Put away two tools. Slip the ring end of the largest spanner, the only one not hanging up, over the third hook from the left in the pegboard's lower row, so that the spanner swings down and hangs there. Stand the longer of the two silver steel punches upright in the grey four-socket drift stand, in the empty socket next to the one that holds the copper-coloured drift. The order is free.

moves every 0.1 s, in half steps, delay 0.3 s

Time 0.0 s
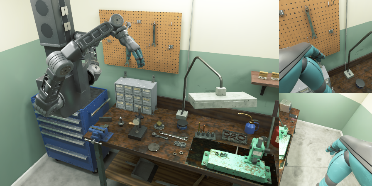C529 R495603536508599513566504425096t515488623i521606624m504606625r487607622e404593505 L486625667540590484453504412096t515512623i521394624m504394625r487393622e396625708

hold
E490500
E465499
E432497
E403496
E389495
E395496
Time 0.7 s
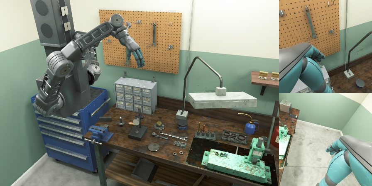C529 R495603536508599513566504425096t515488623i521606624m504606625r487607622e404593505 L486625667540590484453504412096t515512623i521394624m504394625r487393622e396625708

E419497
hold
hold
hold
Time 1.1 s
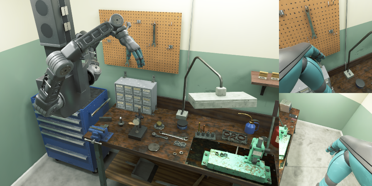C529 R495603536508599513566504425096t515488623i521606624m504606625r487607622e404593505 L486625667539590484453504412096t515512623i521394624m504394625r487393622e396625708

hold
hold
hold
hold
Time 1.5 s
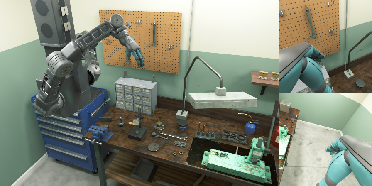C529 R495603536508599513566504425096t515488623i521606624m504606625r487607622e404593505 L486625667539590484453504412096t515512623i521394624m504394625r487393622e396625708

hold
Ri498500500m500487500r500495501
Ri496500500m500461491r500472499
Ri495500500m501444468r501440477
Rm502454454r502442452
Ri498500500m502478461r505468452
Rm501495480r502493469
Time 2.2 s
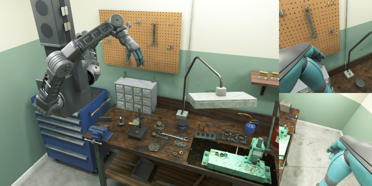C529 R495603536508599513566504425083t515488623i517606624m504566614r485572619e404593505 L486625667539590484453504412096t515512623i521394624m504394625r487393622e396625708

Rm501499493r500500488
Rm500500498r500500495
B500500501
Rr500500499 B500500505
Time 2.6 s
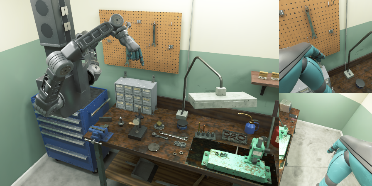C529 R495603536508599513566504425072t515488623i515605624m506544575r490540569e404593505 L486625667539590484453504412096t515512623i521394624m504394625r487393622e396625708

B500500511
B501500519
B501500526
B501500533
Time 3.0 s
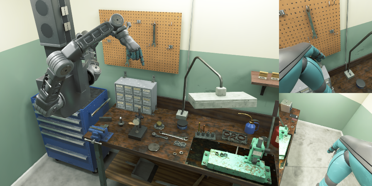C529 R496603538508599513567504426072t515488623i515605624m506544574r490540567e405593505 L485625668540590484455504411096t515512623i521394624m504394625r487393622e394625708

B501500539
B501500545
B501500550
B502500556
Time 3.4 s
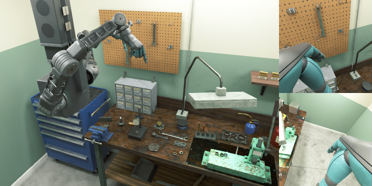C529 R500603549506599513574504433072t515488623i515606624m506544574r490540566e413593508 L477625678541590488463504407096t515512623i521394624m504394625r487393622e383625709

B502499561
B502499566
B502500570
B503499574
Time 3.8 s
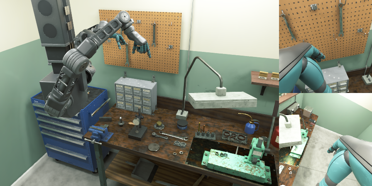C529 R505603570504599514584504446072t515488623i515606624m506544574r490540566e426593514 L461625692543590495479504402096t515512623i521394624m504394625r487393622e362625707

B503499577
B503499580
B502498582
B502498583
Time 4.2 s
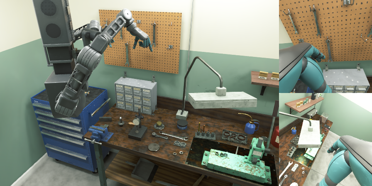C529 R506603597501599515594504466072t515488623i515606624m506544574r490540566e441593526 L436625707543590504501504400096t515512623i521394624m504394625r487393622e337625700

B503499584
B503498584
B502497584
B502498584
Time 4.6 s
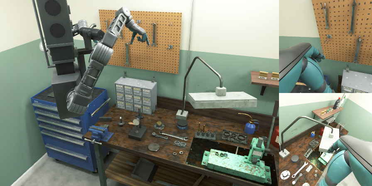C529 R500603627497599515599504490072t515488623i515606624m506544574r490540566e454593542 L404625716540590515526504404096t515512623i521394624m504394625r487393622e310625685

B502498583
B501498580
B501498577
B501498575
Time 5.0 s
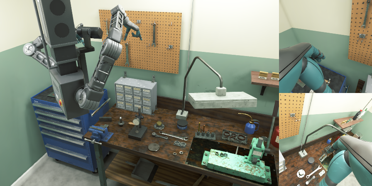C529 R486603655494599513599504516072t515488623i515606624m506544574r490540566e463593561 L371625717535590525549504413096t515512623i521394624m504394625r487393622e288625662

B501497572
B501497567
B501498562
B501499557
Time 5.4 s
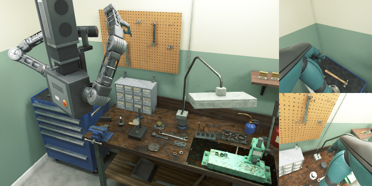C529 R467603675491599512593504538072t515488623i515606624m506544574r490540566e467593579 L342625710529590532568504427096t515512623i521394624m504394625r487393622e273625638

B500499552
B500498547
B500499541
B500499534
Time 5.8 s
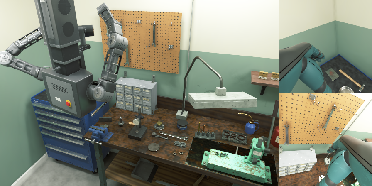C529 R450603688489599510585504553072t515488623i515606624m506544574r490540566e466593593 L320625700523590536580504440096t515512623i521394624m504394625r487393622e265625617

B500499528
B500499521
B500500514
B500500507
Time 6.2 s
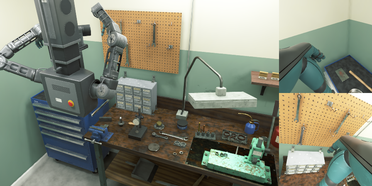C529 R439603694488599509578504562072t515488623i515606624m506544574r490540566e465593601 L308625692519590539586504449096t515512623i521394624m504394625r487393622e263625604

hold
hold
hold
hold
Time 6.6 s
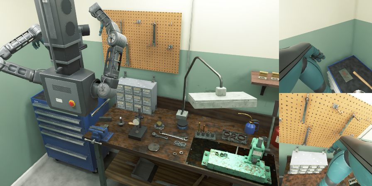C529 R436603695488599508576504564072t515488623i515606624m506544574r490540566e465593603 L305625690517590539587504451096t515512623i521394624m504394625r487393622e262625600

hold
R500506500 L500506500
R500516500e500516500 L500516500e500516500
R500526500e497530501 L500526500e500528500
R500534500e497540501 L500534500e502538501
R500542500e500540500 L500542500e500542500
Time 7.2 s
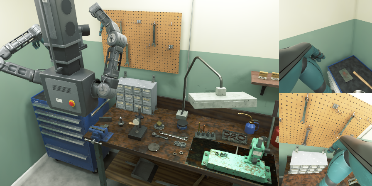C529 R436604695487599508576504564072t515488623i515606624m506544574r490540566e465594603 L306626690517590539587504451096t515512623i521394624m504394625r487393622e262626600

R500552500e505542497 L500552500e498548499
R500552500e507542498 L500552500e496548499
R500546500e504542499 L500546500e498544499
R500542500e500540500 L500540500e500540500
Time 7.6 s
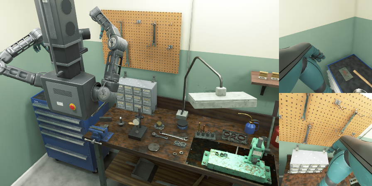C529 R436613695488599508576504564072t515488623i515606624m506544574r490540566e465603603 L306635690517590539587504451096t515512623i521394624m504394625r487393622e262635600

R500538500e498540499 L500538500e500538500
R500538500e500540500 L500538500e500540500
R500538500e500540500 L500538500e500540500
R500538500e500540500 L500538500e500538500
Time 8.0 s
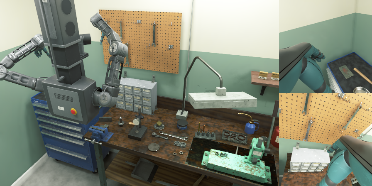C529 R436623695487599508577504564072t515488623i515606624m506544574r490540566e466611603 L306645690517590539587504451096t515512623i521394624m504394625r487393622e262645600

R500536500e498540499 L500536500e500538500
R500540500e500540500 L500540500e500540500
R500540500e500540500 L500540500e500540500
R500540500e500540500 L500540500e500540500
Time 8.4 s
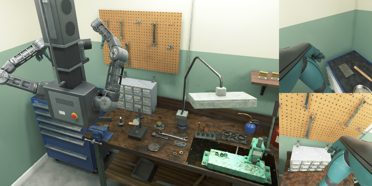C529 R436631695487599508576504564072t515488623i515606624m506544574r490540566e466620603 L306653690517590539587504451096t515512623i521394624m504394625r487393622e262653600

R500542500e500540500 L500540500e500540500
R500542500e500540500 L500540500e500540500
R500540500e500540500 L500540500e500540500
R500538500e500540500 L500538500e500540500
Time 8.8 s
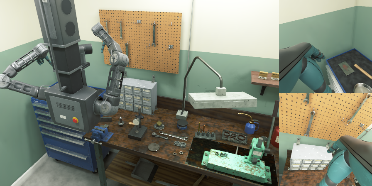C529 R436640695487599508576504564072t515488623i515606624m506544574r490540566e466629603 L306662690517590539587504451096t515512623i521394624m504394625r487393622e262662600

R500538500e500540500 L500538500e500540500
R500540500e500540500 L500540500e500540500
R500540500e500540500 L500540500e501540498
R500538500e498540499 L500538500e501540498
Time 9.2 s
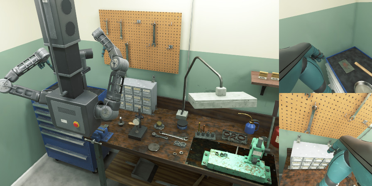C529 R436649695487599508577504564072t515488623i515606624m506544574r490540566e466637603 L306671690517590539587504451096t515512623i521394624m504394625r487393622e262671600

R500532500e496540501 L500532500e502536501
R500522500e493534502 L500522500e504530501
R500512500e496520501 L500512500e502516501
R500504500
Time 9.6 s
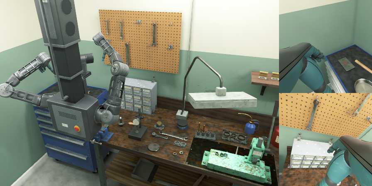C529 R436657695487599508576504564072t515488623i515606624m506544574r490540566e465646603 L306679690517590539587504451096t515512623i521394624m504394625r487393622e262679600

hold
hold
hold
E498500
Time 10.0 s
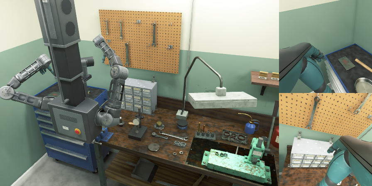C529 R436659695488599508577504564072t515488623i515606624m506544574r490540566e465649603 L306681690517590539587504451096t515512623i521394624m504394625r487393622e262681600

E487500
E465501
E437502
E407504
E380505
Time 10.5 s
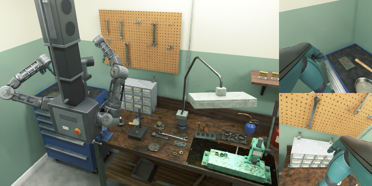C529 R436659695487599508577504564072t515488623i515606624m506544574r490540566e465649603 L306681690517590539587504451096t515512623i521394624m504394625r487393622e262681600

E358506
E343506
E334506
E333506
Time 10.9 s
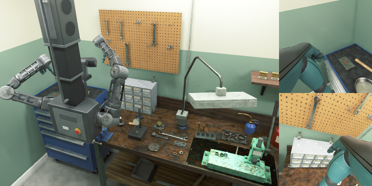C529 R436659695487599508577504564072t515488623i515606624m506544574r490540566e465649603 L306681690517590539587504451096t515512623i521394624m504394625r487393622e262681600

E338506
E351506
E371505
E397504
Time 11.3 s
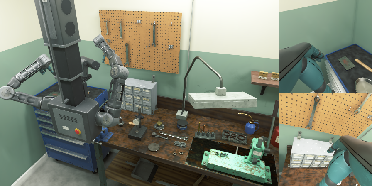C529 R436659695487599508577504564072t515488623i515606624m506544574r490540566e465649603 L306681690517590539587504451096t515512623i521394624m504394625r487393622e262681600

E427503
E458502
hold
hold
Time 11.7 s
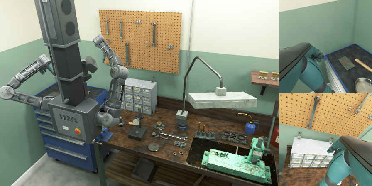C529 R436659695487599508577504564072t515488623i515606624m506544574r490540566e465649603 L306681690517590539587504451096t515512623i521394624m504394625r487393622e262681600

hold
hold
hold
hold
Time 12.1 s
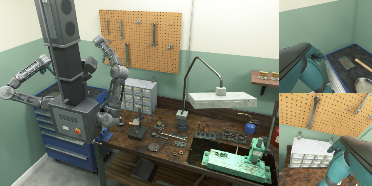C529 R436659695487599508577504564072t515488623i515606624m506544574r490540566e465649603 L306681690517590539587504451096t515512623i521394624m504394625r487393622e262681600

R519516494500496504500t500506502i500494502
R539534488499490508500t500512501i500489501
R560550484499486512500i500488501
R570560481499484514500t500510499i500489496
R577568477498484516500t500509494i500488488
R579572476496482516500t500512488i500487483
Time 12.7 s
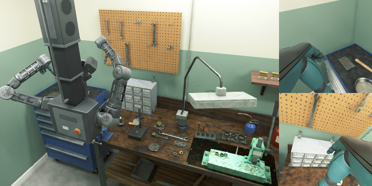C529 R441664694483598507573507568058t515496625i515596626m506544574r490540566e477651599 L306681690517590539587504451096t515512623i521394624m504394625r487393622e262681600

R579574476497484514500t501512484i501489487e589550456
R579574478499486512500t501510487i501497493e577550455
R577576477499486510500t500505493i500498498
R577576477497486508500t499498501
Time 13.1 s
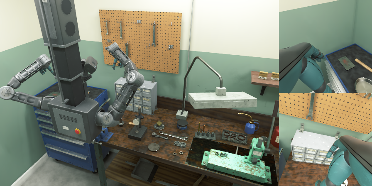C529 R455677689473596504564515575039t515508619i516581614m506544574r490540566e494658593 L306681690517590539587504451096t515512623i521394624m504394625r487393622e262681600

R577576477497488506500t500502500i501495500m500500499r500500499
R575576477498490504500t500501499i500499500m500499500
R573578477498492500500m500499500e538550458
R573578477498492498500m500500501e532546459
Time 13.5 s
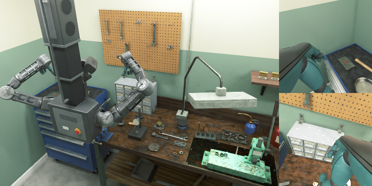C529 R474695683465594499553521582029t516516608i516576607m506544574r490540566e513674581 L306681690517590539587504451096t515512623i521394624m504394625r487393622e262681600

R573578475498492498500m500501500r500500501e530548461
R571578477496494496500
R569578477497496492500
R569578475497496490500
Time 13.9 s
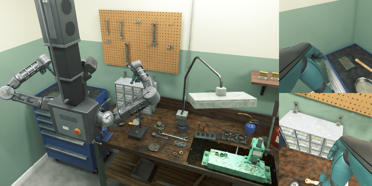C529 R488710679465593496548522585026t516518606i516575607m506543574r490540566e519682575 L306681690517590539587504451096t515512623i521394624m504394625r487393622e262681600

R569580475497494488500
R569580475498494484500
R567580474498496482500e507528471
R567578474496496480500
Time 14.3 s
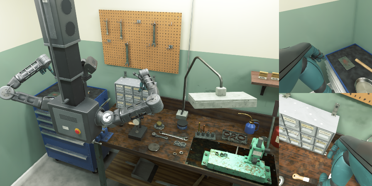C529 R505730672471595492546521586026t516518606i516575607m506544574r490540566e525694565 L306681690517590539587504451096t515512623i521394624m504394625r487393622e262681600

R565578472496496478500
R565580472496496476500
R565580472497494474500
R565578472497494472500
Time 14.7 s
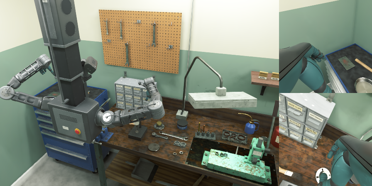C529 R520747667485598488545517588026t516518606i516575607m506544574r490540566e526701559 L306681690517590539587504451096t515512623i521394624m504394625r487393622e262681600

R565578470495494469500
R565578468495494467500e502540478
R565578468495492465500e500538476
R565578468495492465500e500530480
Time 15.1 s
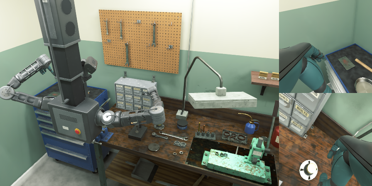C529 R535764660505599485544511589026t516518606i516575607m506544574r490540566e527708554 L306681690517590539587504451096t515512623i521394624m504394625r487393622e262681600

R563574468495492467500e500528480
R560574464497494472500
R554570459498496480500
R550564457499496486500
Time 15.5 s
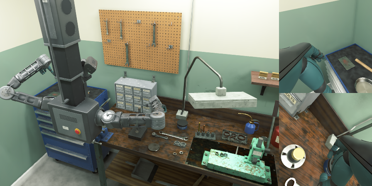C529 R550781653530594483540504591026t516518606i516575607m506544574r490540566e527715550 L306681690517590539587504451096t515512623i521394624m504394625r487393622e262681600

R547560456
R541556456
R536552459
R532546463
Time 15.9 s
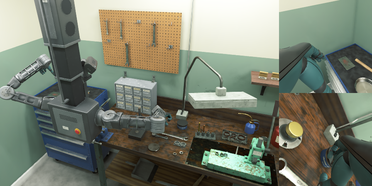C529 R562795645544588483537500593026t516518606i516575607m506544574r490540566e526719545 L306681690517590539587504451096t515512623i521394624m504394625r487393622e262681600

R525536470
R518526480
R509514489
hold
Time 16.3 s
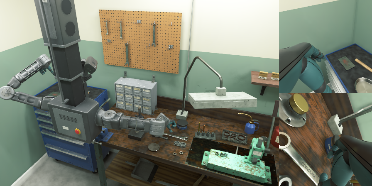C529 R570806636544588483537500593026t516518606i516575607m506544574r490540566e525721542 L306681690517590539587504451096t515512623i521394624m504394625r487393622e262681600

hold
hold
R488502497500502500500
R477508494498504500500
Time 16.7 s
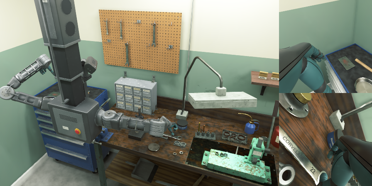C529 R572809634544588483537500593026t516518606i516575607m506544574r490540566e525721542 L306681690517590539587504451096t515512623i521394624m504394625r487393622e262681600

R473512491498506500500
R475514491
R482518494500502500500
R490520495
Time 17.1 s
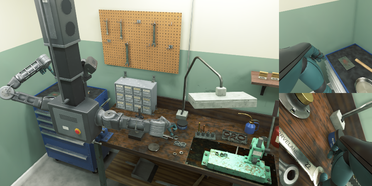C529 R568810633543588481539500592026t516518606i516575607m506544574r490540566e525721541 L306681690517590539587504451096t515512623i521394624m504394625r487393622e262681600

R498514500
hold
R500500500
hold
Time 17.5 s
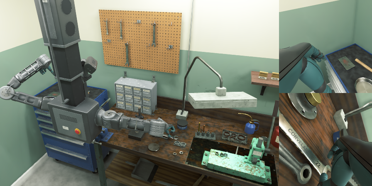C529 R565813632543588481540500592026t516518606i516575607m506544574r490540566e525722542 L306681690517590539587504451096t515512623i521394624m504394625r487393622e262681600

hold
R500504500
R500510500
R500512500
R500512500
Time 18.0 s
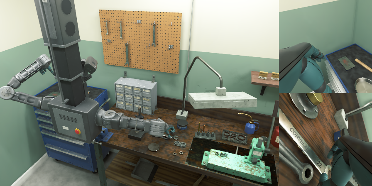C529 R565814632543588481540500592026t516518606i516575607m506544574r490540566e525722542 L306681690517590539587504451096t515512623i521394624m504394625r487393622e262681600

R500512500
R500512500
R500510500
R500510500
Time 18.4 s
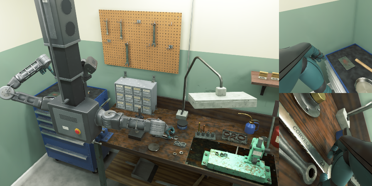C529 R565817632543588481540500592026t516518606i516575607m506544574r490540566e526722544 L306681690517590539587504451096t515512623i521394624m504394625r487393622e262681600

R500500500t501500500
Ri500501501
Ri500501501
hold
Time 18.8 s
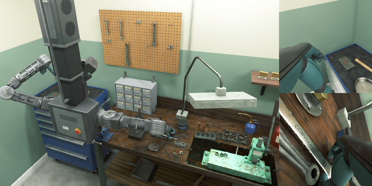C529 R565818632543588481540500592026t516518606i516574607m506544574r490540566e526722545 L306681690517590539587504451096t515512623i521394624m504394625r487393622e262681600

Rt500501500
hold
Rt500503500i500497501
R498500500t501511500i501489500
R498500498500502500500t501511500i502488500
R500500498i501495500
Rt499494500i500498500
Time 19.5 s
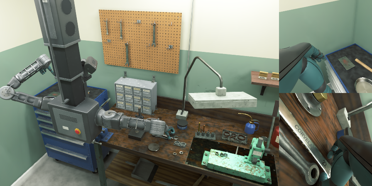C529 R565817632543588481540500592023t517520606i516573608m506544574r490540566e526722544 L306681690517590539587504451096t515512623i521394624m504394625r487393622e262681600

R500500500t499497499i500497499m500500499r500500499
Rt500501498i501494497m500500497r500500497
Rt500506498i501493497m500500497
Rm500500497r500500497
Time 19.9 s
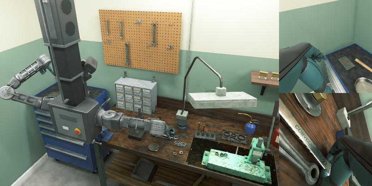C529 R565817632543588481541500591015t517525607i518566608m506544574r490540566e526722544 L306681690517590539587504451096t515512623i521394624m504394625r487393622e262681600

R504500498m500500497r500500497
R510500497t500502499i501495499m500500497r500500497
R520502496i501494498m500500497r500500497
R527502493t500503498i501493497m500500497r500500497
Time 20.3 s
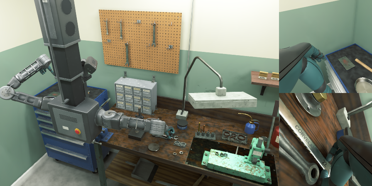C529 R565817632543588480541500591014t517526607i518565608m506544571r490540563e526722544 L306681690517590539587504451096t515512623i521394624m504394625r487393622e262681600

R529502491t500504498m500500497
R531502491t500505498i501492497m500500497r500501498
R527502493t500505497i501491496m500500497r500501498
R520502496t500506497i502490496m500501498
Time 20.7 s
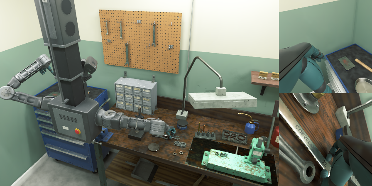C529 R569817631543588480541500591013t517526607i518565608m506544567r490540559e526722544 L306681690517590539587504451096t515512623i521394624m504394625r487393622e262681600

R512502497i502491496r500501499
Rm500501499r500501499
R500502498r500501499
hold
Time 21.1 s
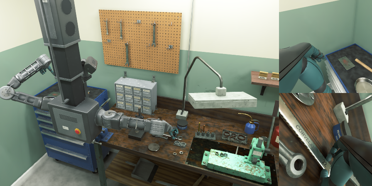C529 R574817630543588480541500591013t517526607i517565608m506544563r490541557e526722544 L306681690517590539587504451096t515512623i521394624m504394625r487393622e262681600

Rt500504499i501492497
Rt500502499i500496499
Rt500499500i500501500
Rt500497500i500503500
Rt500494501i500505500
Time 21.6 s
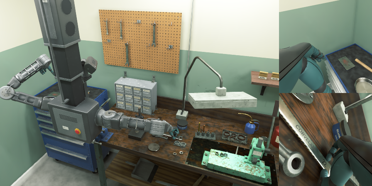C529 R574817630543588480541500591014t517526607i518565608m506545563r490543556e526722544 L306681690517590539587504451096t515512623i521394624m504394625r487393622e262681600

Rt499492501i499511500m500499504r500499504
Ri498511500m500498507r500498506
Rt499496499i498509499m500498507r500498507
Ri499502499m500500506r500499505
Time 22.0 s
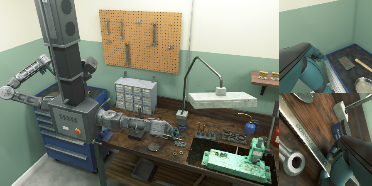C529 R575817629543588480541500591019t517522607i518568608m506545563r490543556e526722544 L306681690517590539587504451096t515512623i521394624m504394625r487393622e262681600

Ri500498500m500500505r500500504
Rt500501500
R496498504m500500502
R487496505i500499500r500500501
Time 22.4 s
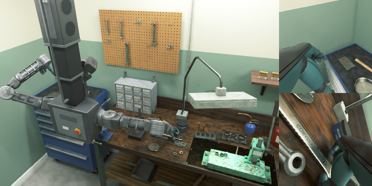C529 R574817629543588480541500591028t516517606i516577607m506543572r490540564e526722544 L306681690517590539587504451096t515512623i521394624m504394625r487393622e262681600

R477496508
R471498509
R471500509
R475500508
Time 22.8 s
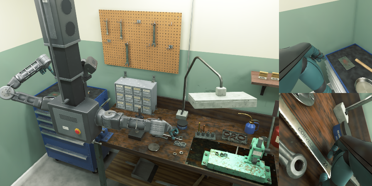C529 R572817630543588480541500591026t516518607i516575608m506543574r490540566e526722544 L306681690517590539587504451096t515512623i521394624m504394625r487393622e262681600

R483500506
hold
R500500500
hold
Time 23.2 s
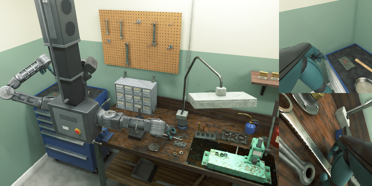C529 R567817632543588481541500591026t516519607i516575608m506543574r490540566e526722544 L306681690517590539587504451096t515512623i521394624m504394625r487393622e262681600

Rt501503500i501496500
Rt501512500i501488500
Rt501511500i501488500
Ri501495500
Ri500500499
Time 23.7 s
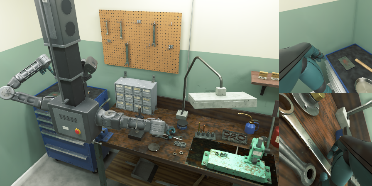C529 R567817632543588480541500591020t517522607i517571608m506543574r490540566e526722544 L306681690517590539587504451096t515512623i521394624m504394625r487393622e262681600

Rt500495499i501498499
Rt500496498i501495498m500500498r500500498
Rt500499498i501492498m500500497r500500497
Rt500502499m500500497r500500497
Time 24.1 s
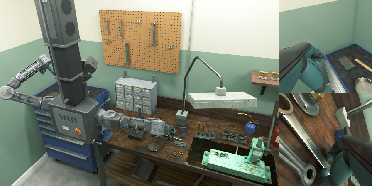C529 R567817632543588480541500591010t517530607i518566607m506543574r490540566e526722544 L306681690517590539587504451096t515512623i521394624m504394625r487393622e262681600

Rt500504500i500495499m500500497r500500497
Rt500505499i501493498m500500497r500500497
Rt501506498i502492497m500500497r500500497
Ri502490496m500500497r500500497
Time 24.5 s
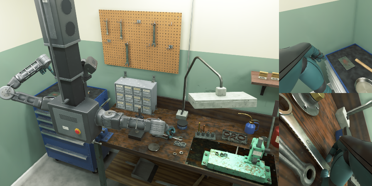C529 R567816632543588480541500591011t517527606i518562607m506543570r490540563e526722544 L306681690517590539587504451096t515512623i521394624m504394625r487393622e262681600

R500500500m500500497r500501497
R498502500
Rm500500497r500501498
hold
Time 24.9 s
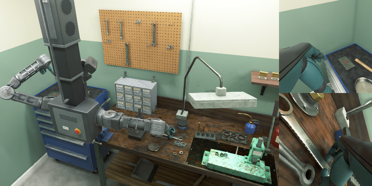C529 R567816632543588480541500591010t517528607i518562609m506544566r490541559e526722544 L306681690517590539587504451096t515512623i521394624m504394625r487393622e262681600

hold
R506502499t500503497i501491495m500501499r500501499
R514502499i501492496
R524502498t499502498m500501499
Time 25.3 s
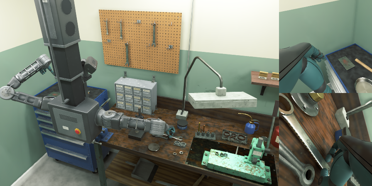C529 R567816632543588481541500591009t518529607i518563609m506544564r490542557e526722544 L306681690517590539587504451096t515512623i521394624m504394625r487393622e262681600

R530502497
R526502497
R522502498
hold
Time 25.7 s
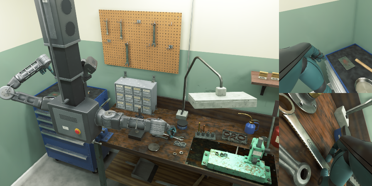C529 R571816632543588480541500591010t518528607i518562609m506545563r490543556e526722545 L306681690517590539587504451096t515512623i521394624m504394625r487393622e262681600

hold
hold
Rt500502499i501493497
R500502500t500501499i500498499
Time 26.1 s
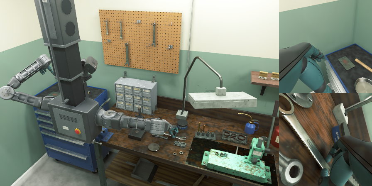C529 R574816632543588480541500591010t517528607i518562608m506545563r490543556e526722546 L306681690517590539587504451096t515512623i521394624m504394625r487393622e262681600

Rt500499500i500501500
Rt500496501i500503500
Rt499494501i499506500
Rt498491501i498514499m500499505r500498504
R500498500t499493500i499510499m500499506r500499505
Rt500496499m500500506r500499505
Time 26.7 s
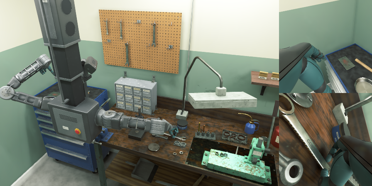C529 R574816632543588480541500591014t517526607i518564608m506545563r490543556e526722546 L306681690517590539587504451096t515512623i521394624m504394625r487393622e262681600

Rm500500506r500499506
Rt500500499m500500505r500499505
Rm500500504
Rm500500502
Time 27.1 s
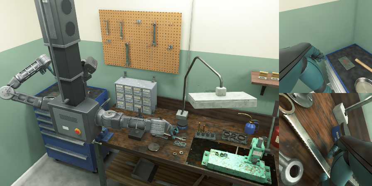C529 R574816632543588480541500591027t516518607i516575608m506544569r490541561e526722546 L306681690517590539587504451096t515512623i521394624m504394625r487393622e262681600

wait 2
R498500502
R494500503
R490500503500502500500
R490500503
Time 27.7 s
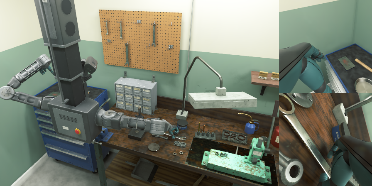C529 R574816632543588480541500591026t516518606i516575608m506544574r490540566e526722546 L306681690517590539587504451096t515512623i521394624m504394625r487393622e262681600

R490500503502502502500
R490500503
R490502503500502500500
R489502505500502500500
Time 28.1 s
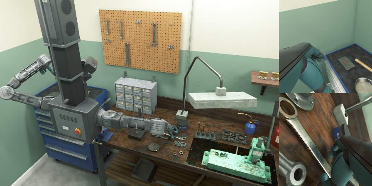C529 R571816633542588480542500591026t516518606i516575608m506544574r490540566e526722546 L306681690517590539587504451096t515512623i521394624m504394625r487393622e262681600

R489500505
R490502503500502500500
R490502503
R489502505500502502500
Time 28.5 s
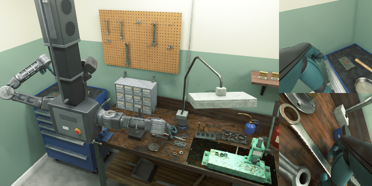C529 R569816634542589480543500590026t516518606i516575608m506544574r490540566e526722546 L306681690517590539587504451096t515512623i521394624m504394625r487393622e262681600

R489504505
R490504503502502500500
R490504503
R494508501
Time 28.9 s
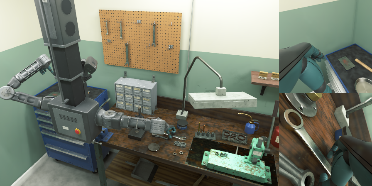C529 R567817634541589480545500590026t516518606i516575608m506544574r490540566e526722547 L306681690517590539587504451096t515512623i521394624m504394625r487393622e262681600

R498510500
R500500500
Rt501500500
hold
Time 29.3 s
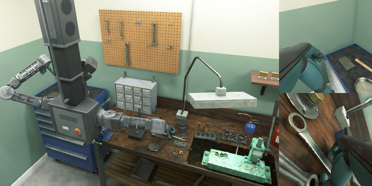C529 R566818635541589480545499589026t515518606i516575607m506544574r490540566e527723548 L306681690517590539587504451096t515512623i521394624m504394625r487393622e262681600

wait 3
R500500498t500505500i500495500
hold
hold
Rt501502500i501495500
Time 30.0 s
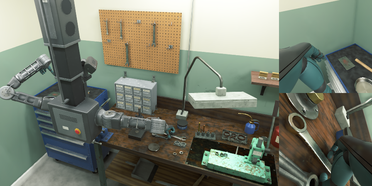C529 R566817635541589480545499589026t516518606i516575607m506544574r490540566e526723548 L306681690517590539587504451096t515512623i521394624m504394625r487393622e262681600

hold
Ri500495500
R498502500t500503500i499501500
Ri500502500
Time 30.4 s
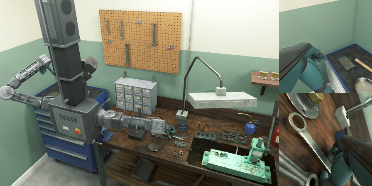C529 R566817635541589480545499589018t517523606i517569607m506544574r490540566e526723548 L306681690517590539587504451096t515512623i521394624m504394625r487393622e262681600

Rt501504500
Rt501504500
hold
Rt500503500
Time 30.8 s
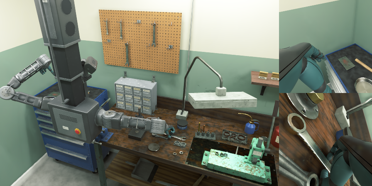C529 R565818635541589480545499589015t517526606i517568607m506544574r490540566e526723548 L306681690517590539587504451096t515512623i521394624m504394625r487393622e262681600

hold
Rt500502500
Rt500500499i500498499
Rt501505497i501492497m500500498r500500498
Rt501511495i502486495m500500497r500500497
Rt501508497i501491497m500500497
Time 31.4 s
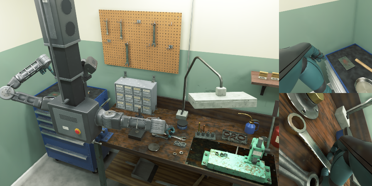C529 R565818635541589480545499589010t517531606i517569607m506544574r490540566e526723548 L306681690517590539587504451096t515512623i521394624m504394625r487393622e262681600

Rt501504499i501495499m500500497r500500497
Rm500500497r500500497
Rm500500497
Rt501506498i501494498m500500497r500501497
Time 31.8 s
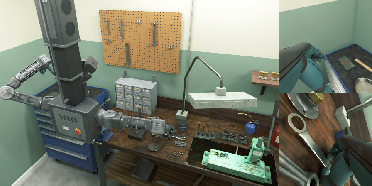C529 R565818635541589480545499589008t517531605i518566607m506544571r490540563e526723548 L306681690517590539587504451096t515512623i521394624m504394625r487393622e262681600

hold
R500502500m500500497r500501497
Rt501507497i501492497m500500497
R500496500t501510496i502490496r500501498
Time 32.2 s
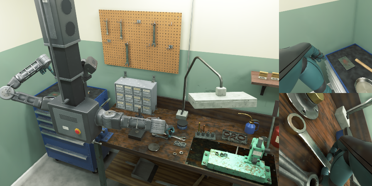C529 R565817635541589480545499589008t518531606i518566607m506544566r490541558e526723548 L306681690517590539587504451096t515512623i521394624m504394625r487393622e262681600

R500482498t501511495i502489495m500501498
R500462500t500510496i501490496r500501499
R502440502t500512495i501489495
R502428502t500510495i501490496
R500430500t501512494i502489495
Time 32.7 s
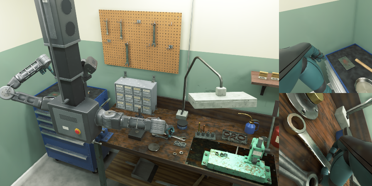C529 R565815634541589480545500589008t518531606i518565607m506544563r490542556e526722546 L305681690517590539587504451096t515512623i521394624m504394625r487393622e262681600

R500438500t501513493i502487494
R500452500t501515492i503486492
R500466500
R500482500t501516492i503485492
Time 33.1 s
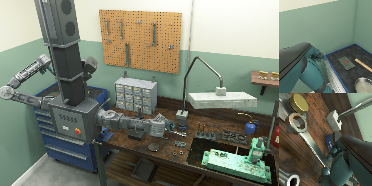C529 R565801635541589480545499589008t518531606i517565608m506545563r490543556e524721539 L305681690517590539587504451096t515512623i521394624m504394625r487393622e262681600

hold
hold
hold
R500498502 L500498500
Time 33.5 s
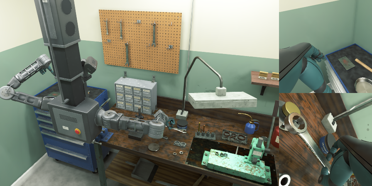C529 R565795635541589480545499589008t518532607i518565608m506545563r490543556e524721537 L305681690517590539587504451096t515512623i521394624m504394625r487393622e262681600

R500490502e502490502 L500492500e500490500
R500480500e500480502 L500482500e500480500
R502472500e500472500 L500474500e500472500
R500466500e500466500 L500466500e500466500
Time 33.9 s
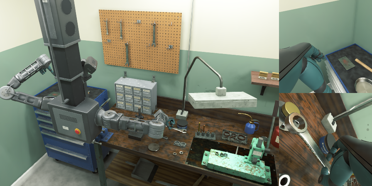C529 R565795635541589480545499589008t518532607i518565608m506545563r490543556e524720538 L305681690517590539587504451096t515512623i521394624m504394625r487393622e262680600

R500456500e500460500 L500456500e500458500
R500448500e500456498 L500450500e502454502
R500444500e498456498 L502448500e502452502
R500452500e500458500 L502452500e502454500
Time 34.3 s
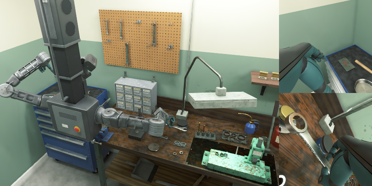C529 R565788635541589480545499589008t518532607i518565608m506545563r490543556e524713537 L305674690517590539587504451096t515512623i521394624m504394625r487393622e262673600

R500458500e500458502 L500458500e500458500
R500456500e500458500 L500458500e500458500
R500456500e500458502 L500460500e500458500
R500458500e500458502 L500458500e500458500
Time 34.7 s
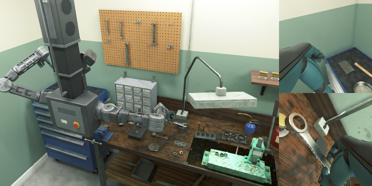C529 R565778635541589480545499589008t518532607i518565608m506545563r490543556e523706537 L306664690517590539587504451096t515512623i521394624m504394625r487393622e263665601

R500456500e500458502 L500458500e500458500
R502456502e500458502 L500458500e500458500
R502456500e500458502 L500458500e500458500
R500454500e500458500 L500456500e500456500
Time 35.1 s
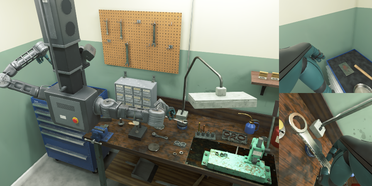C529 R565768635541589480545499589008t518532607i518565608m506545563r490543556e523694537 L305654690517590539587504451096t515512623i521394624m504394625r487393622e263654601

R500456500e500458500 L502458500e500458500
R500458500e500458502 L502458500e500458500
R500460500e500458502 L500460500e500460500
R500456500e500458502 L500460500e500460500
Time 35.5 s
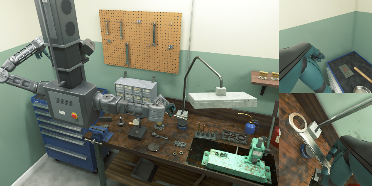C529 R565759635541589480545499589008t518532607i518565608m506545563r490543556e523685537 L305645690517590539587504451096t515512623i521394624m504394625r487393622e263644601

R500456500e500460500 L500460500e500460500
R500460500e500460502 L500462500e500460500
R500458502e500460502 L500460500e500458500
R500458502e500460502 L500458500e500458500
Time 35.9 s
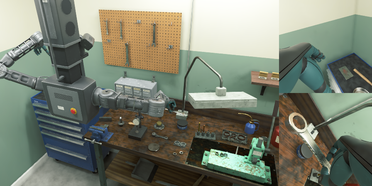C529 R565750635541589480545499589008t518532607i518565608m506545563r490543556e523676537 L306636690517590539587504451096t515512623i521394624m504394625r487393622e263635601

R500456500e500460500 L500458500e500458500
R500458498e500458500 L500458500e500458500
R500458500e500456502 L500460500e500458500
R500458500e502456502 L500460500e500458500
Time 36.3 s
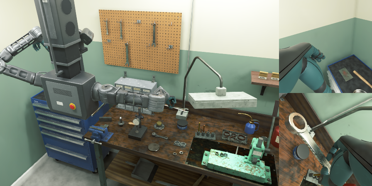C529 R565741635541589480545499589008t518532607i518565608m506545563r490543556e524667537 L305627690517590539587504451096t515512623i521394624m504394625r487393622e263626601

R500460500e502458502 L500462500e498460500
R500466500e502458504 L500468500e498462500
R502474502e502468504 L500476500e498472500
R502484500e502484502 L500486500e500484500
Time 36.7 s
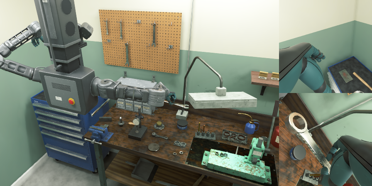C529 R565733635541589480545499589008t518532607i518565608m506545563r490543556e524660537 L305619690517590539587504451096t515512623i521394624m504394625r487393622e262620600

hold
hold
hold
hold
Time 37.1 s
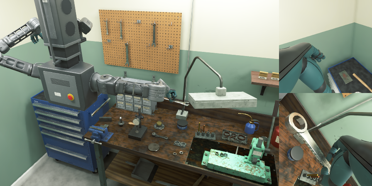C529 R566728635541589480545499589008t518532607i518565608m506545563r490543556e524653538 L305614690517590539587504451096t515512623i521394624m504394625r487393622e262614600

R495488514504506502500
R487478529510512505500
R482466544513518507500
R477458552517524510500
R474452558519526510500
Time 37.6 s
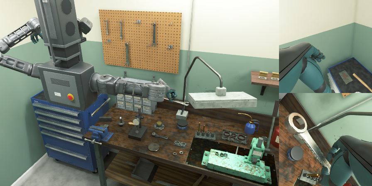C529 R565727637539590481548498588008t518532607i518565608m506545563r490543556e524653539 L305614690517590539587504451096t515512623i521394624m504394625r487393622e262614600

R470450559521528510500
R468450561521528510500
R466448561521528508500
R464448559521528508500
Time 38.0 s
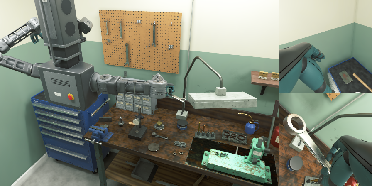C529 R560719646531594486561492579008t518532607i518565608m506545563r490543556e526651546 L305614690517590539587504451096t515512623i521394624m504394625r487393622e262614600

R464446559521526508500e503478551
R462446559521528508500
R462444559522528506500t500516491
R458446556522528506500
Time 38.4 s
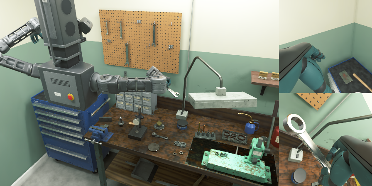C529 R551708661521598497578485560008t518532607i518565608m506545563r490543556e528647559 L305614690517590539587504451096t515512623i521394624m504394625r487393622e262614600

R456446556523528506500
R456446556522528504500
R456448556522528504500
R454448556522528504500
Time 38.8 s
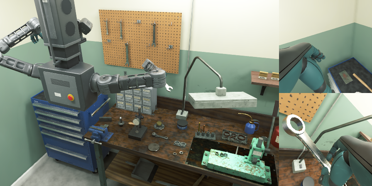C529 R542696674517598509590481540008t517532607i518565608m506545563r490543556e528643571 L305614690517590539587504451096t515512623i521394624m504394625r487393622e262614600

R455448554522528504500
R455448552522528502500
R455450550522528500500
R455452550522528500500
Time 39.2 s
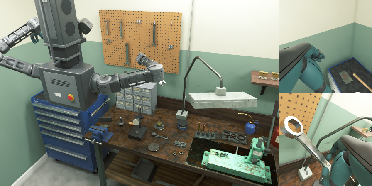C529 R532685687517596522596479516008t516532606i518565608m506545563r490543556e525639586 L305614690517590539587504451096t515512623i521394624m504394625r487393622e262614600

R455454550522528500500
R457456550520528500500
R459460552516524498500
R465468553510516499500
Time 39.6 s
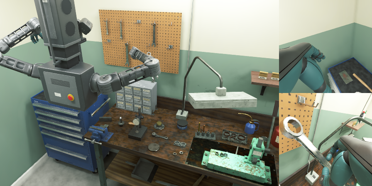C529 R523674698522591534598479492008t516532606i518565608m506545563r490543556e518636600 L305614690517590539587504451096t515512623i521394624m504394625r487393622e262614600

R473476552
R482482542
R487488531502500498500
R492492515
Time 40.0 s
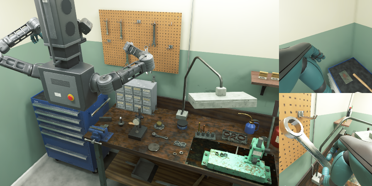C529 R515666710528588540595481475008t516532606i518565608m506545563r490543556e509634614 L305614690517590539587505451096t515512623i521394624m504394625r487393622e262614600

hold
hold
hold
Rt503515492r500497501
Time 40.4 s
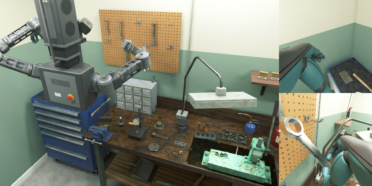C529 R512664716529587540595481475008t516532606i518565608m506545563r490543556e506633617 L305614690517590539587504451096t515512623i521394624m504394625r487393622e262614600

hold
Rr500497502
Rr500497502
hold
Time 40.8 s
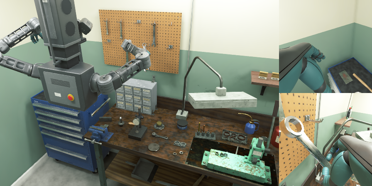C529 R512664715529587540595480475008t517532606i518565608m506545563r490540557e506633617 L305614690517590539587504451096t515512623i521394624m504394625r487393622e262614600

hold
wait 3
R505498515498500500500
R509496527
R511496533
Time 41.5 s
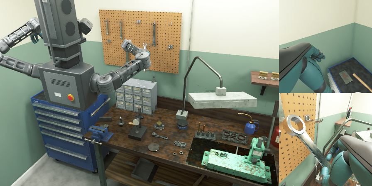C529 R512664715529587540595480475008t517532607i518565608m506545563r490538559e506633617 L305614690517590539587504451096t515512623i521394624m504394625r487393622e262614600

R511500529
R510506525
R506512519
R505516513
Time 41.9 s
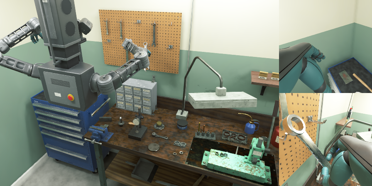C529 R514664721529587539595480475008t517532607i518565608m506545563r490538559e502633622 L305614690517590539587504451096t515512623i521394624m504394625r487393622e262614600

R503518508
R503518508502500500500
R503518510504500498500
R505516511506500497500
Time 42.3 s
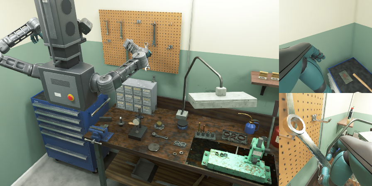C529 R516667725529587539595480475008t517532607i518565608m506545563r490538559e500635624 L305614690517590539587504451096t515512623i521394624m504394625r487393622e262614600

R505514511508500497500
R507514513510500497500
R507514513509500495500
R505514513509500495500
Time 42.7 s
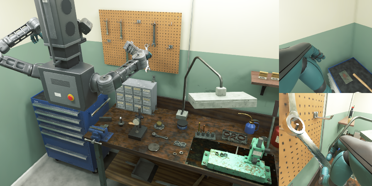C529 R517671727530586542595480474008t517532607i518565608m506545563r490538559e500637625 L305614690517590539587504451096t515512623i521394624m504394625r487393622e262614600

R505512515510500497500
R504510517512502499500
R504508519514502499500
R502508518512502499500
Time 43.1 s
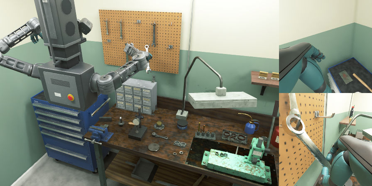C529 R518674730532582548594479473008t517532607i518565608m506545563r490538559e500639625 L305614690517590539587504451096t515512623i521394624m504394625r487393622e262614600

R502508518512502499500
R502506518514502499500
R504506519514502499500
R504506519514502499500
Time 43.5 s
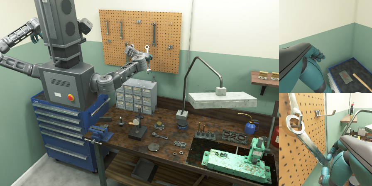C529 R519677734533576555593481470008t517532607i518565608m506545563r490538559e498642627 L305614690517590539587504451096t515512623i521394624m504394625r487393622e262614600

R502506518514502499500
R500506518514502499500
R500506520514500501500
R500506520516500502500
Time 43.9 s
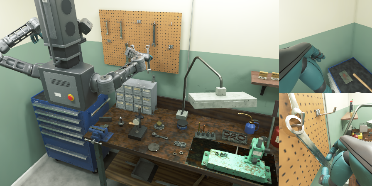C529 R519678739534570562593484467008t517532607i518565608m506545563r490538559e497644629 L305614690517590539587504451096t515512623i521394624m504394625r487393622e262614600

R500504518516502502500
R500504520516502502500
R500506520516502502500e487502509
R500506518516502502500e487500511
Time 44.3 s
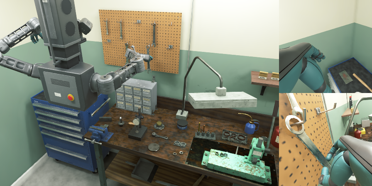C529 R520679743535563570593488464008t517532607i518565608m506545563r490538559e495647630 L305614690517590539587504451096t515512623i521394624m504394625r487393622e262614600

R500504518516502502500e487498507
R500506516514500501500e489500509
R501504514510500501500e489498505
hold
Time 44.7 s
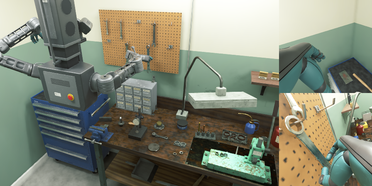C529 R520680747535555576592494462008t517532607i518565608m506545563r490538559e492647632 L305614690517590539587504451096t515512623i521394624m504394625r487393622e262613600

hold
hold
Rt501512494i502488494
Rt501504498i501496498
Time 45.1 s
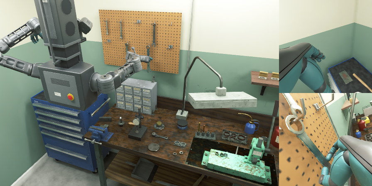C529 R519681750535550579592497462008t517532607i518565608m506545563r490538559e490647633 L305614690517590539587504451096t515512623i521394624m504394625r487393622e262613600

Rt500499500i500501500
Rt500496501i500503500
Rt499494501i499505500
Rt499490500i499508500m500499505r500501504
Rt499492500m500499506
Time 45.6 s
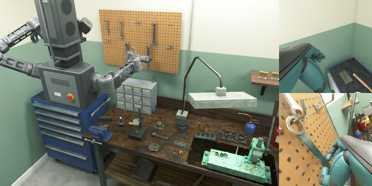C529 R520681750535550579592497462010t517531607i518566608m506545563r490538559e490647633 L305614690517590539587504451096t515512623i521394624m504394625r487393622e262613600

Rm500500506r500502506
Rt500497500m500500506
Rm500500505
Rr500501501
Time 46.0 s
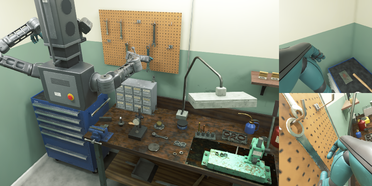C529 R520681750535550579592497462023t516521607i517574608m506544569r490539563e491647633 L305614690517590539587504451096t515512623i521394624m504394625r487393622e262613600

Rm500500502
R498500498
R492496483
R485490464
R481486450
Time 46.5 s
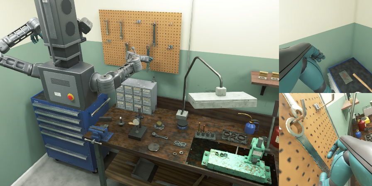C529 R520681750535550579592497462024t516519607i517574608m506544574r490540566e491647633 L305614690517590539587504451096t515512623i521394624m504394625r487393622e262613600

R478486442
R485496428498502502500
R496506415491502505500
R519520411485502509500
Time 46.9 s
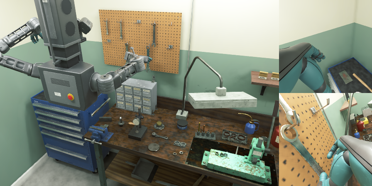C529 R516679742535550579592497462024t516519607i517574608m506544574r490540566e499643626 L305614690517590539587504451096t515512623i521394624m504394625r487393622e262614600

R539530413481502510500
R547536414479502512500
R546536416479502512500
R546534416479502510500
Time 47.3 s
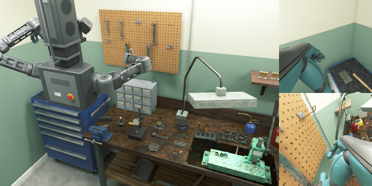C529 R517681724533557575592498461025t516519607i517574608m506544574r490540566e511641613 L305614690517590539587504451096t515512623i521394624m504394625r487393622e262614600

R546534416479502510500
R545534414479502510500
R545534414479502510500
R545532414479504510500
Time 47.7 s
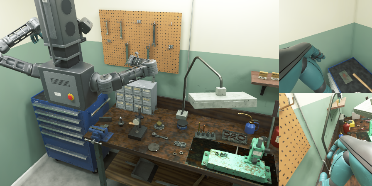C529 R527689705529570565591499460025t516519607i517574608m506544574r490540566e520642599 L305614690517590539587504451096t515512623i521394624m504394625r487393622e262614600

R542532416479504510500
R542532416479502510500e514500435
R543532414479502510500
R543530414481504510500
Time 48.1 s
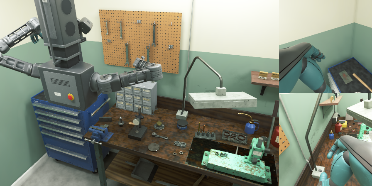C529 R537697685525581552591499458025t516519607i517574608m506544574r490540566e526644584 L305614690517590539587504451096t515512623i521394624m504394625r487393622e262614600

R543532412481504510500
R543532412481504508500
R541530414481502508500
R540528418481502510500
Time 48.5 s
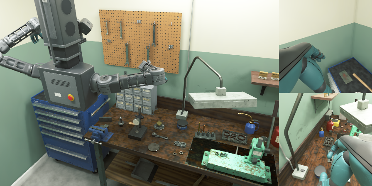C529 R546704666519590539590500456025t516519607i517574608m506544574r490540566e528646569 L305614690517590539587504451096t515512623i521394624m504394625r487393622e262614600

R538528423481504510500
R533524433485504507500
R528518444487502505500
R520514458489502505500
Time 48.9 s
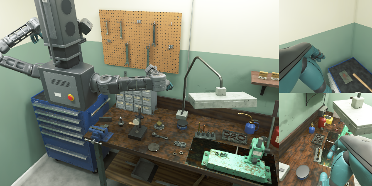C529 R554711647513596526589500454025t516519607i517574608m506544574r490540566e528649556 L305614690517590539587504451096t515512623i521394624m504394625r487393622e262614600

R515510471494502503500
R508506485
hold
hold
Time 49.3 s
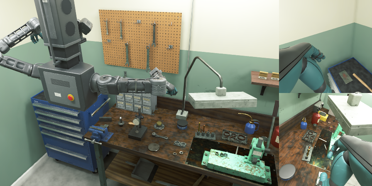C529 R559715636510598517588499453025t516519607i517574608m506544574r490540566e527650550 L305614690517590539587504451096t515512623i521394624m504394625r487393622e262614600

Re502492504 Le498496500
R500504500e500496504 L500504500e498500500
R500512500e500508502 L500512500e500510500
R500522500e500522500 L500522500e502522500
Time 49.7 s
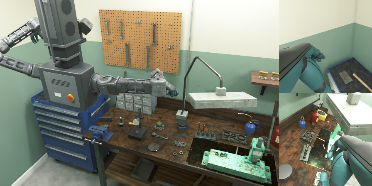C529 R560715634510598516588499452025t516519607i517574608m506544574r490540566e527650549 L305614690517590539587504451096t515512623i521394624m504394625r487393622e262614600

R500528502e500530500 L500528500e502528500
R500534502e500538500 L500536500e500536502
R500542500e500540502 L500544500e498542500
R500550498e500542502 L500552500e498546500
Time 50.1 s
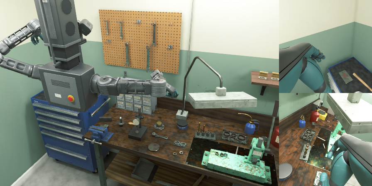C529 R560720635510598517588499453025t516519607i517574608m506544574r490540566e527654550 L305618690517590539587504451096t515512623i521394624m504394625r487393622e262618600

R500548500e500542502 L500548500e498544500
R500544500e500540502 L500540500e500540500
R500538500e500540500 L500538500e500538500
R500536500e500538500 L500536500e500538500
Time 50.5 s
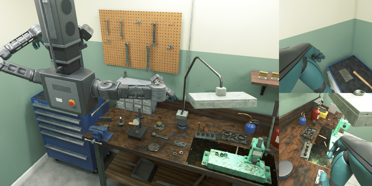C529 R560730634510598516588499452025t516519607i517574608m506544574r490540566e527663550 L305628690517590539587504451096t515512623i521394624m504394625r487393622e262627600

R500538500e500538500 L500538500e500538500
R500538500e500538502 L500538500e500538500
R500538500e500538500 L500538500e500538500
R500536500e500538500 L500536500e502538500
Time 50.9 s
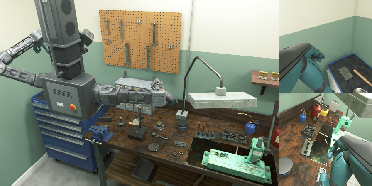C529 R560738635510598517588499453025t516519607i517574608m506544574r490540566e527671550 L305637690517590539587504451096t515512623i521394624m504394625r487393622e262636600

R500540500e500542500 L500540500e502540500
R500540500e500542500 L500540500e500542500
R500542500e500542500 L500542500e500542500
R500544500e500542502 L500544500e500544500
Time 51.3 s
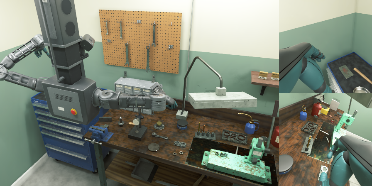C529 R560747635510598517588499453025t516519607i517574608m506544574r490540566e527680550 L306645690517590539587504451096t515512623i521394624m504394625r487393622e262644600

R500546500e500544502 L500546500e500544500
R500542500e500544500 L500542500e500542500
R500538500e500542500 L500538500e500540500
R500540500e500542500 L500540500e500540500
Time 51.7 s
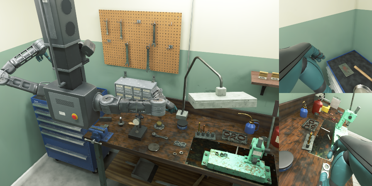C529 R560756635510598517588499452025t516519607i517574608m506544574r490540566e527689550 L306655690517590539587504451096t515512623i521394624m504394625r487393622e262654600

R500542500e500542500 L500542500e500542500
R500542498e500542500 L500542500e500542500
R500540500e500542500 L500540500e500542500
R500542500e500542502 L500542500e500542500
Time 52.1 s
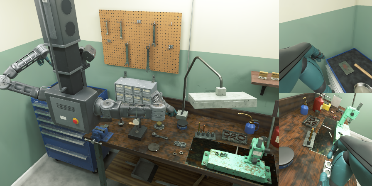C529 R560765634510598516588499452025t516519607i517574608m506544574r490540566e527698550 L306664690517590539587504451096t515512623i521394624m504394625r487393622e262663600

R500542500e500542502 L500542500e500542500
R500542500e500542500 L500540500e500542500
R500542500e500544500 L500542500e500542500
R500542500e500542500 L500542500e500542500
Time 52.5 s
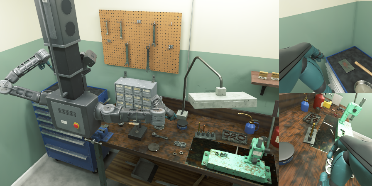C529 R560774635510598517588499452025t516519607i517574608m506544574r490540566e527707550 L306673690517590539587504451096t515512623i521394624m504394625r487393622e262672600

R500540500e500542500 L500540500e500540500
R500532500e500540500 L500534500e502536500
R500526500e500536498 L500526500e504532502
R500516500e500524500 L500516500e502522502
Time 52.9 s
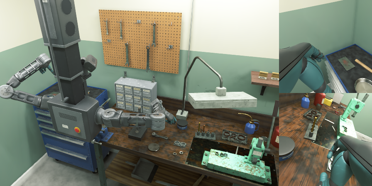C529 R560783635510598517588499453025t516519607i517574608m506544574r490540566e527716550 L306682690517590539587504451096t515512623i521394624m504394625r487393622e262681600

R500508500 L500508500
hold
hold
hold
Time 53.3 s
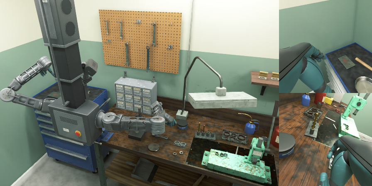C529 R560787635510598517588499452025t516519607i517574608m506544574r490540566e527722549 L305685690517590539587504451096t515512623i521394624m504394625r487393622e262685600

hold
B500497500
B500490500
B501481500
B501472500
B500463500
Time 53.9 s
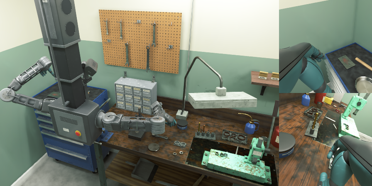C529 R560787634510598517588499453025t516519607i517574608m506544574r490540566e528721549 L306685689517590539587505451096t515512623i521394624m504394625r487393622e264685600

B500455500
B501448501
B501443501
B501438500
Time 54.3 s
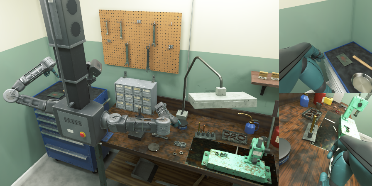C529 R573787629510598517588499452025t516519607i517574608m506544574r490540566e542721543 L318685684517590539587504451096t515512623i521394624m504394625r487393622e277685594

B501435500
B500432500
B500430501
B501430501
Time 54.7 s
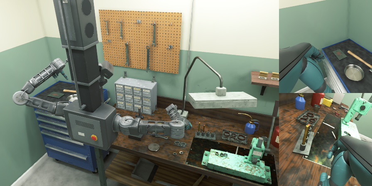C529 R596787619510598517588499453025t516519607i517574608m506544574r490540566e567721533 L342686674517590539587504451096t515512623i521394624m504394625r487393622e302685584

B501431500
B501434500
B501437500
B500442501
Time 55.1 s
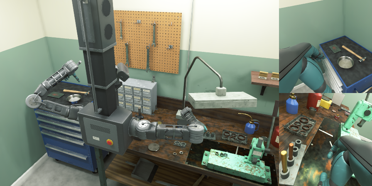C529 R624787608510598517588499453025t516519607i517574608m506544574r490540566e595721521 L369686662517590539587504451096t515512623i521394624m504394625r487393622e330685571

B500448500
B501454500
B501461500
B500469501
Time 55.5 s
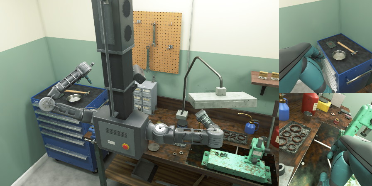C529 R649787597510598517588499453025t516519607i517574608m506544574r490540566e618721511 L394686651517590539587504451096t515512623i521394624m504394625r487393622e353685561

B500478500
B500487500
hold
hold
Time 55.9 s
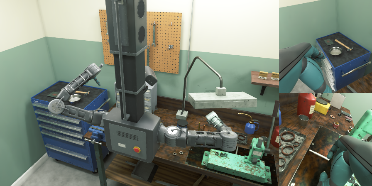C529 R664787591510598517588499453025t516519607i517574608m506544574r490540566e631721506 L409686645517590539587504451096t515512623i521394624m504394625r487393622e366685556

hold
hold
hold
hold
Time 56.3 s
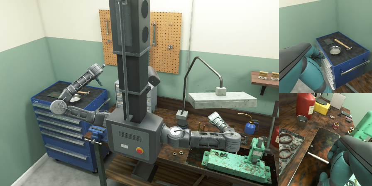C529 R665787591510598517588499453025t516519607i517574608m506544574r490540566e632721505 L410686645517590539587505451096t515512623i521394624m504394625r487393622e367685555

hold
R515512491496500502500
R530526479491502505500
R543540470489504507500
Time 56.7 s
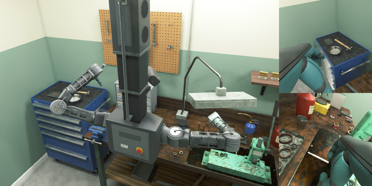C529 R665787591510598517588499453025t516519607i517574608m506544574r490540566e632721505 L410686645517590539587504451096t515512623i521394624m504394625r487393622e367685555

R550548465489504507500
R548554465493502505500
R542554466
R535550469
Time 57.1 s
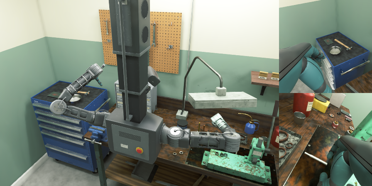C529 R672793586506599510587500451025t516519607i517574608m506544574r490540566e632722506 L410686645517590539587504451096t515512623i521394624m504394625r487393622e367685555

R531546473
R524536478
R518524484
R509512491
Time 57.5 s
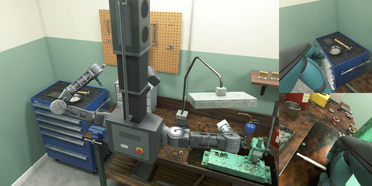C529 R681805579504600508587500451025t516519607i517574608m506544574r490540566e632724505 L410686645517590539587504451096t515512623i521394624m504394625r487393622e367685555

R502504498
hold
hold
hold
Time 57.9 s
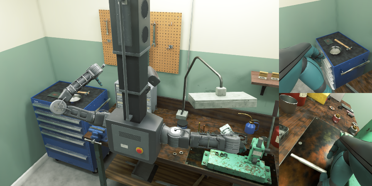C529 R684809576504600508587500451025t516519607i517574608m506544574r490540566e632725505 L410686645517590539587504451096t515512623i521394624m504394625r487393622e367685555

R502504500
R502508502500498500500
R502512502
R500512502500498500500
R500512502500498500500
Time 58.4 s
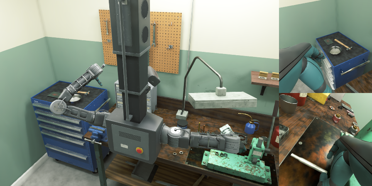C529 R684810576504600508587500451025t516519607i517574608m506544574r490540566e632725505 L410686645517590539587504451096t515512623i521394624m504394625r487393622e367685555

R502512502
R502512502500498500500
R500510502
R500510500
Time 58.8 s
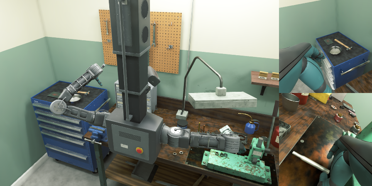C529 R684813576504600508588500453025t516519607i517574608m506544574r490540566e632725506 L410686645517590539587504451096t515512623i521394624m504394625r487393622e367685555

R500512500500498498500
R500512500
R500512500
R502510500
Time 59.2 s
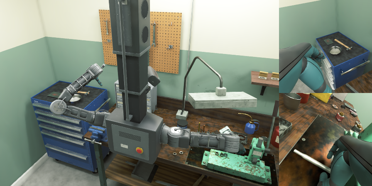C529 R684815577505600508589500454025t516519607i517574608m506544574r490540566e633726507 L410686645517590539587504451096t515512623i521394624m504394625r487393622e367685555

R502510500
R500512500
R498512500
R500500500
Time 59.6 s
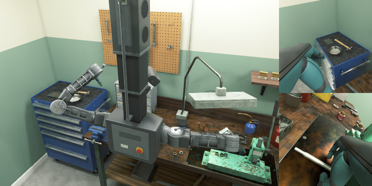C529 R685818577505600508589500454025t516519607i517574608m506544574r490540566e633726508 L410686645517590539587504451096t515512623i521394624m504394625r487393622e367685555

Rt501500500
hold
hold
hold
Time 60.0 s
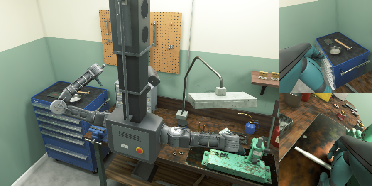C529 R685818577505600509589500454025t516519607i517574608m506544574r490540566e633726509 L410686645517590539587504451096t515512623i521394624m504394625r487393622e367686555

hold
R498500500t500503500i500496500
Rt500504500i500495500
Rt500504500i500495500
Ri501495500
Rt500503500i500495500
Ri501495500
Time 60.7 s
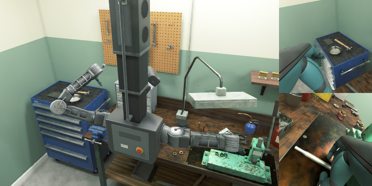C529 R684818577505600509589500454021t517521606i517571608m506544574r490540566e633726509 L410686645517590539587504451096t515512623i521394624m504394625r487393622e367685555

Rt501503500i501495500
Rt501503500i501495500
R500500502t500504500i500495500
Rt500504500i500495500
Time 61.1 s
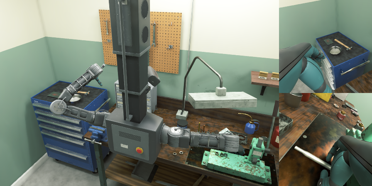C529 R684818577505600509589500454013t517526606i518564608m506544574r490540566e633726509 L410686645517590539587504451096t515512623i521394624m504394625r487393622e367685555

Rt500504500i500495500
Rt500504500i501495500
Rt500504500i501495500
Rt500501500i500499500
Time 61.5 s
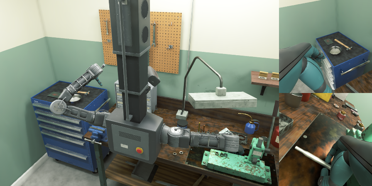C529 R684818577505600509589500454006t517530607i518558608m506544574r490540566e633726509 L410686645517590539587504451096t515512623i521394624m504394625r487393622e367685555

Rt501504497i501496497m500500499
R500502500t501510494i502490493m500500497r500500497
Rt502515491i503486490
R500502500t501513493i502487491m500500497r500500497
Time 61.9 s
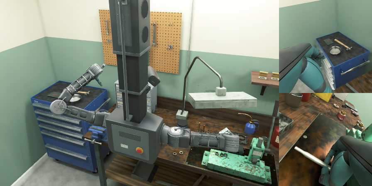C529 R684818577505600509589500454002t517533607i519555609m506544574r490540566e633726509 L410686645517590539587504451096t515512623i521394624m504394625r487393622e367685555

Rt502514493i502485491m500500497r500500497
R500504500m500500497
Rm500500497r500500497
Rm500500497r500501497
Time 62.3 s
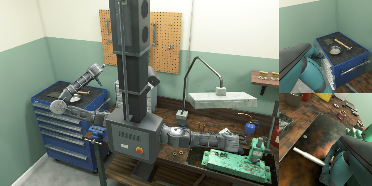C529 R684818577505600509589500454000t518535605i519554607m507544571r490540562e633726509 L410686645517590539587504451096t515512623i521394624m504394625r487393622e367685555

R498502500
Rm500500497r500501498
hold
Rm500501497r500501498
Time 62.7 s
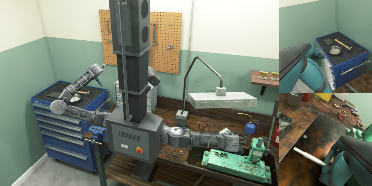C529 R684818577505599509589500454000t518535605i519554608m507544567r490541558e633726509 L410686645517590539587504451096t515512623i521394624m504394625r487393622e367685555

hold
R500500500
R500486500
R500466500
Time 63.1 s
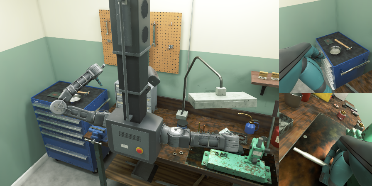C529 R684818577505600509589500454000t518535605i519554608m507545563r490542556e633726509 L410686645517590539587504451096t515512623i521394624m504394625r487393622e367685555

R500442500
R500426498500500502500
R496426504503506508500
R493436509505512515500
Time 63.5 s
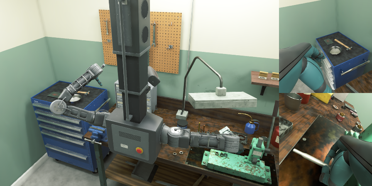C529 R684811577505600508589500454000t518535606i519554608m507545563r490542556e632725506 L410686645517590539587504451096t515512623i521394624m504394625r487393622e367686555

R489458513508518521500
R486480515509522525500
R484492516509524525500
R482494518509524527500
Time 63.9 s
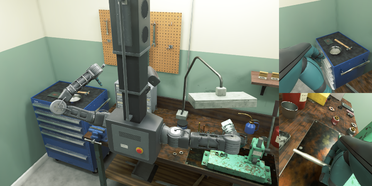C529 R682798578496599512584510447000t518535606i519554608m507545563r490542556e632724503 L410686645517590539587504451096t515512623i521394624m504394625r487393622e367685555

R480494516509524527500
R478492514509524527500
R474492515509524527500
R472494515509524527500
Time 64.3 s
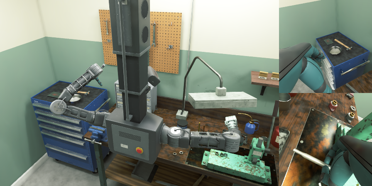C529 R678797582479596521569530434000t518535606i519554608m507545563r490542556e633723507 L410686645517590539587504451096t515512623i521394624m504394625r487393622e367685555

R470492517509524527500
R470490517509522527500
R466490517509522527500
R464490516507524527500
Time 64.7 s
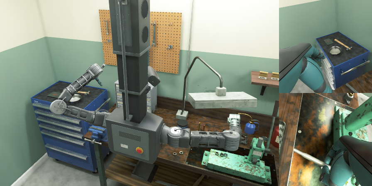C529 R671795586466588533549547426000t518535606i519554608m507545563r490542556e633723510 L410686645517590539587504451096t515512623i521394624m504394625r487393622e367685555

R464490518507524529500
R462488520507522529500
R462486520507522529500
R462484522507522529500e502496502
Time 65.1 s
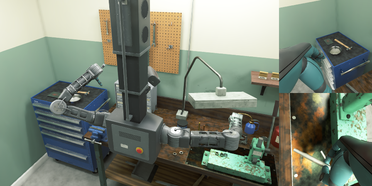C529 R663792590456577545524559423000t518535606i519554608m507545563r490542556e633723511 L410686645517590539587504451096t515512623i521394624m504394625r487393622e367685555

R464484522507522529500e502496504
R465484525505522529500
R467484527505522529500
R469480527505522531500
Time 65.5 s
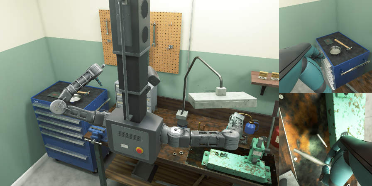C529 R655789596449564557498565424000t518535606i519554608m507545563r490542556e633722512 L410686645517590539587504451096t515512623i521394624m504394625r487393622e367685555

R471480527505522531500
R475480530503522530500
R477482530503520530500
R481480530505520531500
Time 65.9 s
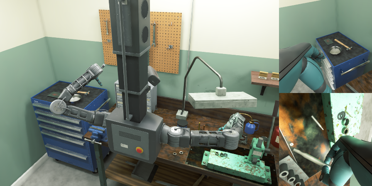C529 R648785601447552566474564428000t518535606i519554608m507545563r490542556e633723513 L410686645517590539587504451096t515512623i521394624m504394625r487393622e367685555

R483480530503520530500
R485480531503520530500
R487480531503520530500
R489480531503520530500
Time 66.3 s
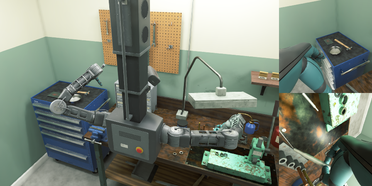C529 R643780609448537577446556437000t518535606i519554608m507545563r490542556e633725515 L410686644517590539587504451096t515512623i521394624m504394625r487393622e367685555

R491480531503520530500
R493480531503520532500
R495480532501520532500t502514493i503485489r500501500
R497480534501520530500e499502508
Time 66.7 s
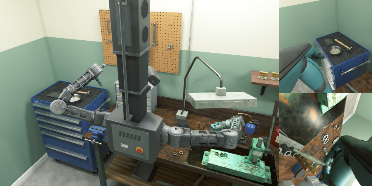C529 R641775616454524585426542448000t518535606i519554608m507545563r490542556e633727517 L410686645517590539587504451096t515512623i521394624m504394625r487393622e367685555

R497482532501520530500e499502506
R497488532501518528500
R495512528502514522500
R493532525503508514500
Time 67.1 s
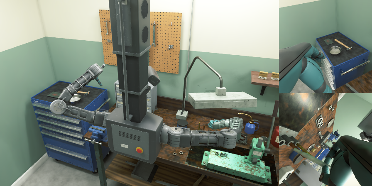C529 R640770624463514592411523460000t518535606i519554608m507545563r490543556e633728519 L410686645517590539587504451096t515512623i521394624m504394625r487393622e367685555

R494540519501504506500
R497534514
R499520506
hold
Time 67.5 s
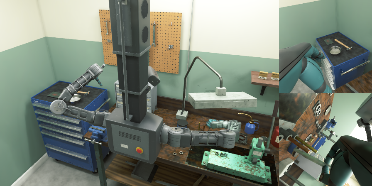C529 R639775629468509594406512467000t518535606i519554608m507545563r490543556e633732524 L410686645517590539587504451096t515512623i521394624m504394625r487393622e367685555

hold
R500500500r500497501
hold
Rr500497501
Rr500497502
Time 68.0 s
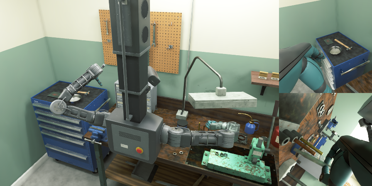C529 R639778630468509594406512467000t518535606i519554608m507545563r490543556e633733525 L410686645517590539587504451096t515512623i521394624m504394625r487393622e367685555

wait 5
R500502500498500500500
R500506500496500498500
R498510500496502498500
R498510502494502497500
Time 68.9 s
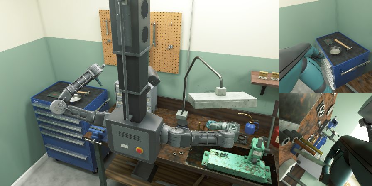C529 R639778630468509594406512467000t518535606i519554608m507545563r490538559e633733525 L410686645517590539587504451096t515512623i521394624m504394625r487393622e367685555

R498510500494500497500
R500510502496500498500
R500510500496500498500
R498512500496500498500
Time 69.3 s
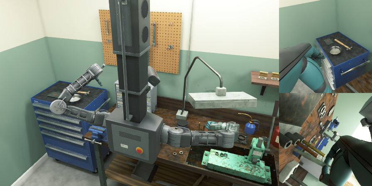C529 R638780630469513594406513467000t518535606i519554608m507545563r490538559e633732525 L410686645517590539587504451096t515512623i521394624m504394625r487393622e367685555

R498510500
R500512500
R500512500
R500512500
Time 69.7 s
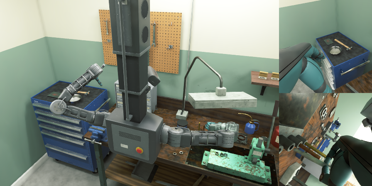C529 R638783630469516594407514467000t518535606i519554608m507545563r490538559e633733525 L410686645517590539587504451096t515512623i521394624m504394625r487393622e367685555

R500510502
R500508502
R500508500
R502510500
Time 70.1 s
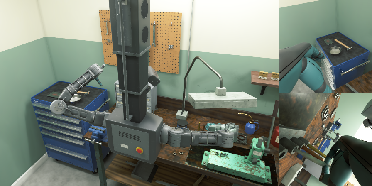C529 R638785630469516594407514467000t518535606i519554608m507545563r490538559e633734527 L410686645517590539587504451096t515512623i521394624m504394625r487393622e367685555

R504510500
R506510503
R506510503
R504510500
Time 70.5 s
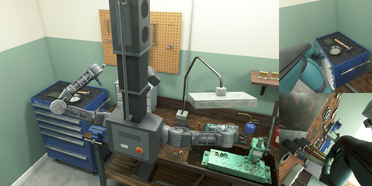C529 R638787630469516594407514467000t518535606i519554608m507545563r490538559e632735527 L410686644517590539587504451096t515512623i521394624m504394625r487393622e367685555

R502510500
R502510500
R502512500
R500512500
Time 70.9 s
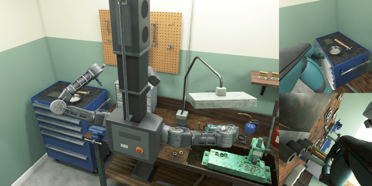C529 R639790631469516594407514467000t518535606i519554608m507545563r490538559e632736529 L410686645517590539587504451096t515512623i521394624m504394625r487393622e367685555

R502512502
R504510502
R504510502
R504510500
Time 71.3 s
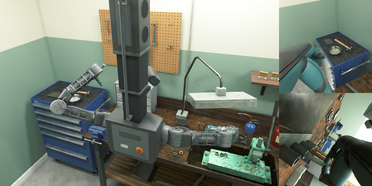C529 R640792631469516594407514467000t518535606i519554608m507545563r490538559e632738531 L410686644517590539587504451096t515512623i521394624m504394625r487393622e367685555

R504510500
R500500500
hold
R498500498
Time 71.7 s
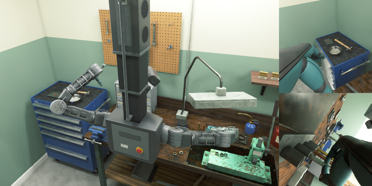C529 R640793631469515594407514467000t518535606i519554608m507545563r490538559e631739532 L410686645517590539587504451096t515512623i521394624m504394625r487393622e367685555

hold
hold
hold
Rt501514493i503486490
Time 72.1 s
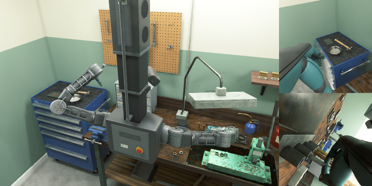C529 R640793631469516594407514467000t518535606i519554608m507545563r490538559e631738532 L410686645517590539587504451096t515512623i521394624m504394625r487393622e367685555

Rt500507497i501493496
Rt500499500i500499500
Rt500497500i500502500
Rt501495501i500504499
Rt499490500i499514499m500499503r500501502
Rt499489500i498517499m500499506r500501504
Rt498493500i498512500r500501505
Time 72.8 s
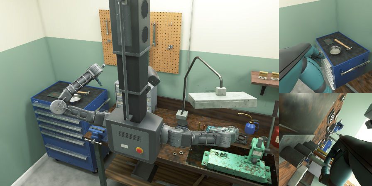C529 R640793631469516594407514467003t518532606i519556608m507545563r490538559e631738532 L410686645517590539587504451096t515512623i521394624m504394625r487393622e367685555

Rt499498500i499504500m500500506r500501505
Rm500500506
Rr500501502
Rt500501500
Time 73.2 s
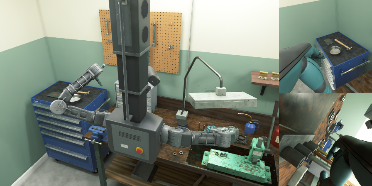C529 R640793631469516594407514467021t517522607i517572607m507544568r490539563e631738532 L410686645517590539587504451096t515512623i521394624m504394625r487393622e367685555

hold
R500488496
R503468490
R508446483
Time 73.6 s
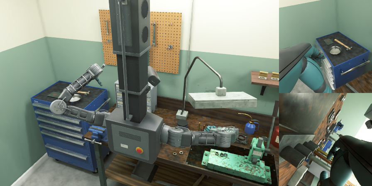C529 R640793631469516594407514467020t517522607i517571608m507544574r490540566e631738532 L410686645517590539587504451096t515512623i521394624m504394625r487393622e367685555

R510434479
R515424473
R521414468
R526408464
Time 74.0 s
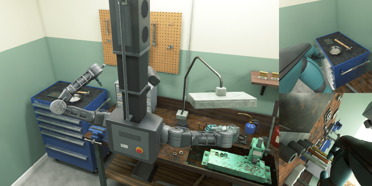C529 R641785628469516594407514467020t517523607i517571608m507544574r490540566e633734525 L410686645517590539587504451096t515512623i521394624m504394625r487393622e367685555

R526406464
R524408464
R524412466
R521422470
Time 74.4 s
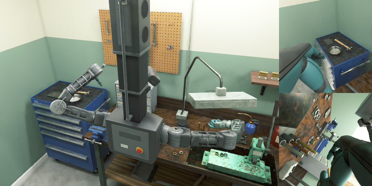C529 R646766621470516594406514467020t517523607i517571608m507544574r490540566e633727516 L410686645517590539587504451096t515512623i521394624m504394625r487393622e367685555

R519434476
R514450479
R512464485
R507476493
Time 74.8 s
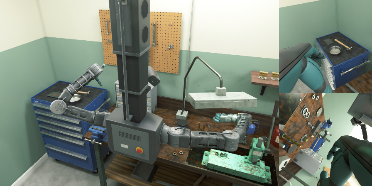C529 R651748615470516594406514467020t517523607i517571608m507544574r490540566e633724510 L410686645517590539587504451096t515512623i521394624m504394625r487393622e367685555

hold
hold
hold
hold
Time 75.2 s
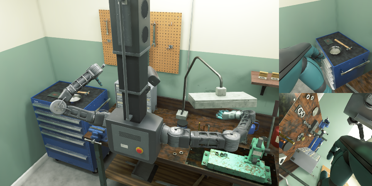C529 R653741612470516594406514467020t517523607i517571608m507544574r490540566e633723509 L410686645517590539587504451096t515512623i521394624m504394625r487393622e367685555

hold
hold
hold
hold
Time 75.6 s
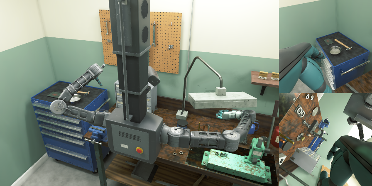C529 R653741612469516594406514467020t517523607i517571608m507544574r490540566e633723509 L410686645517590539587504451096t515512623i521394624m504394625r487393622e367685555

hold
hold
hold
hold
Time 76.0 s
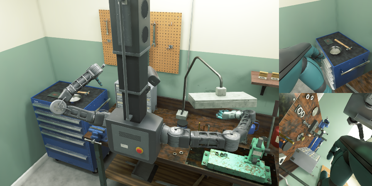C529 R653741612469516594406514467020t517523607i517571608m507544574r490540566e633723509 L410686645517590539587504451096t515512623i521394624m504394625r487393622e367685555

done
